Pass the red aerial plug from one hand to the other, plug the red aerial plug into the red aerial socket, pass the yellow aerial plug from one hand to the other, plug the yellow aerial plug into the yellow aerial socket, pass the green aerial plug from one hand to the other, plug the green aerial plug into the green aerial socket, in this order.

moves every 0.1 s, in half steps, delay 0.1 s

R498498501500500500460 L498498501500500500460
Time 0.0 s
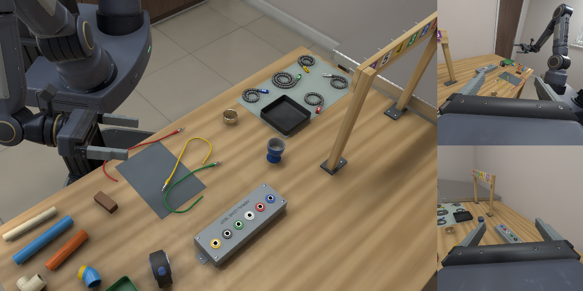C550 R457647379599512495499471404110e401571418 L517636513466511407406488533110e475585587

R505500511507500503460 L489510488502502499460
R516500526518502505460 L477530467503506498460
R526502540532504507500 L464550445507510495500
R532502546542506507460 L454566427511514492460
R532504546549508510460 L446576416512520489460
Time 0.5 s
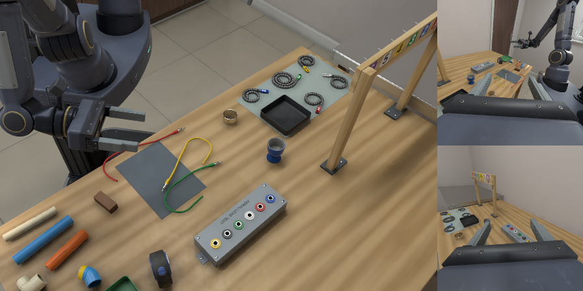C550 R462648386598517496497493400073e400568424 L510647502460517410408490539067e479587582

R531504544551508513460 L443578415514524488463
R531504544552510512472 L443580415517524486500
R528504544552512512500 L442584414517526483500
R526504540551514510500 L443584415515528482500
R528502539551516510500 L444584417515528482500
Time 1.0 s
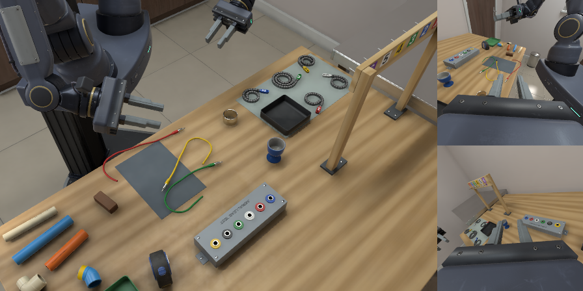C550 R470649397596529497486536408031e399565433 L496667480444534424418494557030e488592568

R528502536551516510500 L445584419513526481500
R528504539551516510500 L445586419513526481500
R528506539550518511500 L451582427510522483500
R530506540551520510500 L452580431508520484500
R531504537549520510500 L460570443508516487500
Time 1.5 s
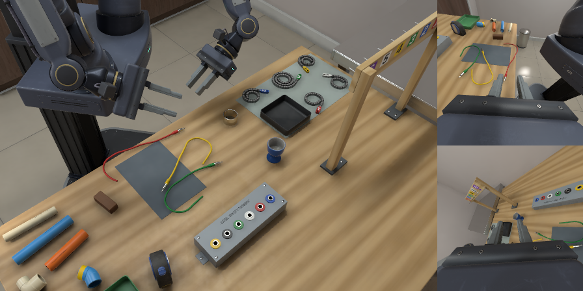C550 R479651407592540498468572439031e395563440 L482691458435551444434499575030e494604541

R533506536546520509500 L468562454506512491500
R534508537545520508500 L474554467503508493500
R534508535540518508500 L482544478501504494500
R532510529535518507500 L488528489
R533510523528516505500 L493512497
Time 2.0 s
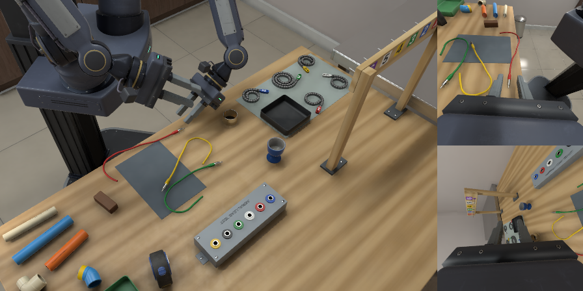C550 R489654416588548500453586480031e394563439 L475706447434558452442500581030e493614525

R533512519522512504500
R530514515517508503500
R521510509510504500500
R508502504503502500500
hold
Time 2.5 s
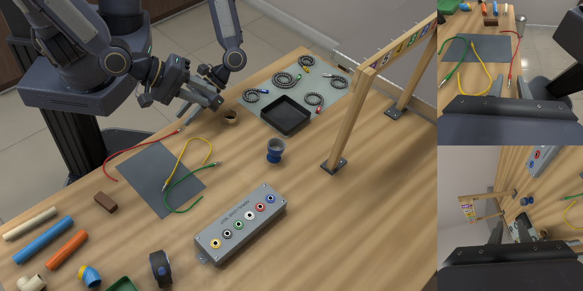C550 R496657419586550500450586499031e399565431 L474707447434558452441500581030e493615524

hold
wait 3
R497498502
R497496502
R497496502 L498496504
hold
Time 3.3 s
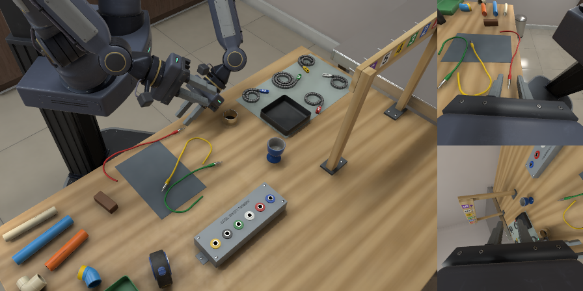C550 R496657419586550500450586499031e399565432 L474707447434558452441500581030e493615524

L498498501
hold
L497502500
L490518497
L485534493
L488536494
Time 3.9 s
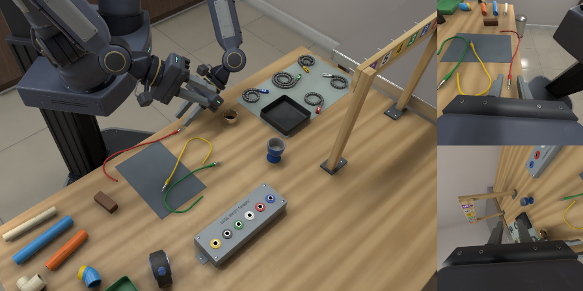C550 R496657419586550500450586499031e399565432 L473710446434558452441500581030e494618523

L495530496
L497520500
L497512502500502500500
hold
L500504503500500500470
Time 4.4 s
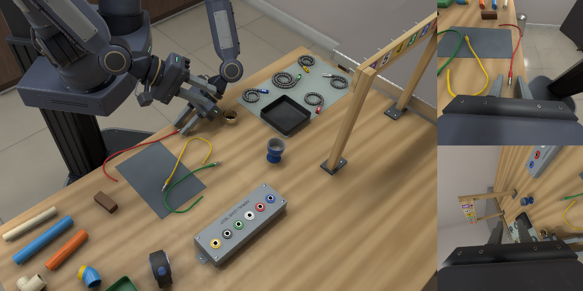C550 R496657419586550500450586498031e399565432 L472715445433557452442500581030e494622521

hold
hold
hold
hold
hold
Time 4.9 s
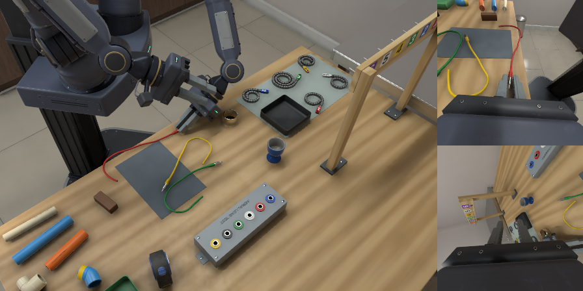C550 R496657419586550500450586499031e399565432 L472715445433556452442500581008e495623522

hold
hold
L498486501
L498462501
L500426497498492501500
L508402494497484502500
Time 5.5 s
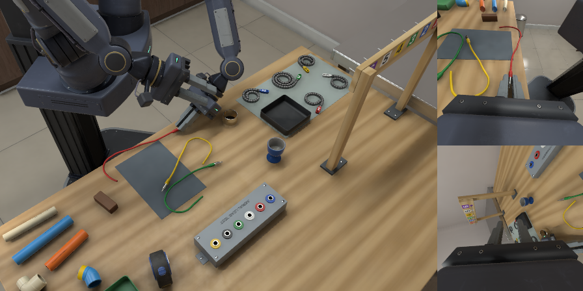C550 R496657419586550500450586499031e399565432 L472710445434557452441500581008e493616524

L521386488496472505500
L533378477493462507500
L552386466491454509500
L568396457490450507500
L574410453491454504500
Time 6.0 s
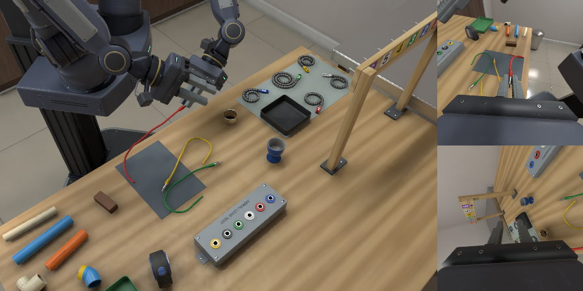C550 R496657419586550500450586499031e399565432 L480682440448552432420500560008e489600534

L573424454492458503500
L566440458494466502500
L562454463494474502500
L552472470496482501500
L540484477498488501500
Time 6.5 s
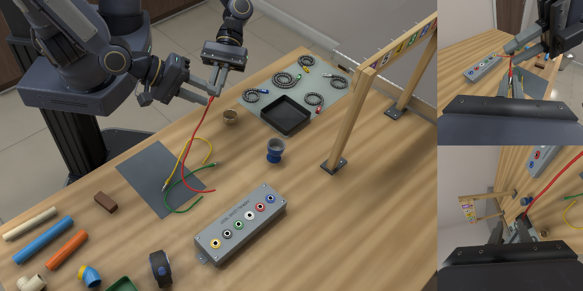C550 R496657419586550500450586499031e399565432 L501663427475545414404500527008e486594536

L521490488
L506496498499498498500
hold
hold
hold
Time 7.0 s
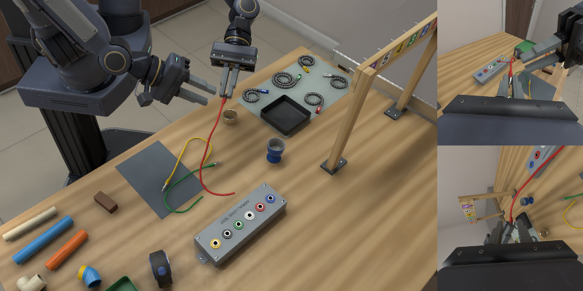C550 R496657419586550500450586499031e399565432 L505661424479545413403500524008e486595535

hold
hold
hold
hold
hold
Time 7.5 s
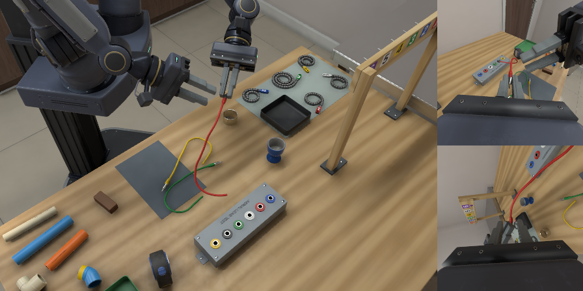C550 R496657419586550500450586499031e399565432 L505661424479545413403500524008e486595535

R514508502
R530518504502502499500
R534522503502504499500
R528518502
R521512502
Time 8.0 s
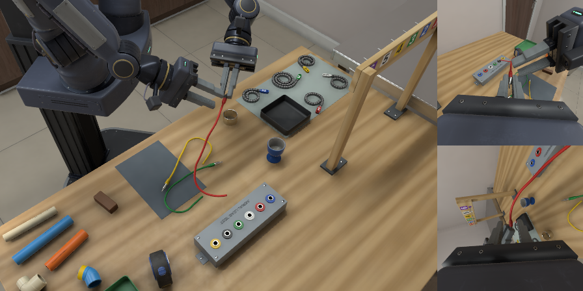C550 R501660419587550499450587500031e404568425 L505662424479545413403500524008e486595535

R513506501
R504502502
hold
hold
R500498503500500500470
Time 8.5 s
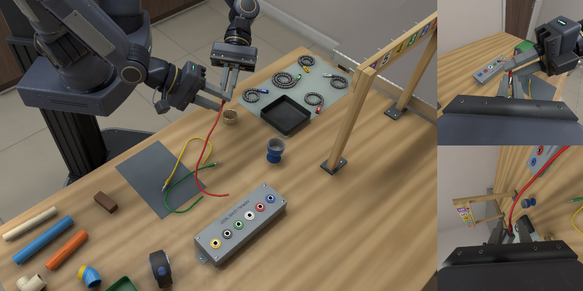C550 R505663419587550499450587500031e408569422 L505661424479545413403500524008e486595535

hold
hold
hold
R497498502
hold
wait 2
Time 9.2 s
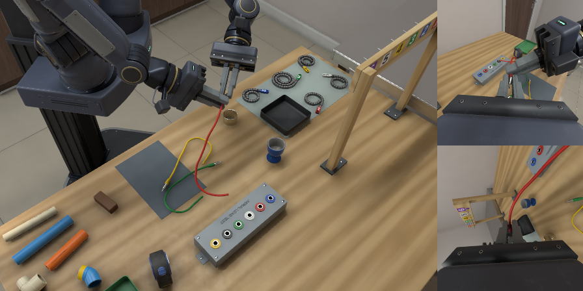C550 R505663419587550499450587500008e408569422 L505661424479545413403500524008e486595535

hold
hold
L498498504500500500512
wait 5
L500494510500500500510
L504486527
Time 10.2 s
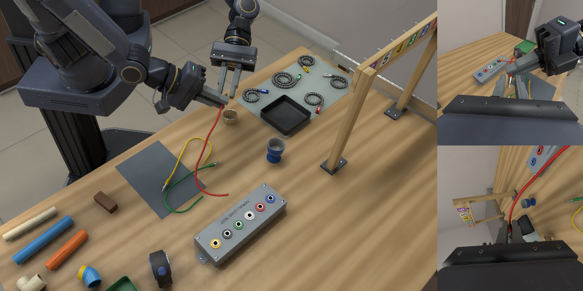C550 R505663419587550499450587500008e408569422 L505661424479545413403500524020e486595535

R497496492 L495490538
R493494473 L478506538502502499500
R499498450489496498500 L461526518504504499500
R515508431470488496500e515520465 L448546488506506498500
R531518422455482495500 L441558465509508499500
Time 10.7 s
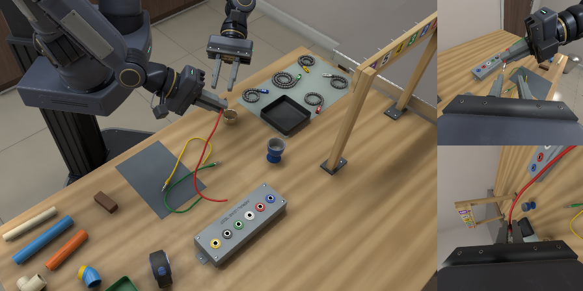C550 R504662413587550498450587497008e408570421 L501663431478546414403500525030e485592540

R537522425445480495500 L443562457510508498500
R538520436442478494500 L444560459509508496500
R536518443441480495500 L445558460508508497500
R535520446439480497500 L446560458508510497500
R535520449439482497500 L447560459506510498500
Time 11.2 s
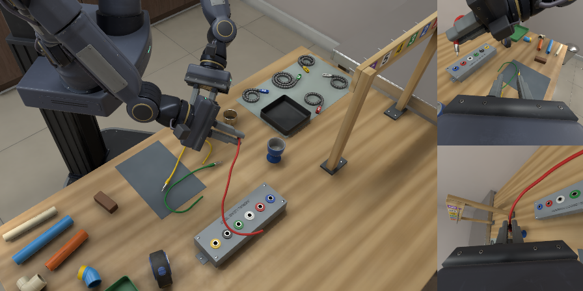C550 R516669392590543492461571441008e420580408 L485681418472555421406500533030e484601522

R533524450439482497500 L451558461503508498500
R533530453436482496500 L455556463503506498500
R529538458441486495500 L462550470503504498500
R525544463444488498500 L467548474502504499500
R518552470450490499500 L475544478500504500500
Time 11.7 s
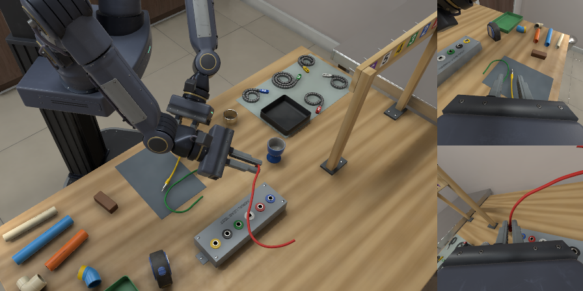C550 R524677380593534485474532409008e432589402 L474696409468558425408500539030e483610511

R513556481457492498500 L481540484
R508556487467496499500 L486536488500502500500
R504550495 L490530490
R500536500496500501500 L494520495
L496508501
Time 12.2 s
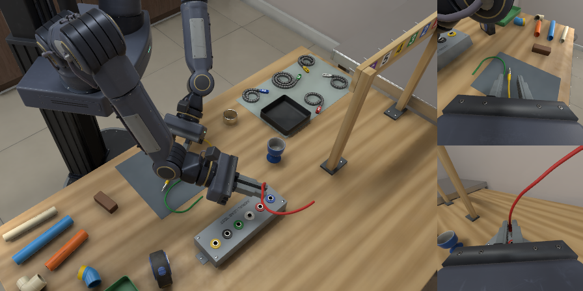C550 R528692374594527481480500402008e444604397 L469707404466558426409500542030e482620505

R497500502
hold
hold
hold
hold
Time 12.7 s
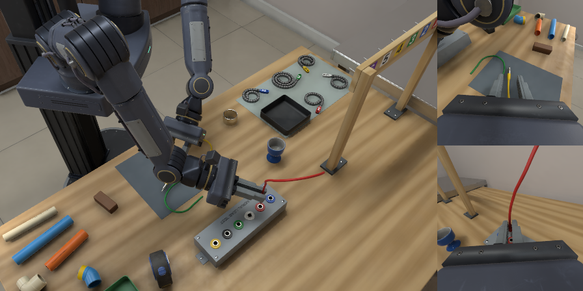C550 R528694374594528481480500402008e444605397 L469708403466558426409500541030e482621505

hold
hold
hold
L498498501
hold
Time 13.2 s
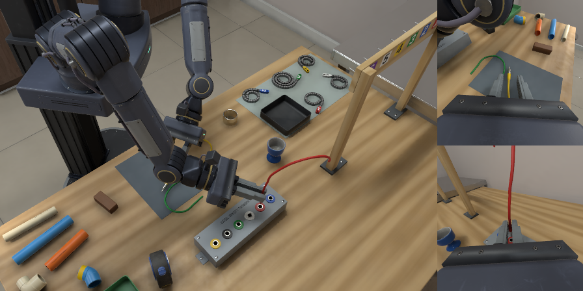C550 R528694374594528481480500402008e444605397 L469708403466558426409500541030e482621505

R500504503
R500514503
R500518503
R500516503
R497514502
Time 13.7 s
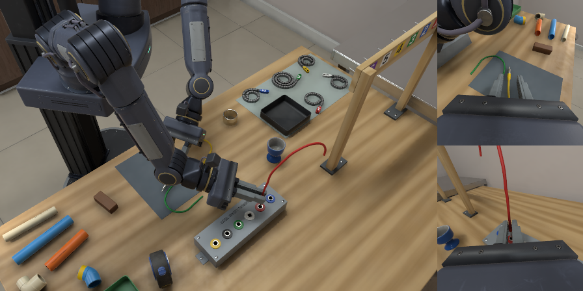C550 R528697374594528481480500402008e445608396 L469708403466558426409500541030e482621505

R497512502
R498512501
R500514503
R500518503
R500518503
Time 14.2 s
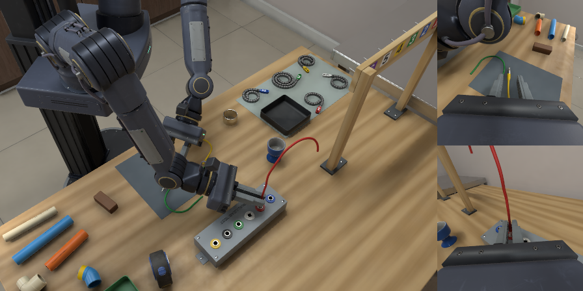C550 R528701374594527481480500402008e447612395 L469708403466558426409500541030e482621505

R498518501
R498522501
R498524501
R498524501
R497518502501500504500
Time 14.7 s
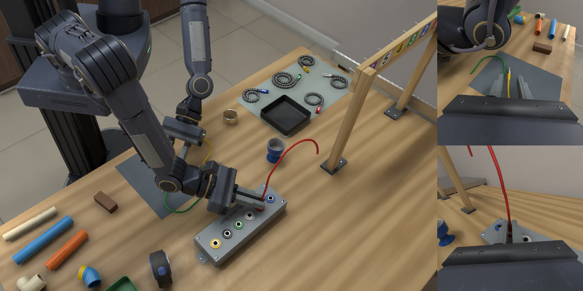C550 R528703374595526481480500402008e447614394 L469708403466558426409500541030e482622505

hold
hold
R500502503501500502500
R500494503500500500500
R500492503
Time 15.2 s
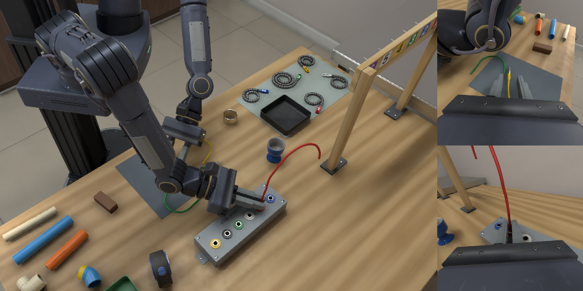C550 R528704374595525481480500402008e448615394 L469708403466558426409500541030e482622505

hold
hold
hold
R498496504500500500500
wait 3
R497496502500500500522 L500498503500500500488
hold
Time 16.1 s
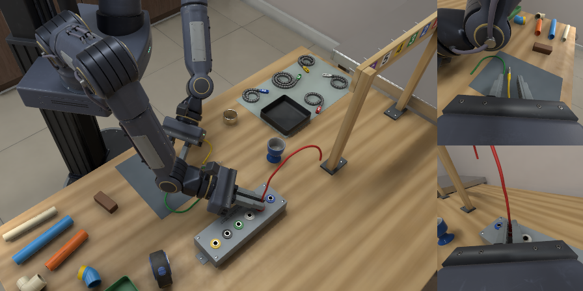C550 R528704374595526481480500402008e447614394 L469708403466558426409500541030e482621505

hold
hold
L498500501
R483488507494492499500 L495508496
R462472512486482500500 L493518490500500497500
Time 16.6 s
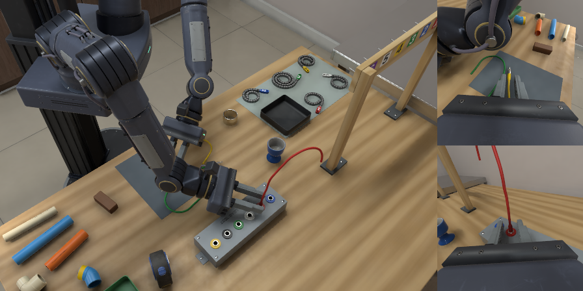C550 R528703374595526482481499402030e447614394 L469708403466558426409499541018e482621505

R454460515476470505500 L492522489
R458452517467460506500 L493524490
R465446517462454505500 L494518492
R470442516461450503500 L494512492
R478444513461452500500 L494504487
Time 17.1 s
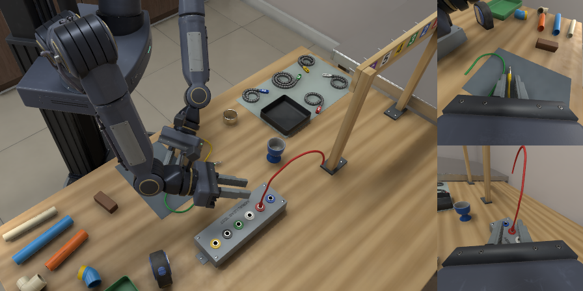C550 R517691378596528507515472405030e440604396 L467714400467559426409500542018e481627501

R482448513464456498500 L488502484
R485450510470460496500 L487500478
R490452510476466497500 L487498478
R501504502503504500500 L500500500
hold
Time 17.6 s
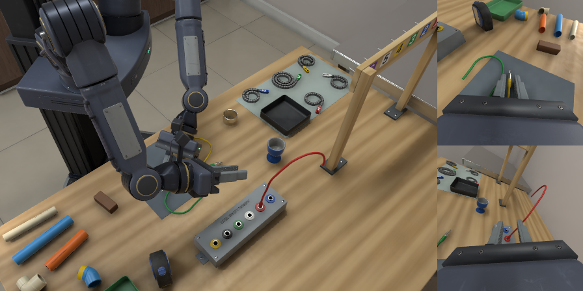C550 R514681380591531528541451423030e436596399 L466715397467559426409500542018e478628498

L498498501
hold
hold
hold
hold
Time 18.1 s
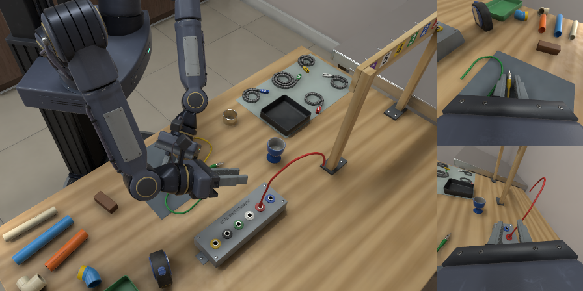C550 R514682380591531526539453421030e437597398 L465715396467559426409500541018e478628498

hold
hold
hold
hold
hold
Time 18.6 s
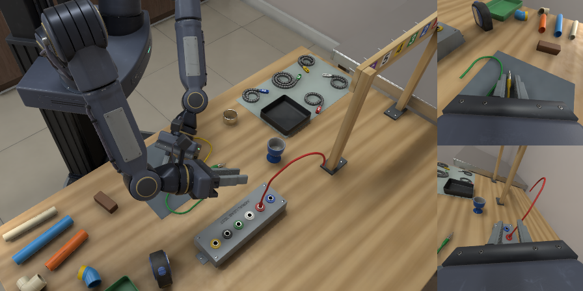C550 R514682380591531526539453421030e437597398 L466715396467559426409500541018e478628498

hold
hold
hold
hold
hold
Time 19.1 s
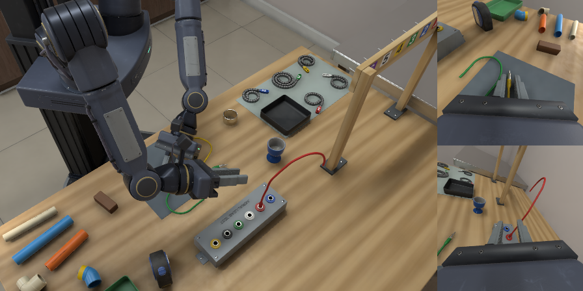C550 R514682380591531526539453421030e437597398 L466715396467559426409500541018e478628498

hold
hold
hold
hold
hold
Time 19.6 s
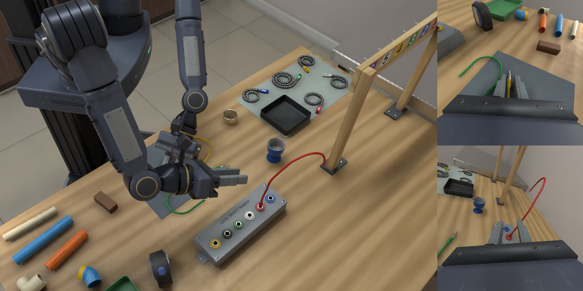C550 R514682380591531526539453421030e437597398 L466715396467559426409500541018e478628498

hold
hold
hold
hold
hold
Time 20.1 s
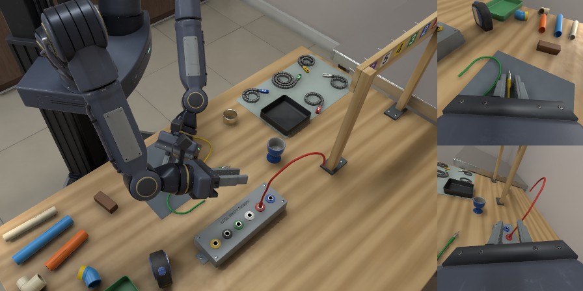C550 R514682380591531526539453421030e437597398 L466715396467559426409500541018e478628498

hold
hold
hold
hold
hold
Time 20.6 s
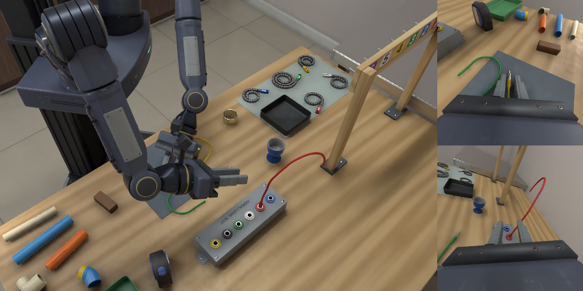C550 R514682380591531526539453421030e437597398 L466715396467559426409500541018e478628498

hold
hold
hold
hold
hold
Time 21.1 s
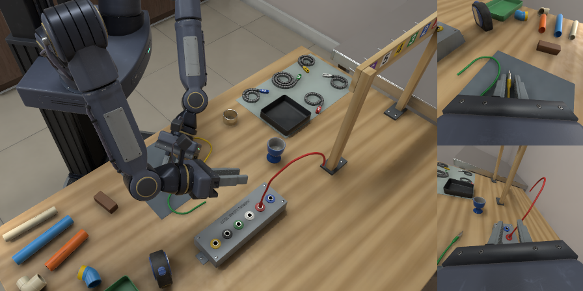C550 R514682380591531526539453421030e437597398 L466715396467559426409500541018e478628498

hold
hold
hold
hold
hold
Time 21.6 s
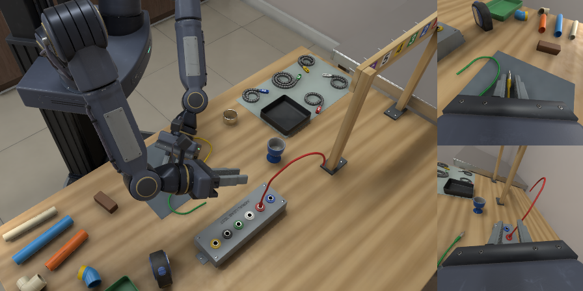C550 R514682380591531526539453421030e437597398 L466715396467559426409500541018e478628498

hold
hold
hold
hold
hold
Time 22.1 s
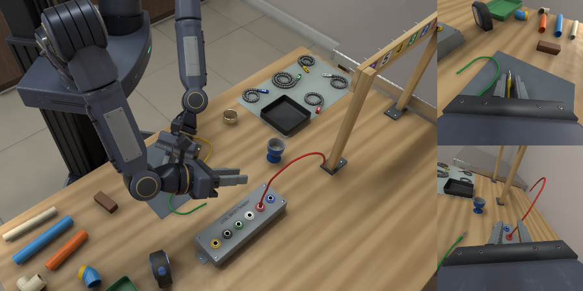C550 R514682380591531526539453421030e437597398 L466715396467559426409500541018e478628498

hold
hold
hold
hold
hold
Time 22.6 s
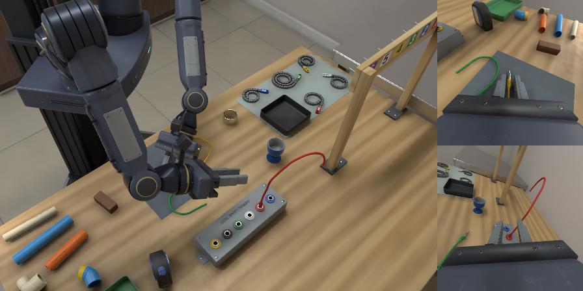C550 R514682380591531526539453421030e437597398 L466715396467559426409500541018e478628498

hold
hold
hold
hold
hold
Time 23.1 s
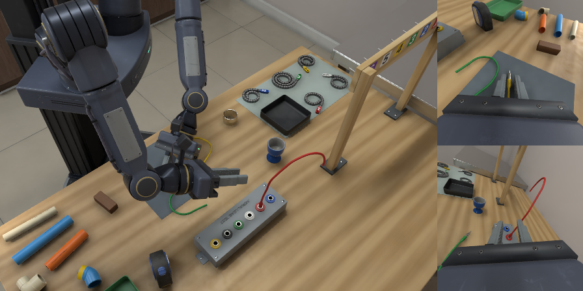C550 R514682380591531526539453421030e437597398 L466715396467559426409500541018e478628498

hold
hold
hold
hold
hold
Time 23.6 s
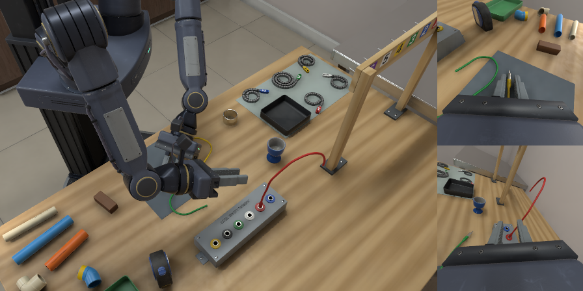C550 R514682380591531526539453421030e437597398 L466715396467559426409500541018e478628498

hold
hold
hold
hold
hold
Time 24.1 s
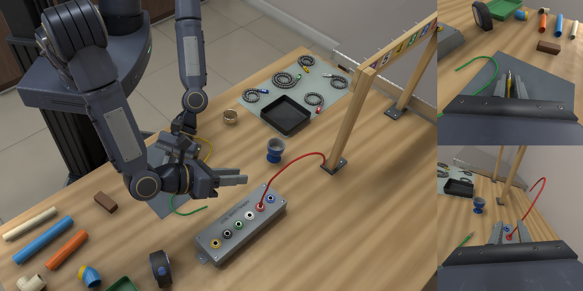C550 R514682380591531526539453421030e437597398 L466715396467559426409500541018e478628498

hold
hold
hold
hold
hold
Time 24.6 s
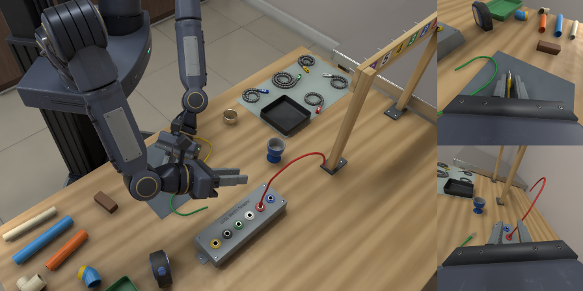C550 R514682380591531526539453421030e437597398 L466715396467559426409500541018e478628498

L499494498
L498488494
L494490487
L488496484
L491502487
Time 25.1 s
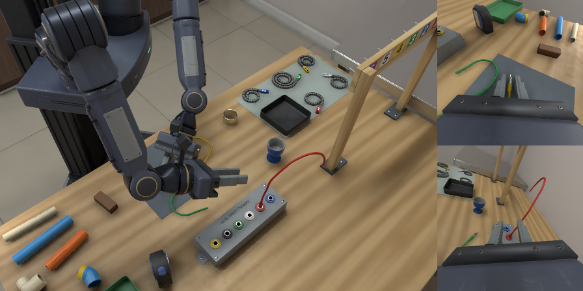C550 R514682380591531526539453421030e437597398 L465714394467559426409500541018e477628497

L495502493
L497502500
L498504501
L498506501
L498504501
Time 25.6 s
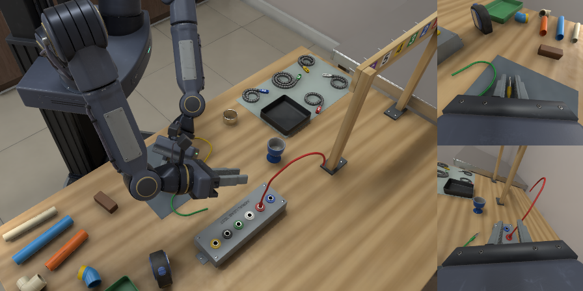C550 R514682380591531526539453421030e437597398 L464715392467559426409500541018e475629495

hold
hold
L500504503500500500482
hold
hold
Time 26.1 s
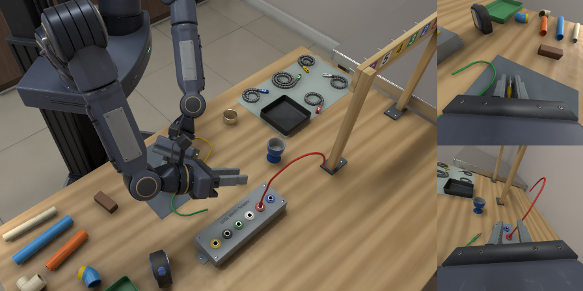C550 R514682380591531526539453421030e437597398 L464715392466558426409500542016e475630495

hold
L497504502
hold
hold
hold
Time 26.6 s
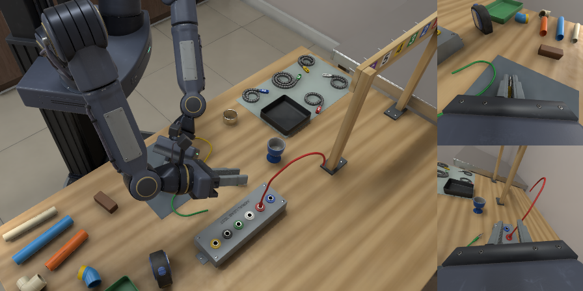C550 R514682380591531526539453421030e437597398 L464715392466558426409500542008e475630495

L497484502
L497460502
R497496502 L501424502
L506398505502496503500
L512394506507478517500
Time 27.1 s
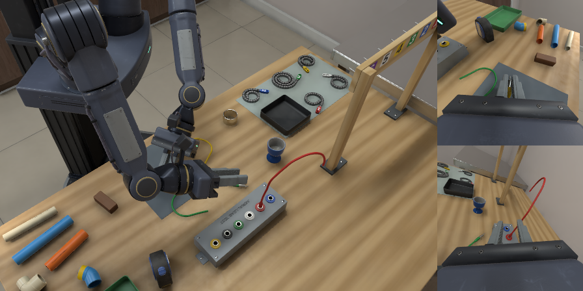C550 R514682380591531526539453421030e436597398 L465704392467559426409500541009e474623496

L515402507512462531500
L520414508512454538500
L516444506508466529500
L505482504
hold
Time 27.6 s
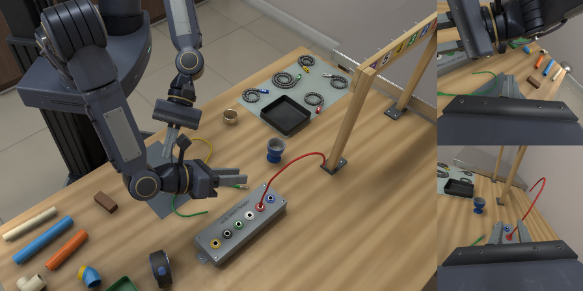C550 R514682380591531526539453421030e436597398 L469683394475558422404474511000e468604502

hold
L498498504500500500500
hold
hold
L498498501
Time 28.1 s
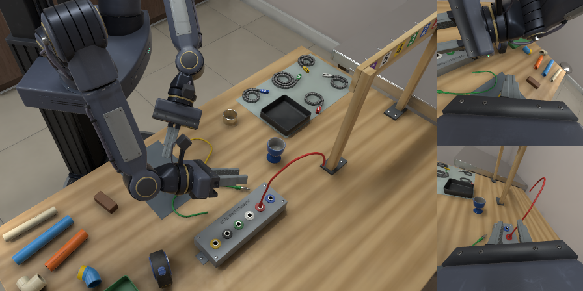C550 R514682380591531526539453421030e436597398 L469683394475558422404474511000e468603502

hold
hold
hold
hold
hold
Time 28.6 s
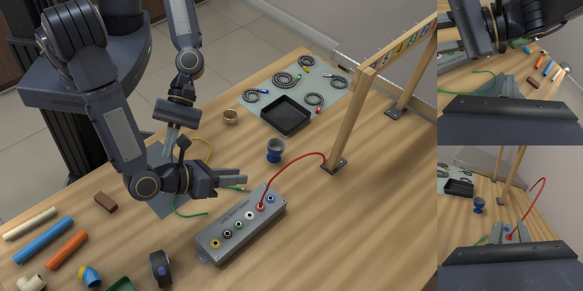C550 R514682380591531526539453421030e436597398 L469683394475558422404474511000e468603501

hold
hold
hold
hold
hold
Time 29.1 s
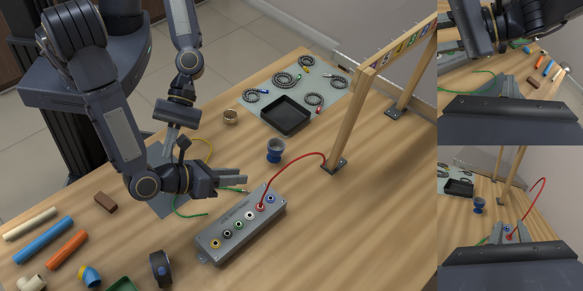C550 R514682380591531526539453421030e436597398 L469683394475558422404474511000e468603501

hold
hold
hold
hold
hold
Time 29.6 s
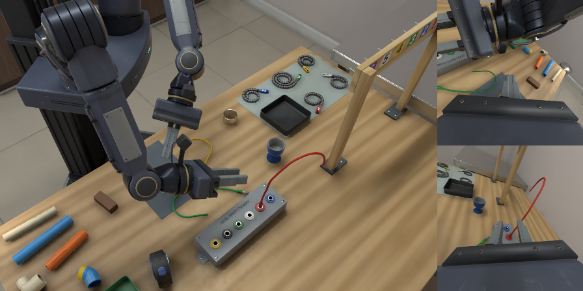C550 R514682380591531526539453421030e436597398 L469683394475558422404474511000e468603501

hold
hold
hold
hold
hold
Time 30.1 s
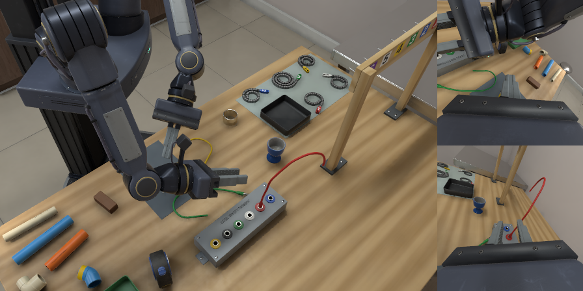C550 R514682380591531526539453421030e436597398 L469683394475558422404474511000e468603501

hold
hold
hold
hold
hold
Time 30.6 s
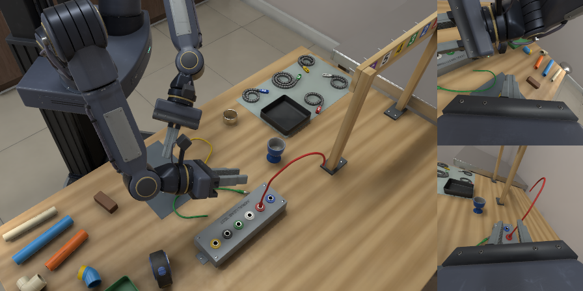C550 R514682380591531526539453421030e436597398 L469683394475558422404474511000e468603501

L502520520500508493530
L504544537498518484500
L504560544497528478500
L502566540494534475500
L499566530491532477500
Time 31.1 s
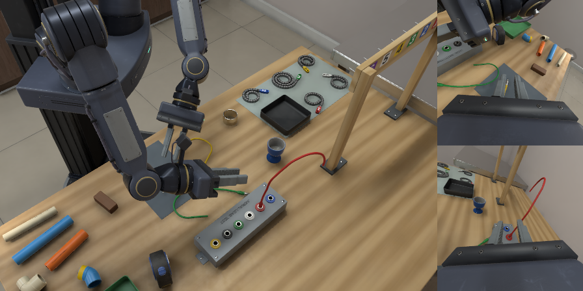C550 R514682380591531526539453421030e436597398 L470693401471560426405487527025e473607504

L497562517490526483500
L496554508495518489500
L494540502497508495500
L496520501
L498506501
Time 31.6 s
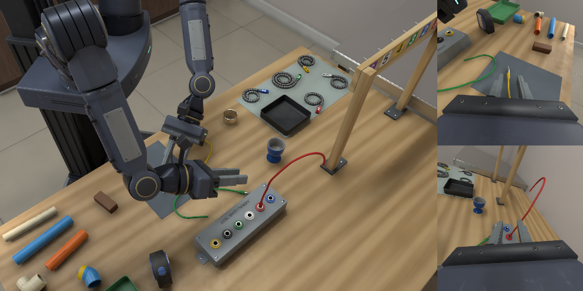C550 R514682380591531526539453421030e436597398 L469708403465560428410500544030e481620504

L498498501500500500500
hold
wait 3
L500498503500500500488
hold
hold
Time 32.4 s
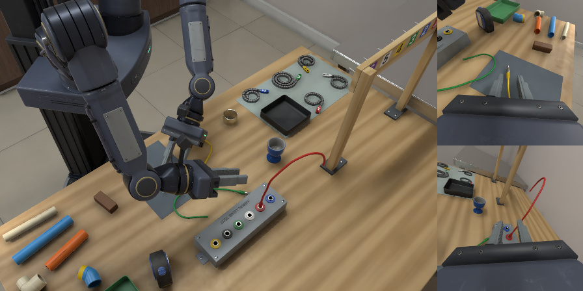C550 R514682380591531526539453421030e436597398 L469708403465560428410500544029e481621503

hold
L493508483499498498500
L483528451499496498500
L477534443500496500500
L481518459
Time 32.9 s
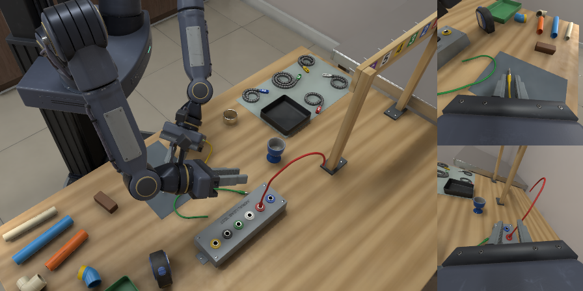C550 R514682380591531526539453421030e436597398 L468711398466560427409500543018e478625499

L488502479
L493500490
L497502495
L497504500
L497506502
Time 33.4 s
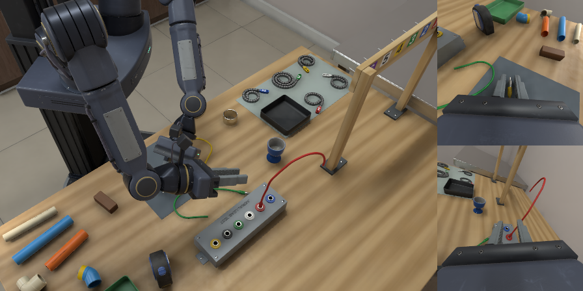C550 R514682380591531526539453421030e436597398 L465714391467560427409500542018e474630494

L500506503
hold
hold
L500504503500498500482
hold
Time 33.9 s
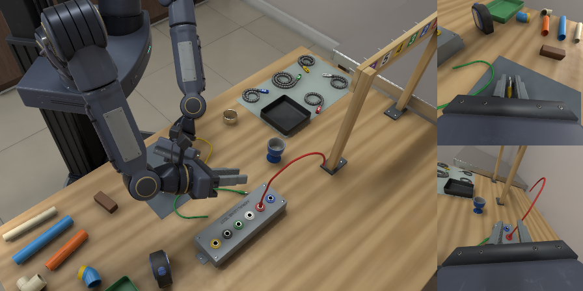C550 R514682380591531526539453421030e436597398 L465715391467559427409500541018e474630494

hold
L500504503502500499500
hold
hold
hold
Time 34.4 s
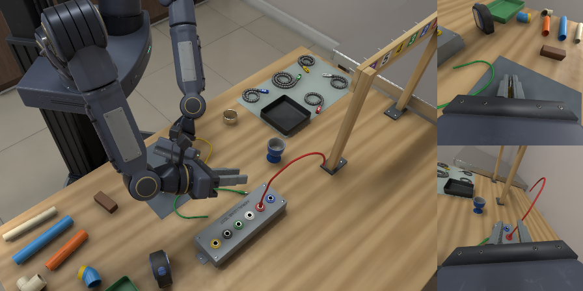C550 R514682380591531526539453421030e437597398 L465715391467560427409500541008e474630494

hold
L499482506
L497458510
L496424515
L498404521501498502500
L501400522505484514500
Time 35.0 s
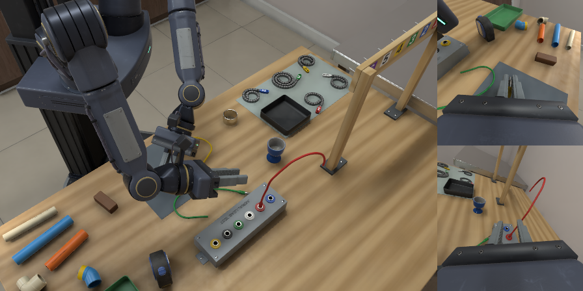C550 R514682380591531526539453421030e436597398 L465701394468560427408500540008e473617498

L503404522510466527500
L509418520511458536500
L513424518512454541500
L517434517509454540500
R498496504 L522440514509454540500
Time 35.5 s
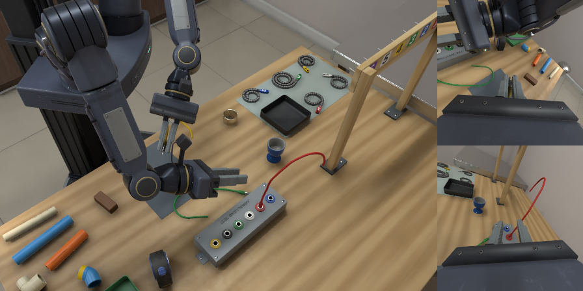C550 R514682380591531526539453421030e436597398 L468680398476558422405470506008e469601505

R494484509496496498500 L528448512507454541500
R490470514492490496500 L531456513503456539500
R488460521488486496500 L541464513502454540500
R487454526485482496500 L547470511500456542500
R485452528481476494500 L550478511498456543500
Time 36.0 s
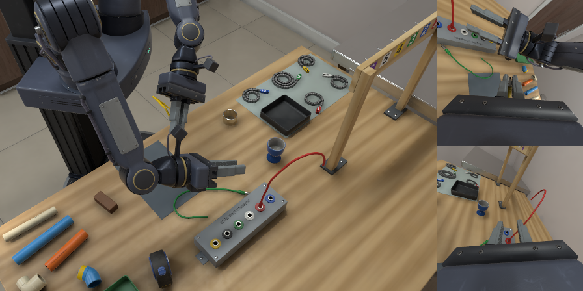C550 R512675383590530532544447428030e434593400 L477668401489555417430436467008e466591511

R484450529477474492500 L552484512496456542500
R485448530475472493500 L553488509494458543500
R486452529475472493500 L555488508491458543500
R487456526477474492500 L556488507488458542500
R488460528481476494500 L558488506488460542500e526516513
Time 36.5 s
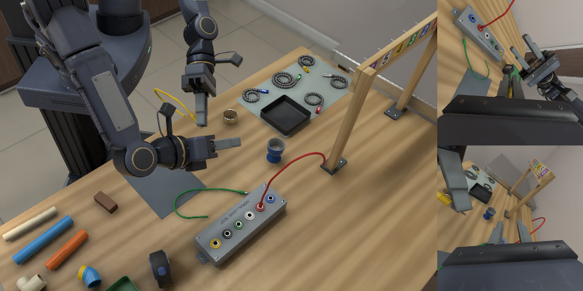C550 R508663390582533546554430454030e430585406 L492665403503548412480414452008e471591516

R492460530481476494500 L562488505487460544500e519514506
R494462529481478494500 L562488505484460543500e518514505
R496468530484480494500 L563488507482464540500e514514502
R499472530487482495500 L561488506484468536500e513514501
R507480531488486496500 L556488507486474532500e514514502
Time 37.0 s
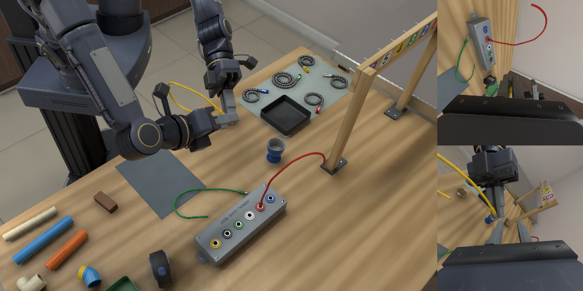C550 R507653398574538556557421478030e426580411 L510662404518539410532411467008e477595519

R513488532490488497500 L552490508485478528500e515516504
R512496528494492499500 L546492509487482519500e516516506
R512502521494494499500 L539494510489486515500e516514506
R506502513 L519494506494492509500
L505496504
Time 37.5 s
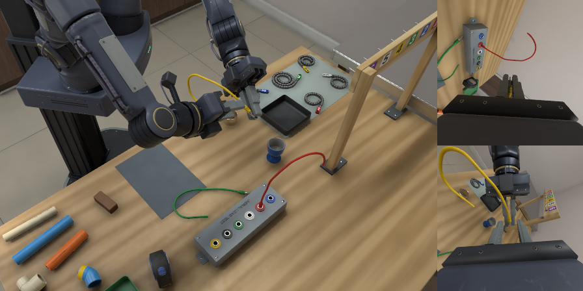C550 R511652404569541560557419489030e427578413 L523660406526534409555418485008e481599520

hold
hold
hold
hold
hold
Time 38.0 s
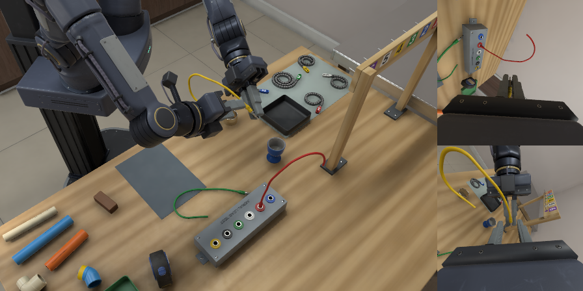C550 R511652404569541560557419489030e427578413 L523660406526534410555418485008e482599520

hold
hold
R501500504
R512506514
R523510525500502500500
R527512528
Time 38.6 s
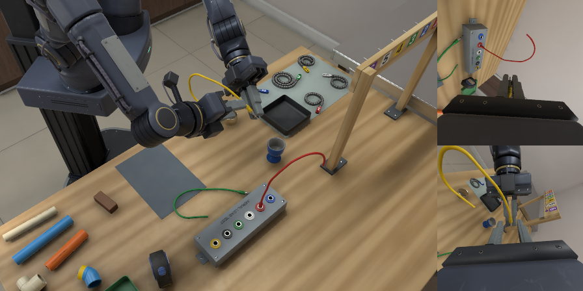C550 R512653405569541560557419489030e428579413 L523660406526534410555418485008e482599520

R522510524
R515508518
R511506512
R505502507
hold
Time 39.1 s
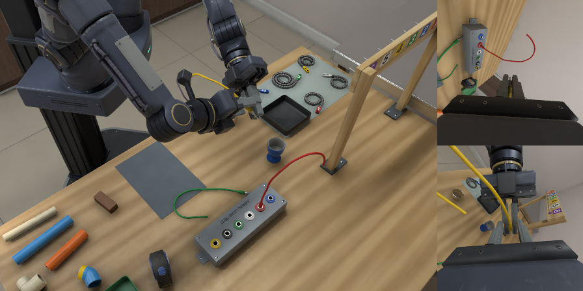C550 R518656411570541559557419488030e431580413 L523660406526534410555418485008e482599520

hold
R497498502500502500470
hold
hold
hold
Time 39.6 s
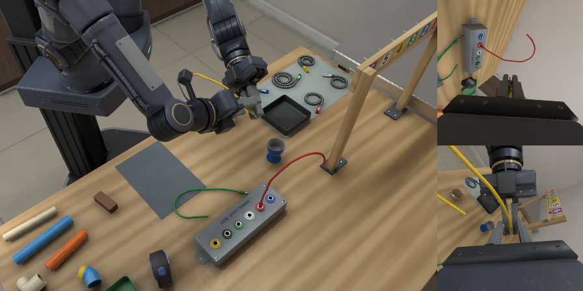C550 R518656411570541559557419488030e431580413 L523660406526534410555418485008e482599520

hold
hold
hold
hold
L498498504500500500512
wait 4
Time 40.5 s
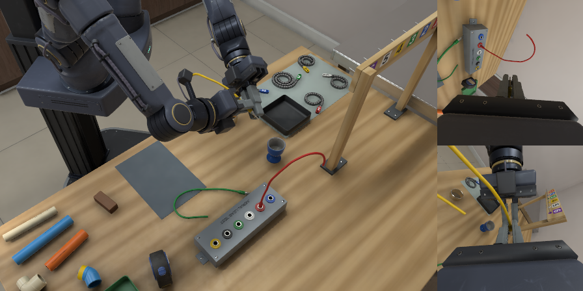C550 R518656411570541559557419488008e431580413 L523660406526534410555418485012e482599521

hold
L493494515500500500510
L484488540500502497500
R490494500 L473488558502514486500
R474488494 L465496564508530473500
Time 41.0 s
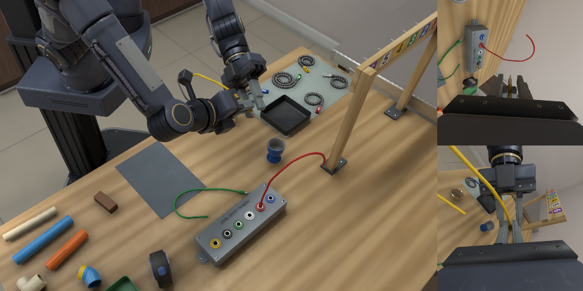C550 R518656411570541559557419488008e430579413 L521659411525534409553417484030e481594526

R464492474504510502500 L459508560508540463500e518492553
R465508444513526508500 L457516550507544458500
R470520423522540511500 L457524543506546457500
R479524422528550512500 L461528535505546455500
R485524427528556512500 L463532534503546456500
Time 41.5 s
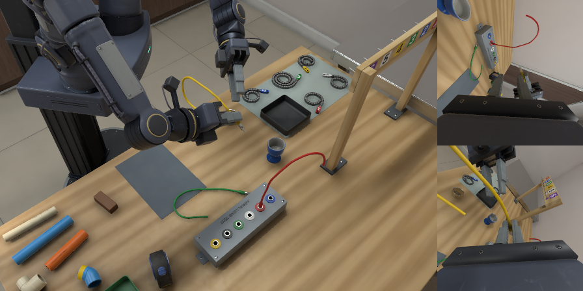C550 R510657399578539549557424470008e426579412 L512662424505535406515407466030e483592535

R488524435529554509500 L465530530500544458500
R487522436530554508500 L465530527499544457500
R488522438532554507500 L467530523497544458500
R486522439531554505500 L467530523496546459500
R486524439531556503500 L468530525494546460500
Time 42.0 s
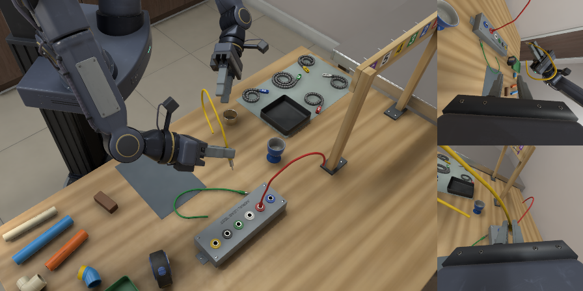C550 R507664380591537516536444425008e425580410 L502670431481538410462412471030e486595535

R487524440532556500500 L468530525491546460500
R487526440533556499500 L468532525490546458500
R486532442531554495500 L470532524490546461500
R484538443530556494500 L470532524488546462500
R485542447529554492500e531522488 L470532524486546463500
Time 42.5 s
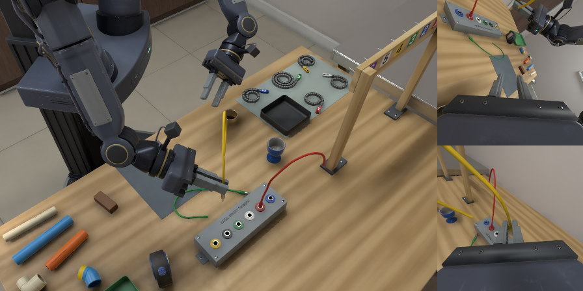C550 R504672363590538479490472405008e426583407 L494680437459543420425434503030e489600533

R488548455527548490500e540528487 L470532524485546464500
R488554462524544493500e540534484 L468534525483548463500
R489556471520540493500 L467536523483548465500
R492552481513528494500 L471536521483546468500
R494548492505512497500 L472538520482542471500
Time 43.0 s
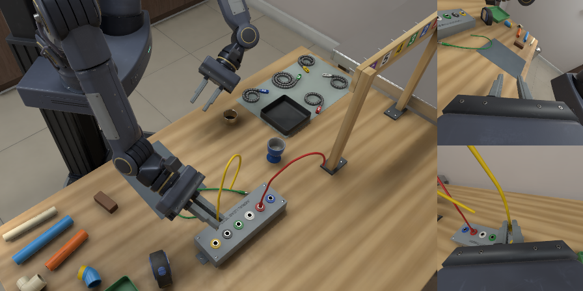C550 R500688350576541450445499416008e437593402 L485690444441551437420469551030e491607529

R496536498502504499500 L475538517484538474500
R498514501 L479534515488534479500
L481530511488528484500
L486526508491522487500
L490518507493514490500
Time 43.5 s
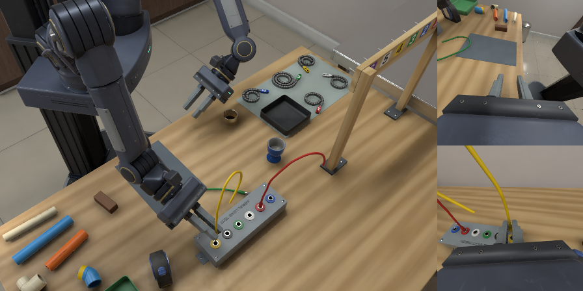C550 R500695349575541448442501418008e439597400 L480699447434556450435491576030e492611526

hold
hold
hold
hold
hold
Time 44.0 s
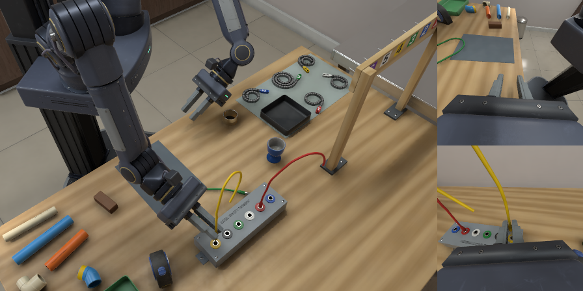C550 R500695349575541448442500418008e439596400 L479702448433557452440496580030e492613525

hold
R497506502499500498500
R497514502498500497500
R497518502
R498516504
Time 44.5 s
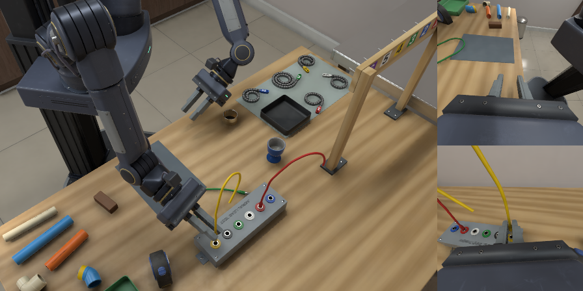C550 R500696349575540447442500418008e440598399 L479702448434557452440496580030e492613525

R500512503
R498512501
R497512502
R497514502
R498518501
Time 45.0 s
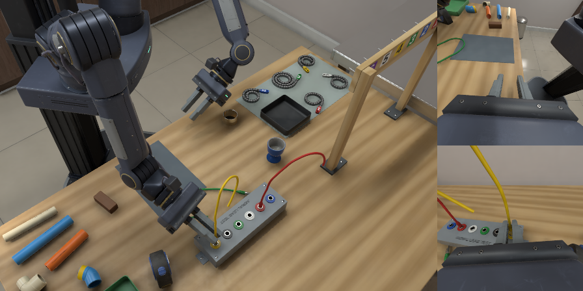C550 R500701349575539447442501418008e442603397 L479702448434557452439496580030e492613525

R498518501
R497518502
R497522502
R497524502
R497520502
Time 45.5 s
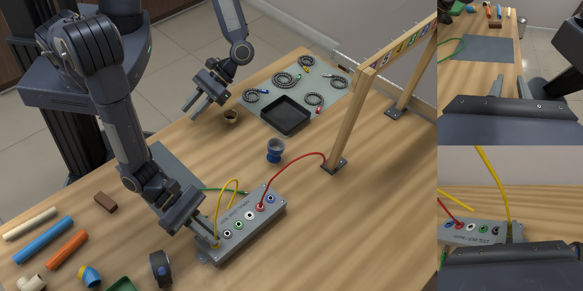C550 R500703349576538447442501418008e443605396 L479702448434557452439496580030e492613525

hold
hold
R497504502501500502500
R498496501500500500500
R498494501 L498498501
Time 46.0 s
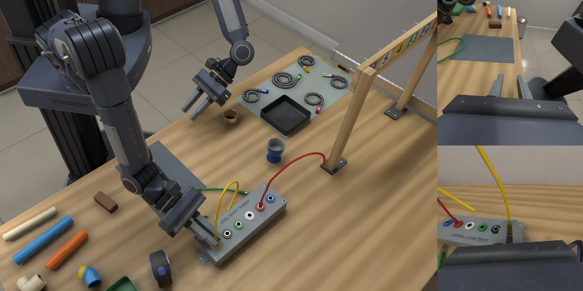C550 R500704349576538447442501418008e443606396 L479702448434557452439496580030e492613525

hold
hold
R498494501499500498514
hold
hold
hold
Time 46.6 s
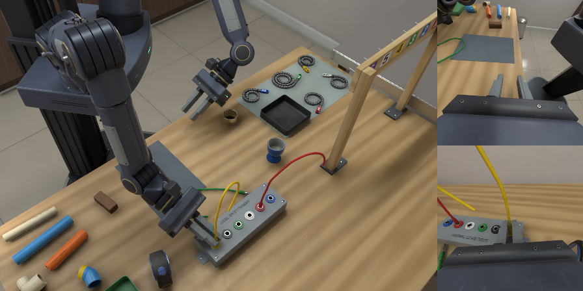C550 R500704349576538447443501418008e443606396 L479702447434557452440496580030e492613525

hold
hold
R489490512501500502508
R472474527501498502500
R460456548502490506500
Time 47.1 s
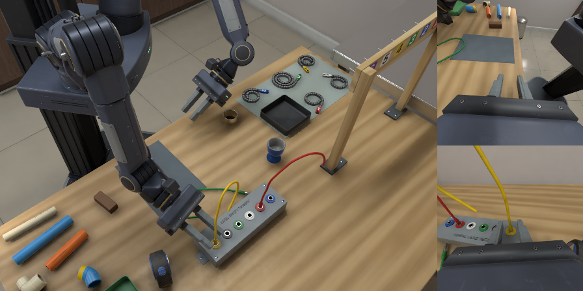C550 R497701351576538448443501418030e441602397 L479702447433557452440496580030e492613525

R456446573509478516500
R473450600512464524500
R496468620512456528500
R515496619511454529500
R524520613507456527500
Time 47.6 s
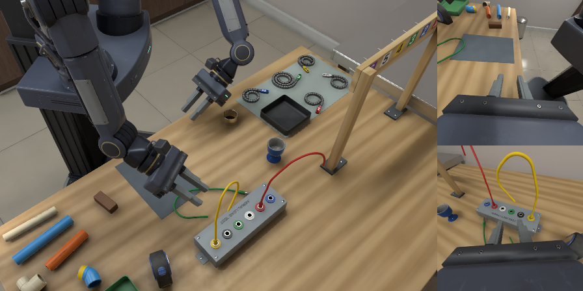C550 R492691375579556473468500405030e430585406 L479702448434557452440496580030e492613525

R523540589505462521500
R523554564503470515500
R519556538501480509500
R512548521499490506500
R507532510500496503500
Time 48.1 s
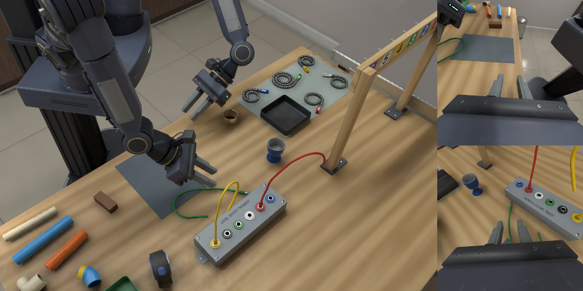C550 R499705393573568497496499400030e437589406 L479702447434557452440496580030e492613525

R501512504
R500502503
hold
hold
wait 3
R506514501500498500500
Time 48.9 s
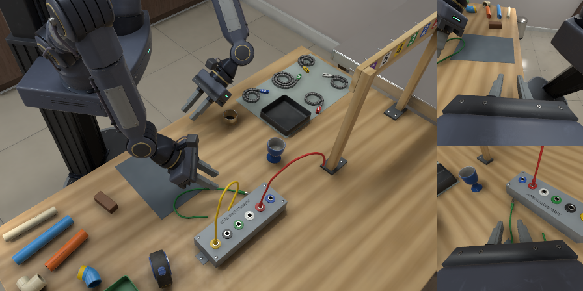C550 R499707393573569497496500400030e439591405 L479702447434557452439496580030e492613525

R511532502
R510536503
R504528502
R500518503
R498510501
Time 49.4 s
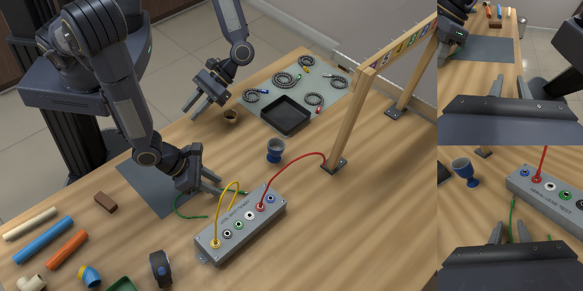C550 R501715393573569498497500400030e444597403 L479702447434557452439496580030e492613525

R498504501
hold
R498500501501500502500
R498500501501500502470
hold
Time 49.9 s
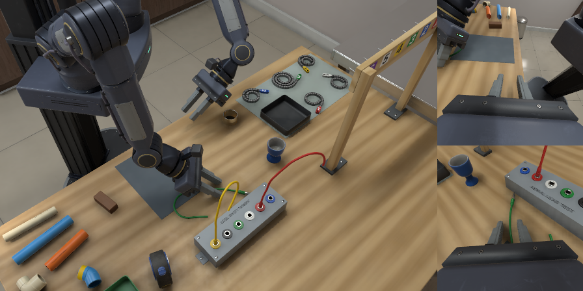C550 R501716393572569498497500400030e445598402 L479702447434557452439496580030e492613525

hold
hold
hold
hold
R499500506
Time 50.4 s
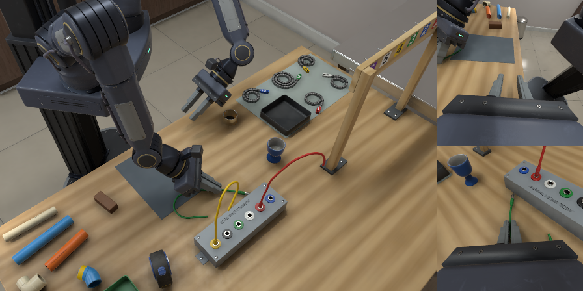C550 R501716393572569498497500400004e444598402 L479702447434557452440496580030e492613525

hold
hold
R487492516500496500500
R471486532500488500500
R453484551500474500500
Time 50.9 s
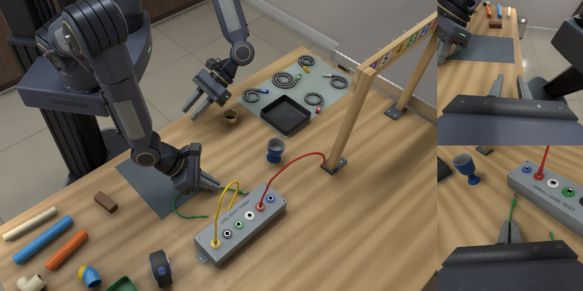C550 R500715395572569500499500400004e444598402 L479702447434557452439496580030e492613525

R437486567500460500500
R430490574500448500500
R431494576500442500500
R428496575500440500500
R429496572503442500500
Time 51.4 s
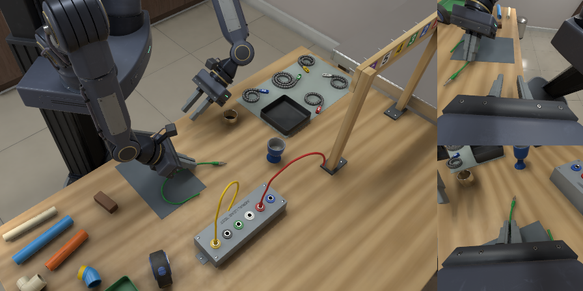C550 R482712413566569530542499409004e437594401 L479702447434557452440496580030e492613525

R432496567501448502500
R436498562501454502500
R443498558500460500500
R450502550500468500500
R460506538500480500500
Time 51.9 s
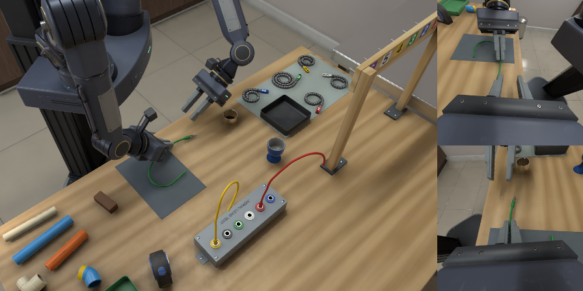C550 R465712429547569555576500435004e437593402 L479702447434557452440496580030e492613525

R471510528500490500500
R486512515500496500500
R496510505500498500526
R498506501
hold
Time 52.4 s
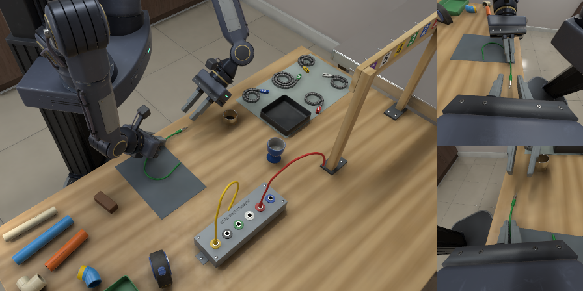C550 R461715434543569558581500441006e438596400 L479702447434557452439496580030e492613525

hold
hold
hold
hold
hold
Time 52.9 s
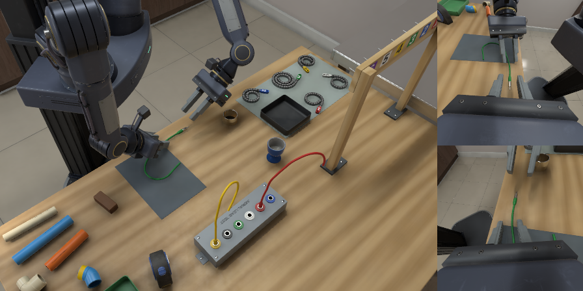C550 R460715434543569558581500441030e438596400 L479702447434557452439496580030e492613525

hold
hold
hold
hold
hold
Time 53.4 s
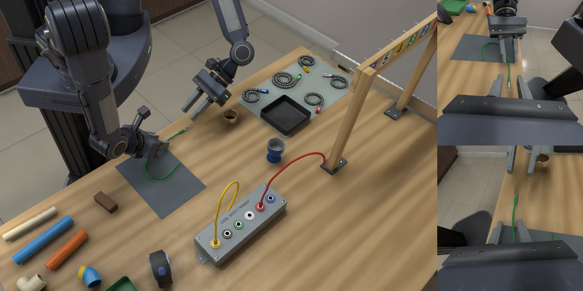C550 R460715434543569558581500441030e438596400 L479702447434557452439496580030e492613525

hold
hold
hold
hold
hold
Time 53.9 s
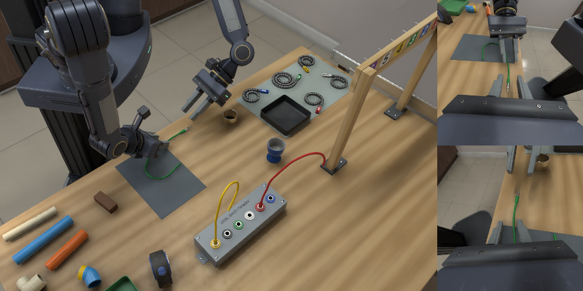C550 R460715434543569558581500441030e438596400 L479702447434557452439496580030e492613525

hold
hold
hold
hold
hold
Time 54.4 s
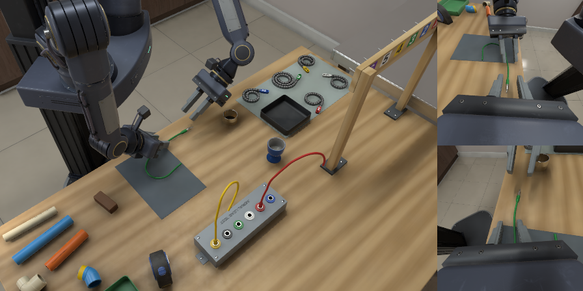C550 R460715434543569558581500441030e438596400 L479702447434557452439496580030e492613525

hold
hold
hold
R497470495501502502500 L495504503499496498500
R492440486502506503500 L492510506497492495500
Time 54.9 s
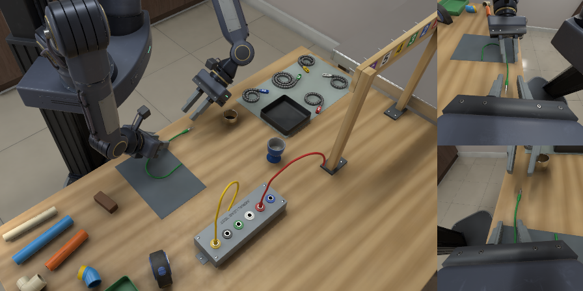C550 R460714434543569558580500441030e438596400 L479702447434557452439496579030e492613525

R492414474510518508500 L492512506497492495500
R493398463522532514500 L493512505499494496500
R499398454530540518500 L492514503
R503406449531544520500 L494514502
R507410444534546520500 L496510501499500498500
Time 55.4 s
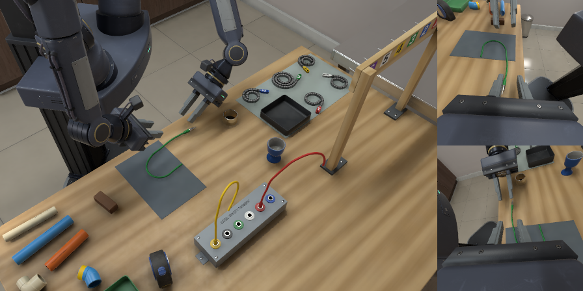C550 R459690424550565558562520424030e425579412 L477706448438559448435499576030e493612527

R510414441537546521500
R512420440538544520500
R513420439537544518500 L500498503
R516424440536540516500
R518428443532534514500
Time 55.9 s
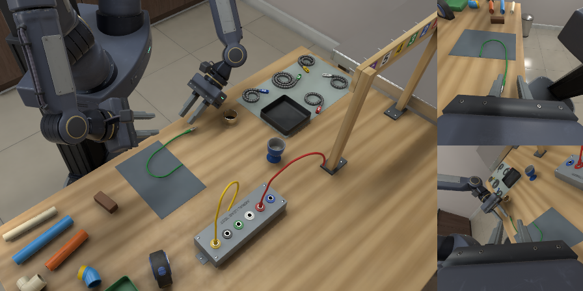C550 R463666406563555554517559421030e414571420 L477707448439559448435500576030e493613527

R525438453527528510500
R535450466523524508500
R539478490515516507500
R537500508510510503500
R520506511
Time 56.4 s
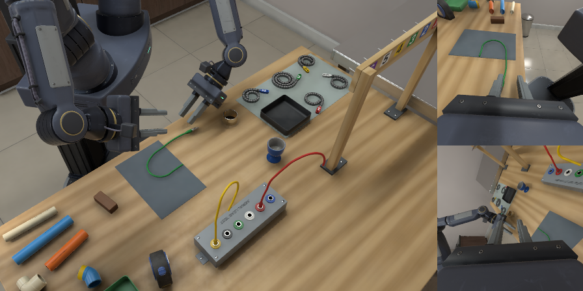C550 R472657399569551552497573432030e415571421 L477707448439559448435500576030e493613527

hold
R500498503
hold
hold
hold
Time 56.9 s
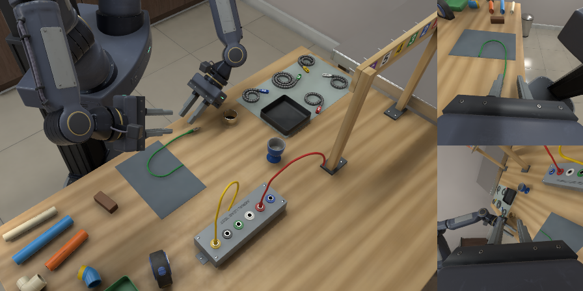C550 R473657399569550551497573432030e415571421 L477707448439559448435500576030e493613527

hold
hold
hold
hold
hold
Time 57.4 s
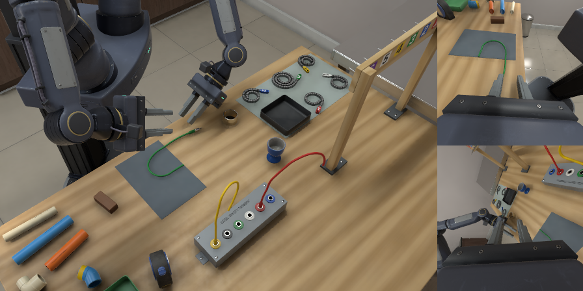C550 R473657399569550551497573432030e415571421 L477707448439559448435500576030e493613527

hold
hold
hold
hold
hold
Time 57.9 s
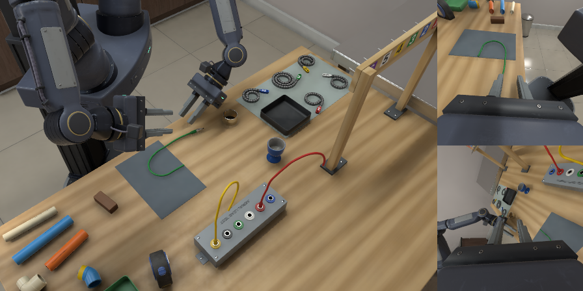C550 R473657399569550551497573432030e415571421 L477707448439559448435500576030e493613527

hold
hold
hold
hold
hold
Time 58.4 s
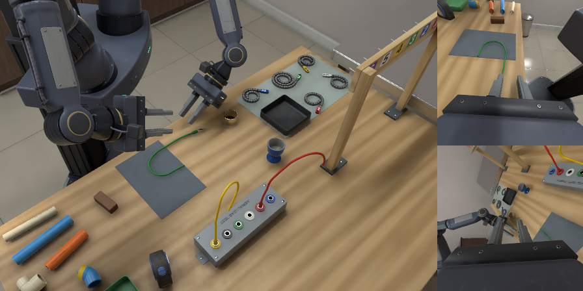C550 R473657399569550551497573432030e415571421 L477707448439559448435500576030e493613527

hold
hold
hold
hold
hold
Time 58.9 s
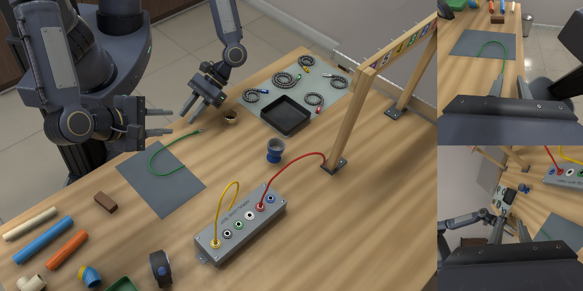C550 R473657399569550551497573432030e415571421 L477707448439559448435500576030e493613527

hold
hold
hold
hold
hold
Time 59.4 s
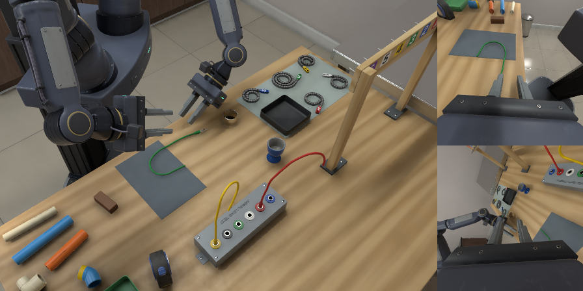C550 R473657399569550551497573432030e415571421 L477707448439559448435500576030e493613527

hold
hold
hold
hold
hold
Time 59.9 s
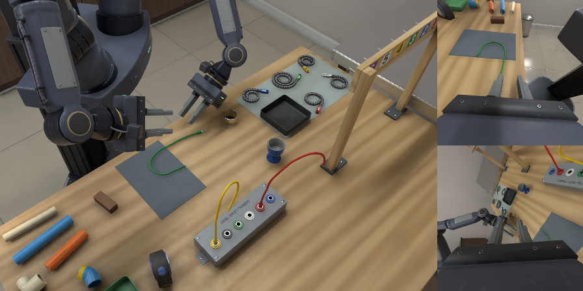C550 R473657399569550551497573432030e415571421 L477707448439559448435500576030e493613527

hold
hold
hold
hold
hold
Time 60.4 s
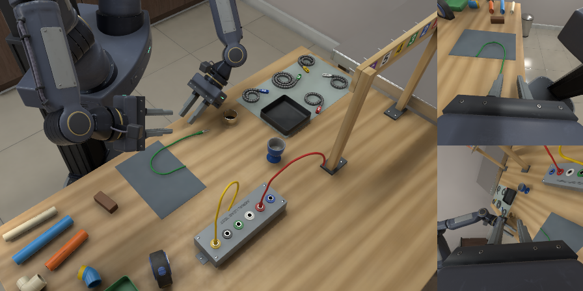C550 R473657399569550551497573432030e415571421 L477707448439559448435500576030e493613527

hold
hold
hold
hold
hold
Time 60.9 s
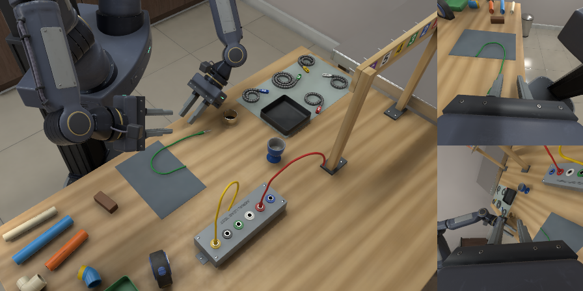C550 R473657399569550551497573432030e415571421 L477707448439559448435500576030e493613527

hold
hold
hold
hold
hold
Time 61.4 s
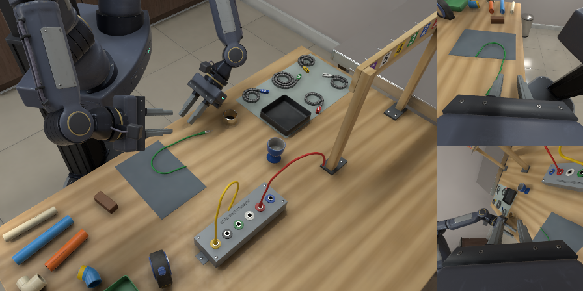C550 R473657399569550551497573432030e415571421 L477707448439559448435500576030e493613527

hold
hold
hold
hold
L522498497506510491500
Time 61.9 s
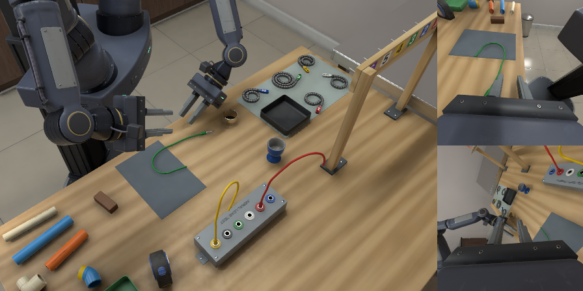C550 R473657399569550551497573432030e415571421 L477707448439559448435500576030e493613527

L546500492510520483500
L552500490513526481500
L550502494515526480500
L543500494512522482500
L538498495508516487500
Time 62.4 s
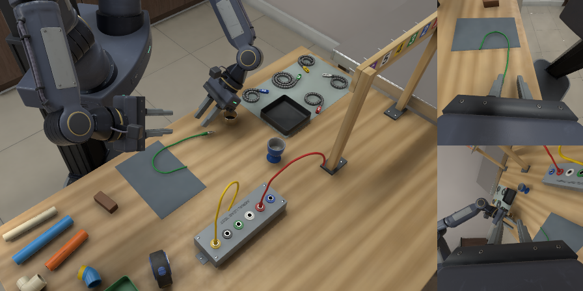C550 R473657399569550551497573432030e415571421 L489707446440573467451500587030e489615517

L523498498504508492500
hold
hold
hold
hold
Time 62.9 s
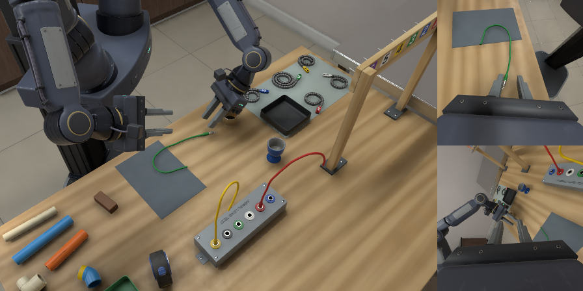C550 R473657399569550551497573432030e415571421 L493707445442577472456500590030e487618513

hold
hold
hold
hold
hold
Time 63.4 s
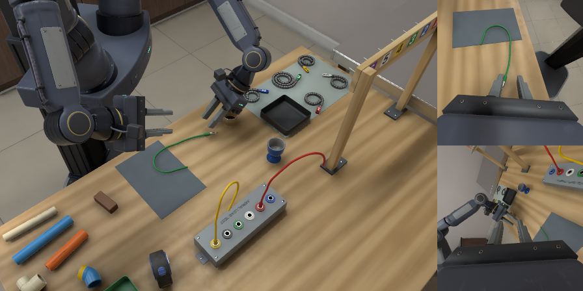C550 R473657399569550551497573432030e415571421 L493707445442577472456500590030e487618513

hold
hold
hold
hold
hold
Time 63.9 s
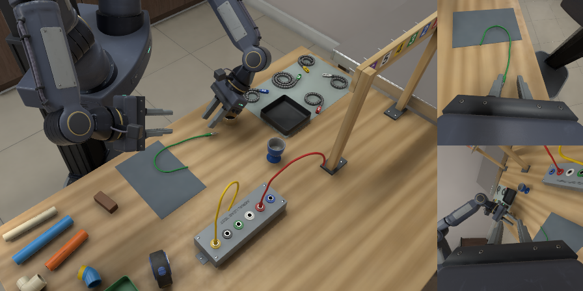C550 R473657399569550551497573432030e415571421 L493707445442577472456500590030e487618513

hold
hold
hold
hold
hold
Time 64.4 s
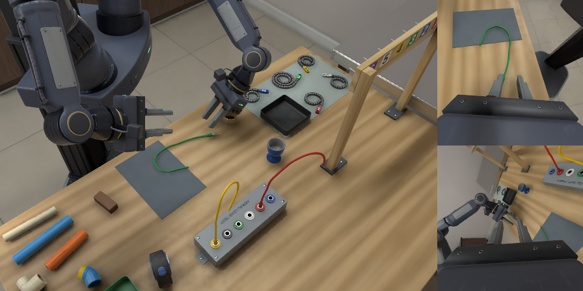C550 R473657399569550551497573432030e415571421 L493707445442577472456500590030e487618513

hold
hold
hold
hold
hold
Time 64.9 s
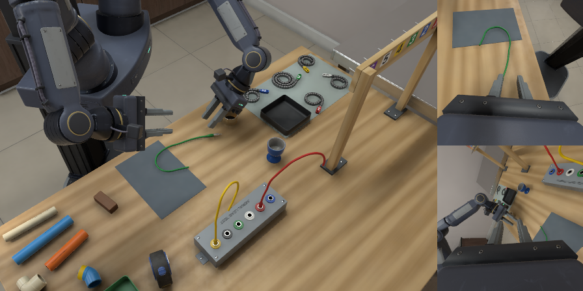C550 R473657399569550551497573432030e415571421 L493707445442577472456500590030e487618513

hold
hold
hold
hold
hold
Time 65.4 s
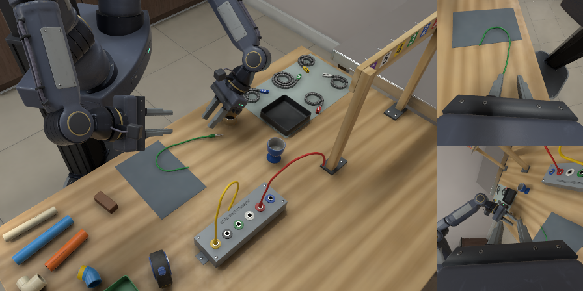C550 R473657399569550551497573432030e415571421 L493707445442577472456500590030e487618513

hold
hold
hold
L505516494503510493500
L512532486505520487500
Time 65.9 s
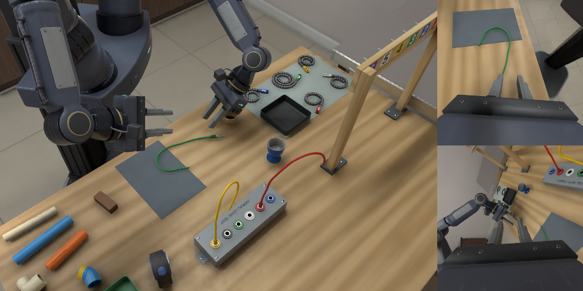C550 R473657399569550551497573432030e415571421 L494707445443577473457500590030e487618513

L509538489504518488500
L507534495501510492500
L503524500
L500520503500500497471
L499520506
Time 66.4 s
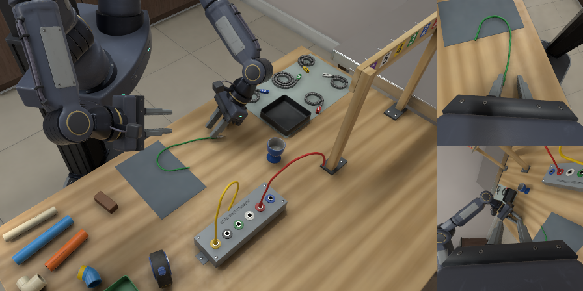C550 R473657400569550551497573432030e415571421 L496714442446582480467502594030e486626507

L500520507504500499500
R498498501
hold
hold
hold
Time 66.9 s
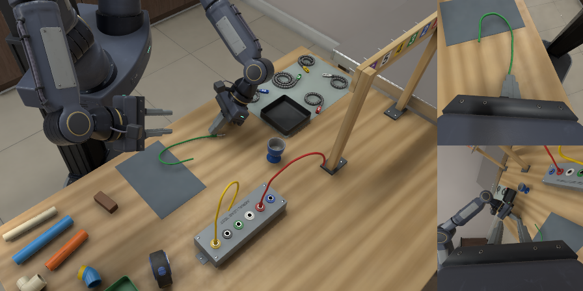C550 R473657399569550551497573432030e415571421 L497714442446581479467502594000e486627507

hold
R500498503
hold
hold
hold
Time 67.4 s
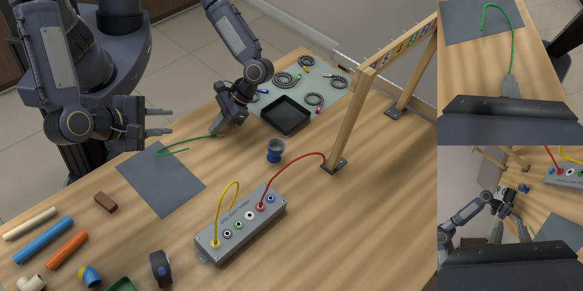C550 R473657399569550551497573432030e415571421 L497714442446582480467502594000e486627507

hold
hold
hold
hold
L496504505502500499500
L500488500500502500530
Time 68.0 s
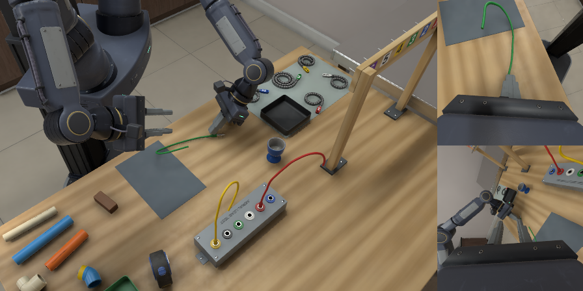C550 R473657399569550551497573432030e415571421 L497714442446582480467502594000e486626507

L509484499503510493500
L518488497506516484500
L520496498506516484500
L520496498505514487500
L510498500504510492500
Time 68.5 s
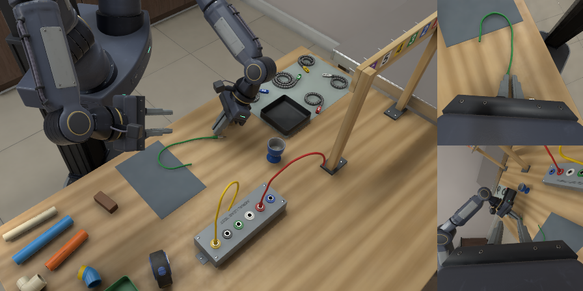C550 R473657399569550551497573432030e415571421 L500712441451586487477501597013e483628503

L502498503
hold
hold
hold
hold
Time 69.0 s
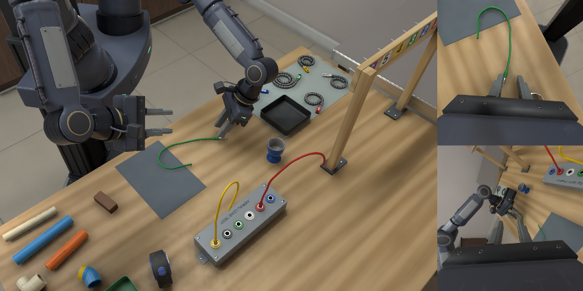C550 R473657399569550551497573432030e415571421 L502712441454588491481500598030e482630502

hold
hold
hold
hold
hold
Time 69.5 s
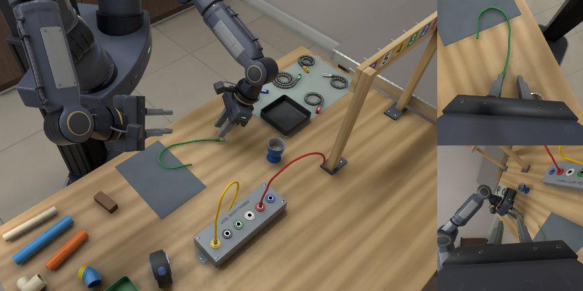C550 R473657399569550551497573432030e415571421 L502712441454588491481500598030e482630502

hold
hold
hold
hold
hold
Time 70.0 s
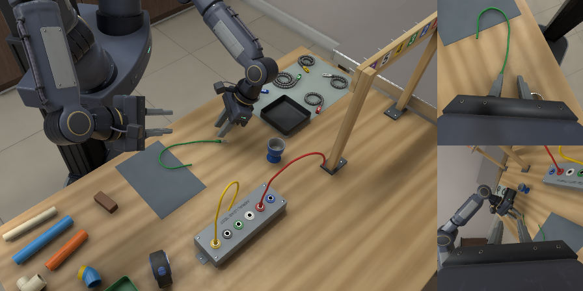C550 R473657399569550551497573432030e415571421 L502712441454588491481500598030e482630502

hold
hold
hold
hold
hold
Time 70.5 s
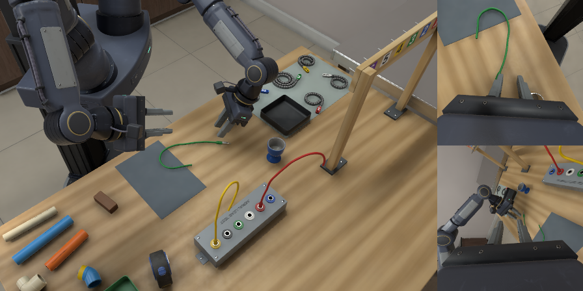C550 R473657399569550551497573432030e415571421 L502712441454588491481500598030e482630502

hold
hold
hold
hold
hold
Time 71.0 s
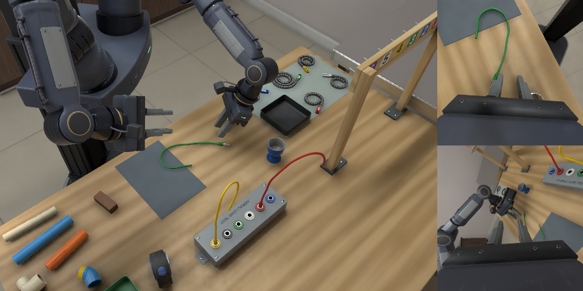C550 R473657399569550551497573432030e415571421 L502712441454588491481500598030e482630502

hold
hold
hold
hold
hold
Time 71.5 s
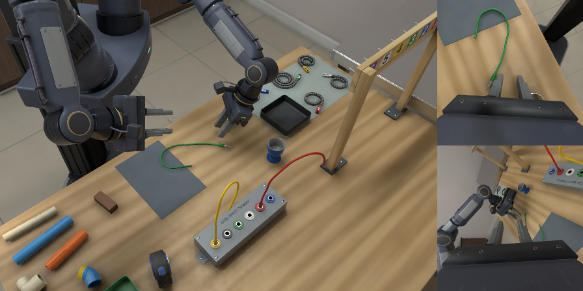C550 R473657399569550551497573432030e415571421 L502712441454588491481500598030e482630502

hold
hold
hold
hold
hold
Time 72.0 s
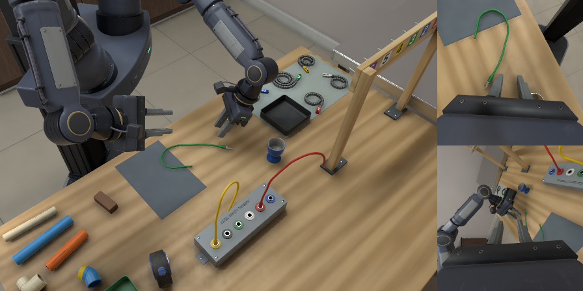C550 R473657399569550551497573432030e415571421 L502712441454588491481500598030e482630502

hold
hold
hold
hold
hold
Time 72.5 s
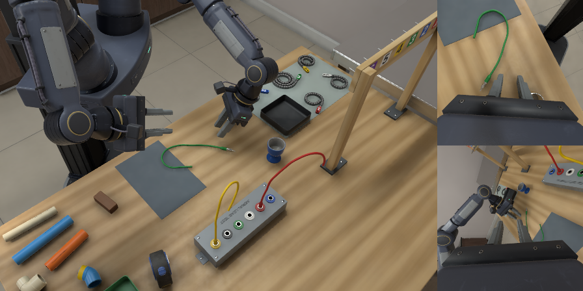C550 R473657399569550551497573432030e415571421 L502712441454588491481500598030e482630502

hold
hold
hold
hold
hold
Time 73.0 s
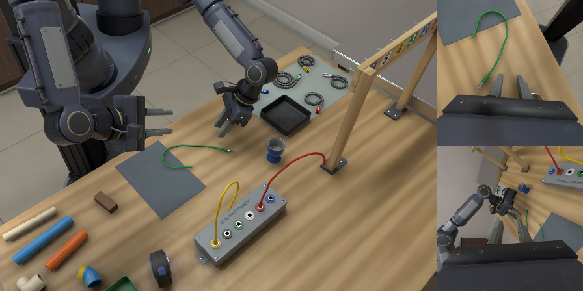C550 R473657399569550551497573432030e415571421 L502712441454588491481500598030e482630502

hold
hold
hold
hold
hold
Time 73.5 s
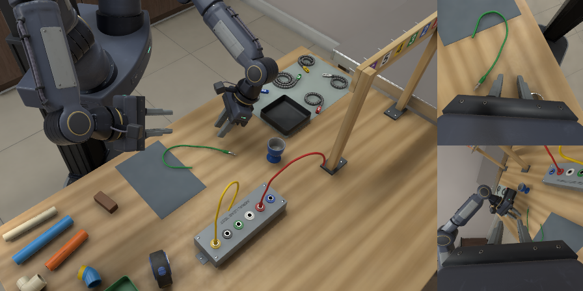C550 R473657399569550551497573432030e415571421 L502712441454588491481500598030e482630502

hold
hold
hold
hold
hold
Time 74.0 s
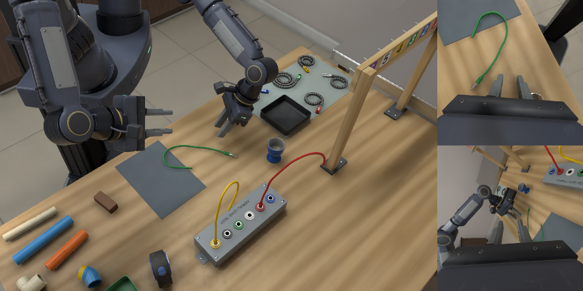C550 R473657399569550551497573432030e415571421 L502712441454588491481500598030e482630502

hold
hold
hold
hold
hold
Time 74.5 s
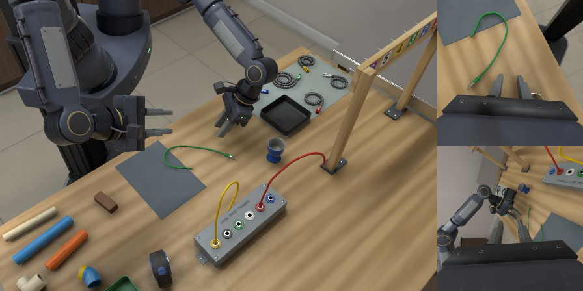C550 R473657399569550551497573432030e415571421 L502712441454588491481500598030e482630502

R509492499495494496500 L498470494500496500518
R520484493489488491500 L497444482498490501500
R526480492484482484500 L497440468498470504500
R530476491481478479500 L496448456497450507500
R532476490477474477500 L498458448495440511500
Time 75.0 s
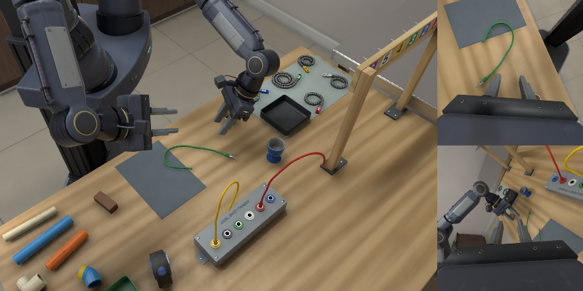C550 R477655398568550554508568427030e417571420 L502703437454588485470500595047e482625502

R531478493477472477500 L498470448492440510500
R529478492477472475500 L500476448491438511500
R527478493478472472500 L500480448490438510500
R527478493476474473500 L501488450489436508500e486462505
R528480495476474473500 L503492452486438508500e484466502
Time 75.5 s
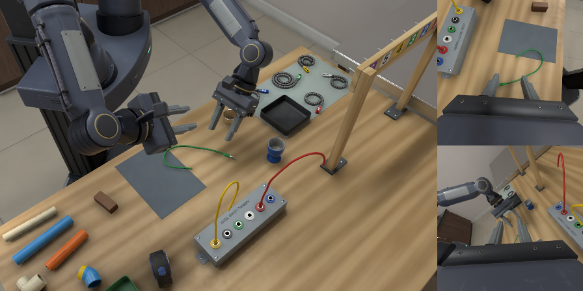C550 R486649395564547561542545421030e422574417 L502695422463581455423500563048e480615506

R528480495478472472500 L505496452483438507500
R528482495479472471500 L507502451482438505500
R528482495479474471500 L508508453482440503500
R528480498479474471500 L507512454481440501500
R529480499479474471500 L508518460482444498500
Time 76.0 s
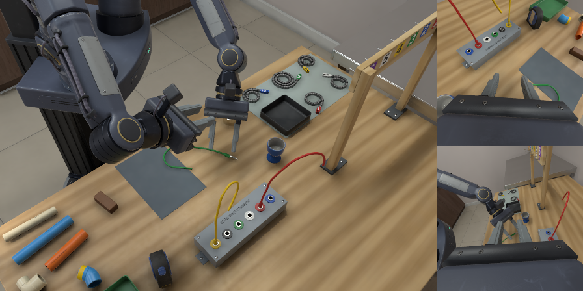C550 R494644393560544567569514429030e427578413 L504695408493571430400500510048e476609505

R529482499479476471500 L510524469482450495500
R530486501482478471500 L512528475484456494500
R531486503484478474500 L511528480487464495500
R531488505485480476500 L508530484490474497500
R527490508487484478500 L506530488493484497500
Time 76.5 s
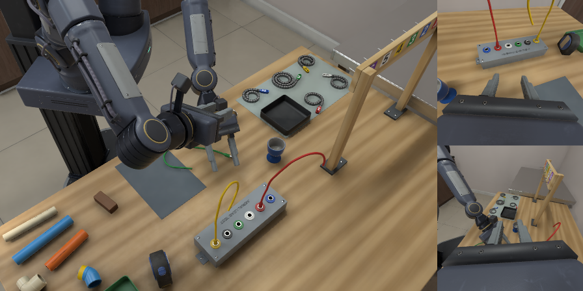C550 R504640392554541573584479450030e433584409 L507703398530559425407500463048e484624505

R525494512489486481500 L503518493496492498500
R523496515491488484500
R519502521494490487500
R514504520494494492500
R508502514
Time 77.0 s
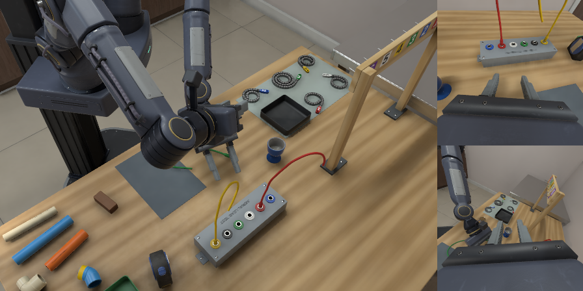C550 R510639395552539576584463462030e435586408 L508707397535557425409500458048e485628505

hold
hold
hold
R498498501 L499492516510492503482
L501482529519482509500
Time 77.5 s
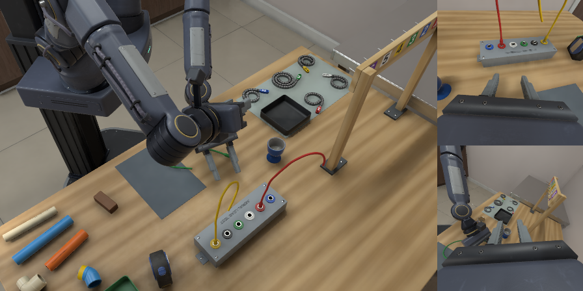C550 R511640396552539576584461463030e436586409 L508707397535558426410500457048e485628505

L502470540521468512500e443426474
L502470558522454514500e465446493
L500484569514448510500e469460495
L501490568502446499500e460466484
L505500560492450489500
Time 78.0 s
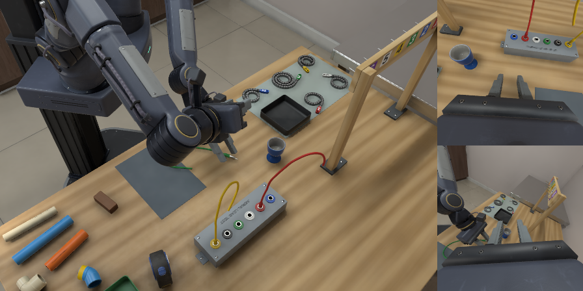C550 R511640396552539576584461463030e436586409 L509702411551571452432500427030e473612500

L508510546487462482500
L510522532489474481500
L511526519492484486500
L505520511
L501508504498498497500
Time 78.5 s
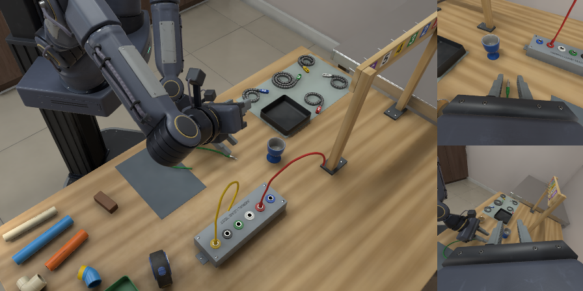C550 R511640396552539576584461463030e436586409 L511706420571559463454500411030e465612494

hold
hold
hold
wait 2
L507516500
L515532497503500500500
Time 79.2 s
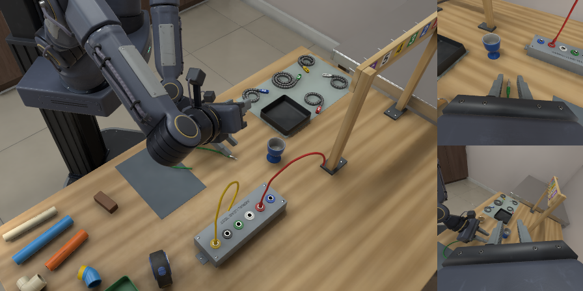C550 R511640396552539576584461463030e436586409 L512708419572558462454500411030e465615493

L510536498
L504530499
L501520502
L500512503
L500504503
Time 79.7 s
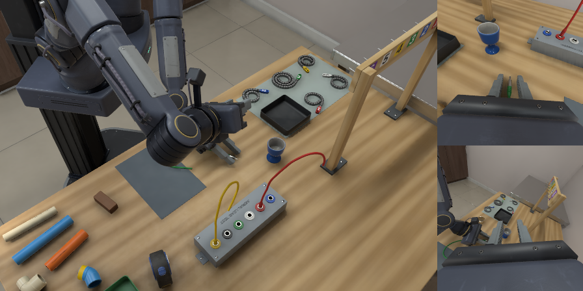C550 R511640396552539576584461463030e436586409 L514715418572559463454501411030e466621491

hold
hold
L500504503500500500470
hold
hold
hold
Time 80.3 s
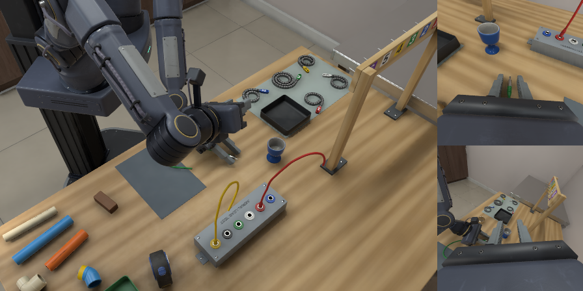C550 R511640396552539576584461463030e436586409 L514715418572558462454500411030e466621491

hold
hold
hold
hold
R488504494495498493500 L499484506
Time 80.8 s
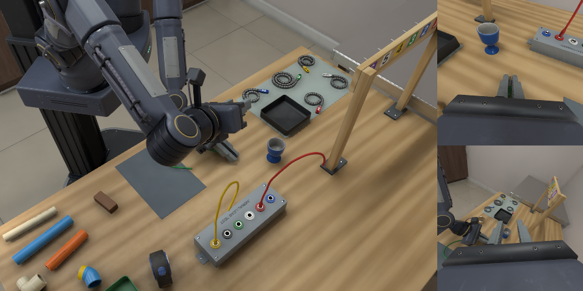C550 R511640396552539576584461463030e436586409 L514715418572558462454500411008e466621491

R480510485490496490500 L498458504
R475512481487494485500 L499420498
R472514481485492482500 L499398498498498504500
R475516481486492480500 L496404498483492522500e509432545
R478516483489494481500 L495420496466484539500
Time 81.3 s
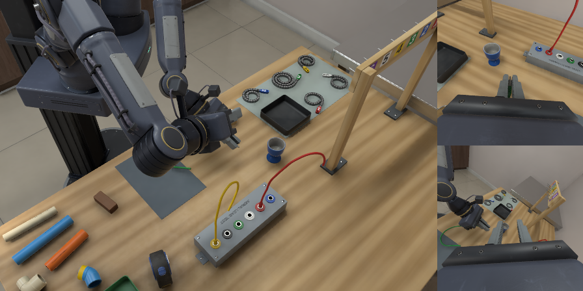C550 R506643391553540575580447472030e434586407 L514698418570560462455497411008e466611496

R483516490492494481500 L494434495461480545500
R485518496493494483500 L495440493462478547500
R493518505495496489500 L495448493463476545500
R501514512498498494500 L495448493462474544500
R504506512 L496448491461474542500
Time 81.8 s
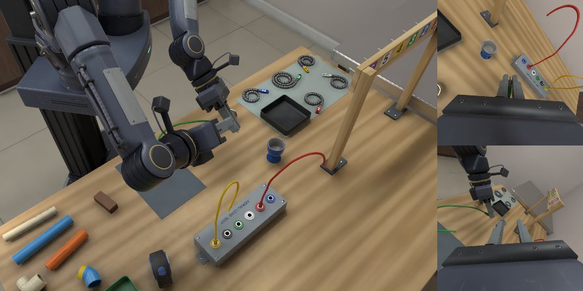C550 R503649390555537575572434479030e433589404 L513680416550571450490448415008e476599513

L495450486461474542500
L496450483460474543500
L497452478460474543500
L500458468460476543500
L500466461458480542500
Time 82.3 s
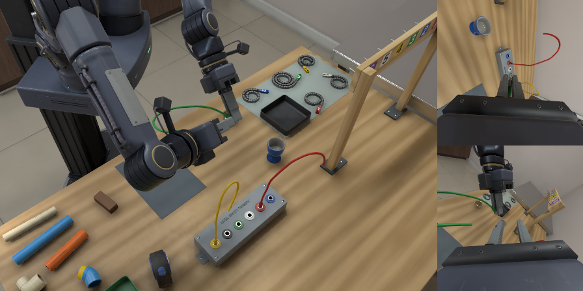C550 R503649390555537575572434479030e433589404 L512668410537567436531426440008e481598520

L500470458460482540500
L500472458462486539500
L501476460468490535500
L501478463472492530500
L501484470477494523500
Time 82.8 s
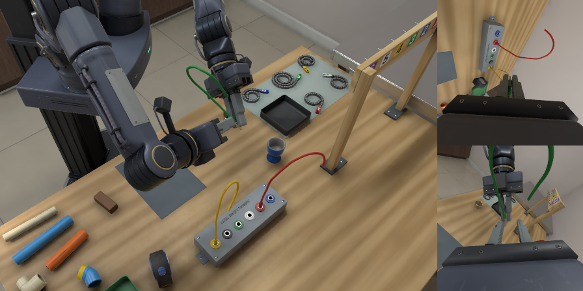C550 R503649390555537575572434479030e433589404 L513661398524553418567430474008e487607520

L500488476484496519500
L499492488
L499496498497500502500
hold
hold
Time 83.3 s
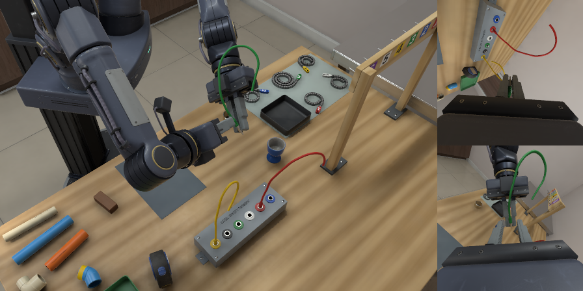C550 R503649390555537575572434479030e433589404 L513659394521548415573434481008e489612519

hold
hold
hold
hold
hold
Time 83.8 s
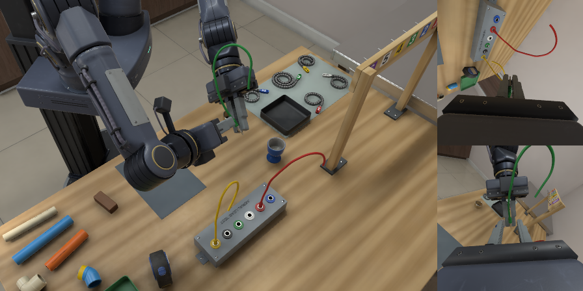C550 R503649390555537575572434479030e433589404 L513659394521548415573434481008e489612519

L495498503
hold
hold
hold
hold
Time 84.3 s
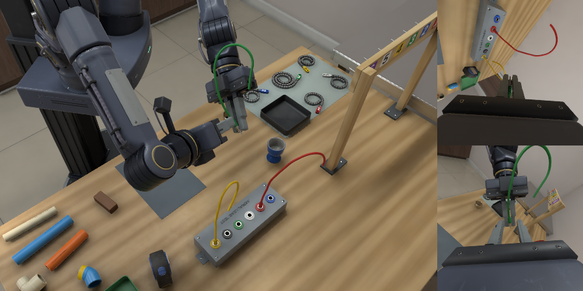C550 R503649390555537575572434479030e433589404 L513659394521548415573434481008e488611519

hold
hold
R507506517499500498500e510498508
R517514532
R520514535
R516512530
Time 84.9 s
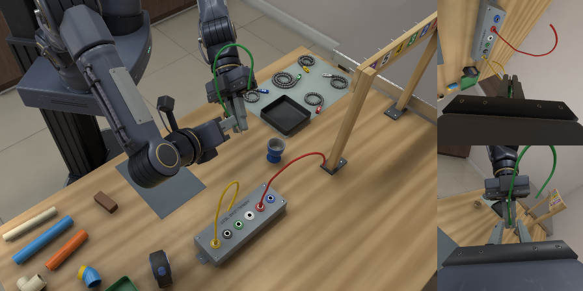C550 R505651393555537575572434480030e435588405 L513659394521548415573434481008e488611519

R512506524
R509504516
hold
hold
R498498504499500498470
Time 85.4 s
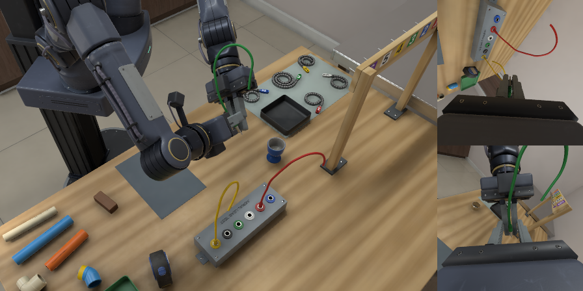C550 R509654398555537575572434480030e436588406 L513659394521548415573434481008e488611519

hold
hold
hold
hold
hold
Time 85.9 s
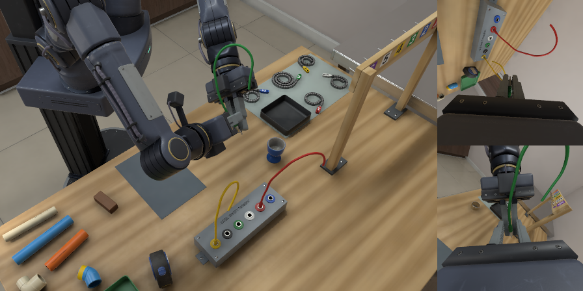C550 R509654398556537574571433480012e436588406 L513659394521548415573434481008e488611519

hold
hold
hold
hold
L497498502500500500512
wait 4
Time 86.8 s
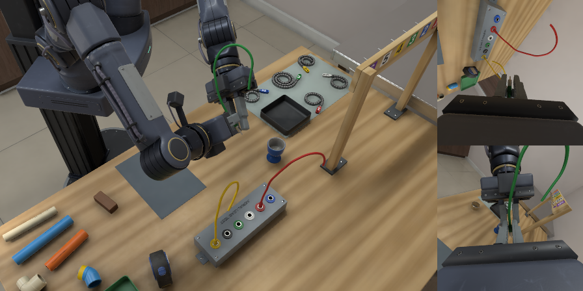C550 R509654398556537574571433480008e436588406 L513659394521548415573434481020e488611519

L500498503
L497494510500500500510
L493486522
R495494496 L489478537
R490492485 L489472550
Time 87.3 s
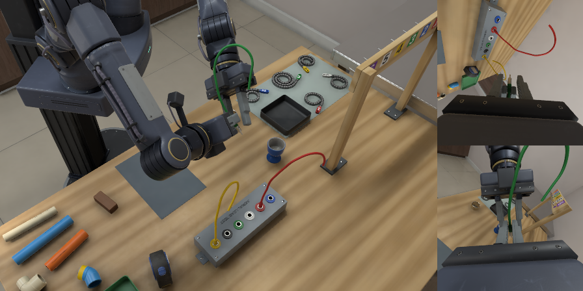C550 R509654398556537574571433480008e436588406 L512658397521548415573434481030e488609521

R493498473505510504500 L488466555
R505514462510526508500 L487464561
R517522461515540511500 L491464560
R521524463520548515500 L496464557
R520524466525554514500 L500466552
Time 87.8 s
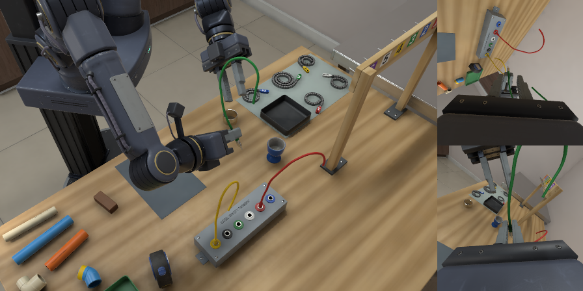C550 R510657389568535564569441458008e435589404 L510649412521548415573434481030e486596534

R517522468525556512500 L501470546
R514522468527556510500 L503472542
R514520471526554509500 L501476536
R515522472527554508500 L501480529
R513524474528554505500 L501482526
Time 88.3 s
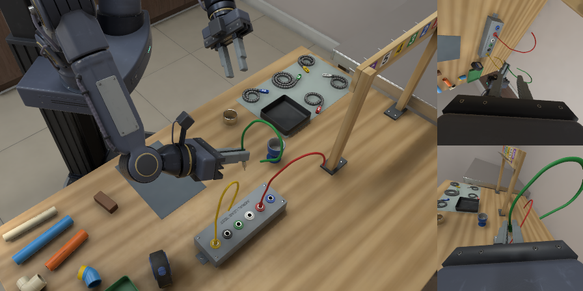C550 R516664379591531527537466413008e432587405 L511641423521548415573434481030e487592548

R512524472528554502500 L501486519
R510526473529554499500e512502504
R509532471529554496500
R508538473528554495500
R505554477523544494500
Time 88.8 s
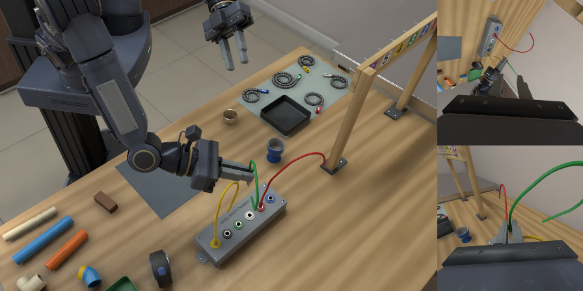C550 R519672371596528491493491401008e434587406 L511639426521548415573434481030e487592551

R503574480512526496500
R498582480506510498500
R489574478502504499500
R479552478
R471526476
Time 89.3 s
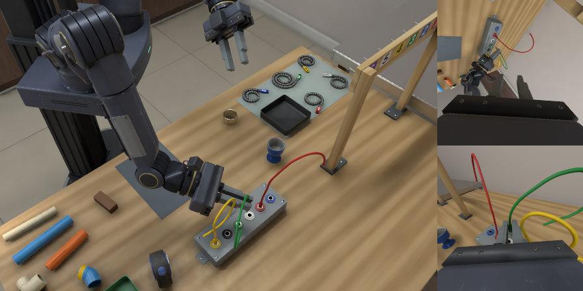C550 R518692365593527477476500403008e443601399 L512640425521548415573434481030e487592551

R475508481
R486500490
hold
hold
hold
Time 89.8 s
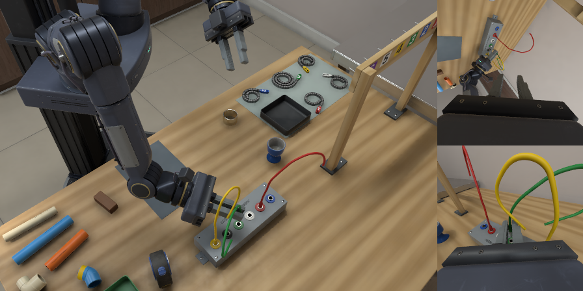C550 R514694361593527477476500403008e442604396 L511639426521548415573434481030e487592551

hold
hold
hold
hold
hold
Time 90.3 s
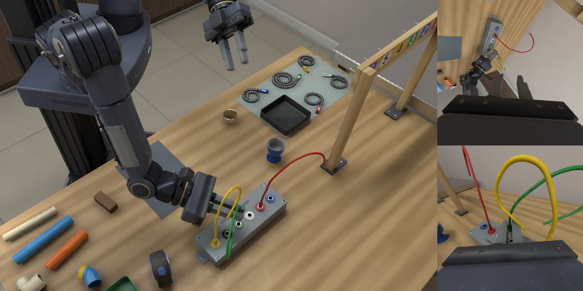C550 R514694361593527477476500403008e442604396 L511639425521548415573434481030e487592551

hold
R498508504
R497518507500500503500
R498520504
R500514503
R498512501
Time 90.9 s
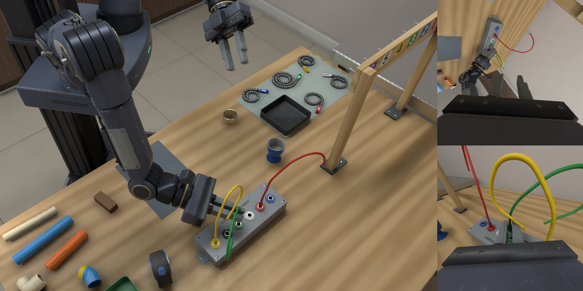C550 R514697362593528477476500403008e443606395 L511639425521548415573434481030e487592551

R498512504
R498512504
R497516502
R498518501
R500518503
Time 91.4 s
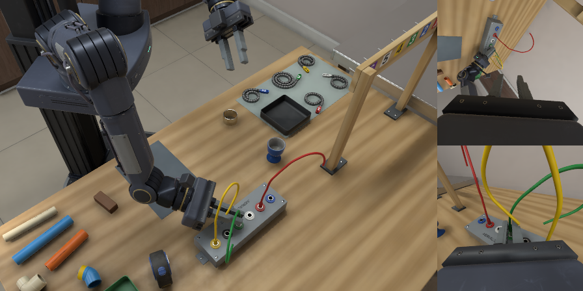C550 R514701362593528477476499403008e444610394 L511639426521548415573434481030e487592551

R498518504501500502500
R497522502
R497524502
R497520502
hold
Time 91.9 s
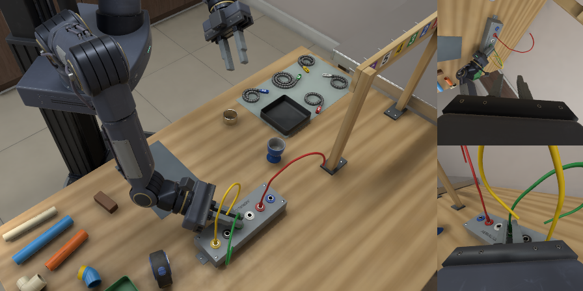C550 R514703362594526477476500403008e444613393 L511640426521548415573434481030e488592550

R497514502
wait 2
R500504503500500503500
R500496503500500500500
R500494503
hold
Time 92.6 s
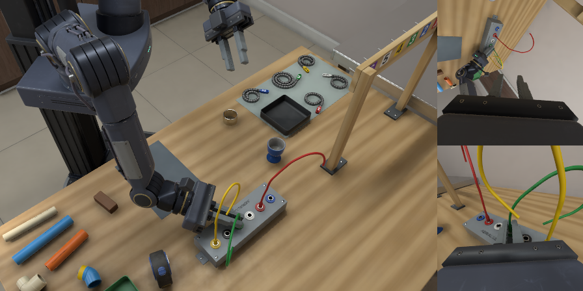C550 R514703362594526477476500403008e444613393 L512640425521548415573435481030e488592550

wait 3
R500496503
hold
hold
R498496501500500500500
R498496501500500500514
hold
hold
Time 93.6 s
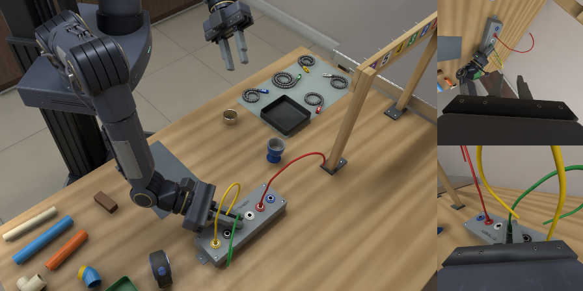C550 R514703362594527477476500403008e444613393 L511639426521548415573434481030e487592551

R498498504
hold
hold
R489494505500500500518
R469480512499500498500
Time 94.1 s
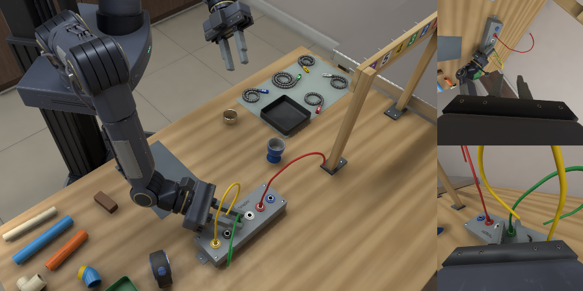C550 R514703362594526477476500403029e444612393 L511639425521548415573434481030e487592551

R446464521 L498498504
R428454536
R419450552
R425456557
R434460559
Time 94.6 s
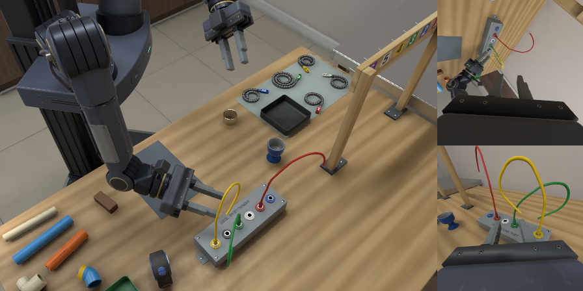C550 R499694369594526477476499403040e436602395 L511639426521548415573434481030e487592551

R446468555
R454474549
R464480540
R476486529
R487492516
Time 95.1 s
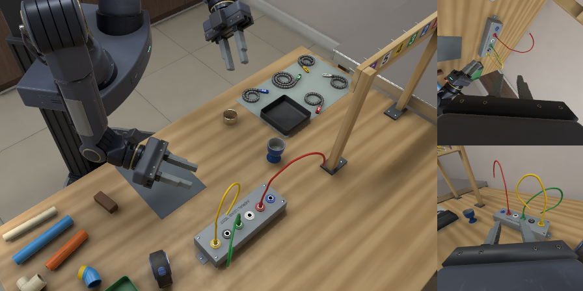C550 R484686384594526477476500403040e428592398 L511639426521548415573434481030e488592551

hold
R500498503
hold
hold
hold
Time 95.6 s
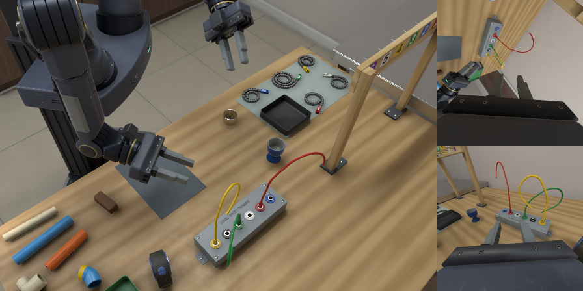C550 R484686385594526477476500403040e428592398 L511639426521548415573434481030e488592551

hold
hold
hold
hold
hold
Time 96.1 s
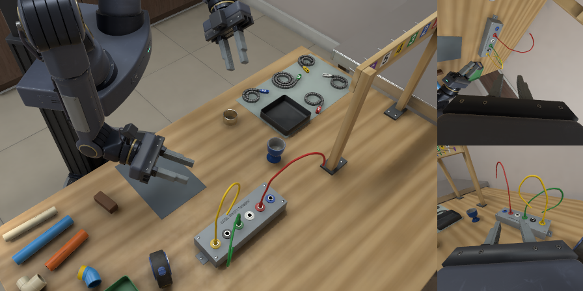C550 R484686385594526477476500403040e428592398 L511639426521548415573434481030e487592551

done
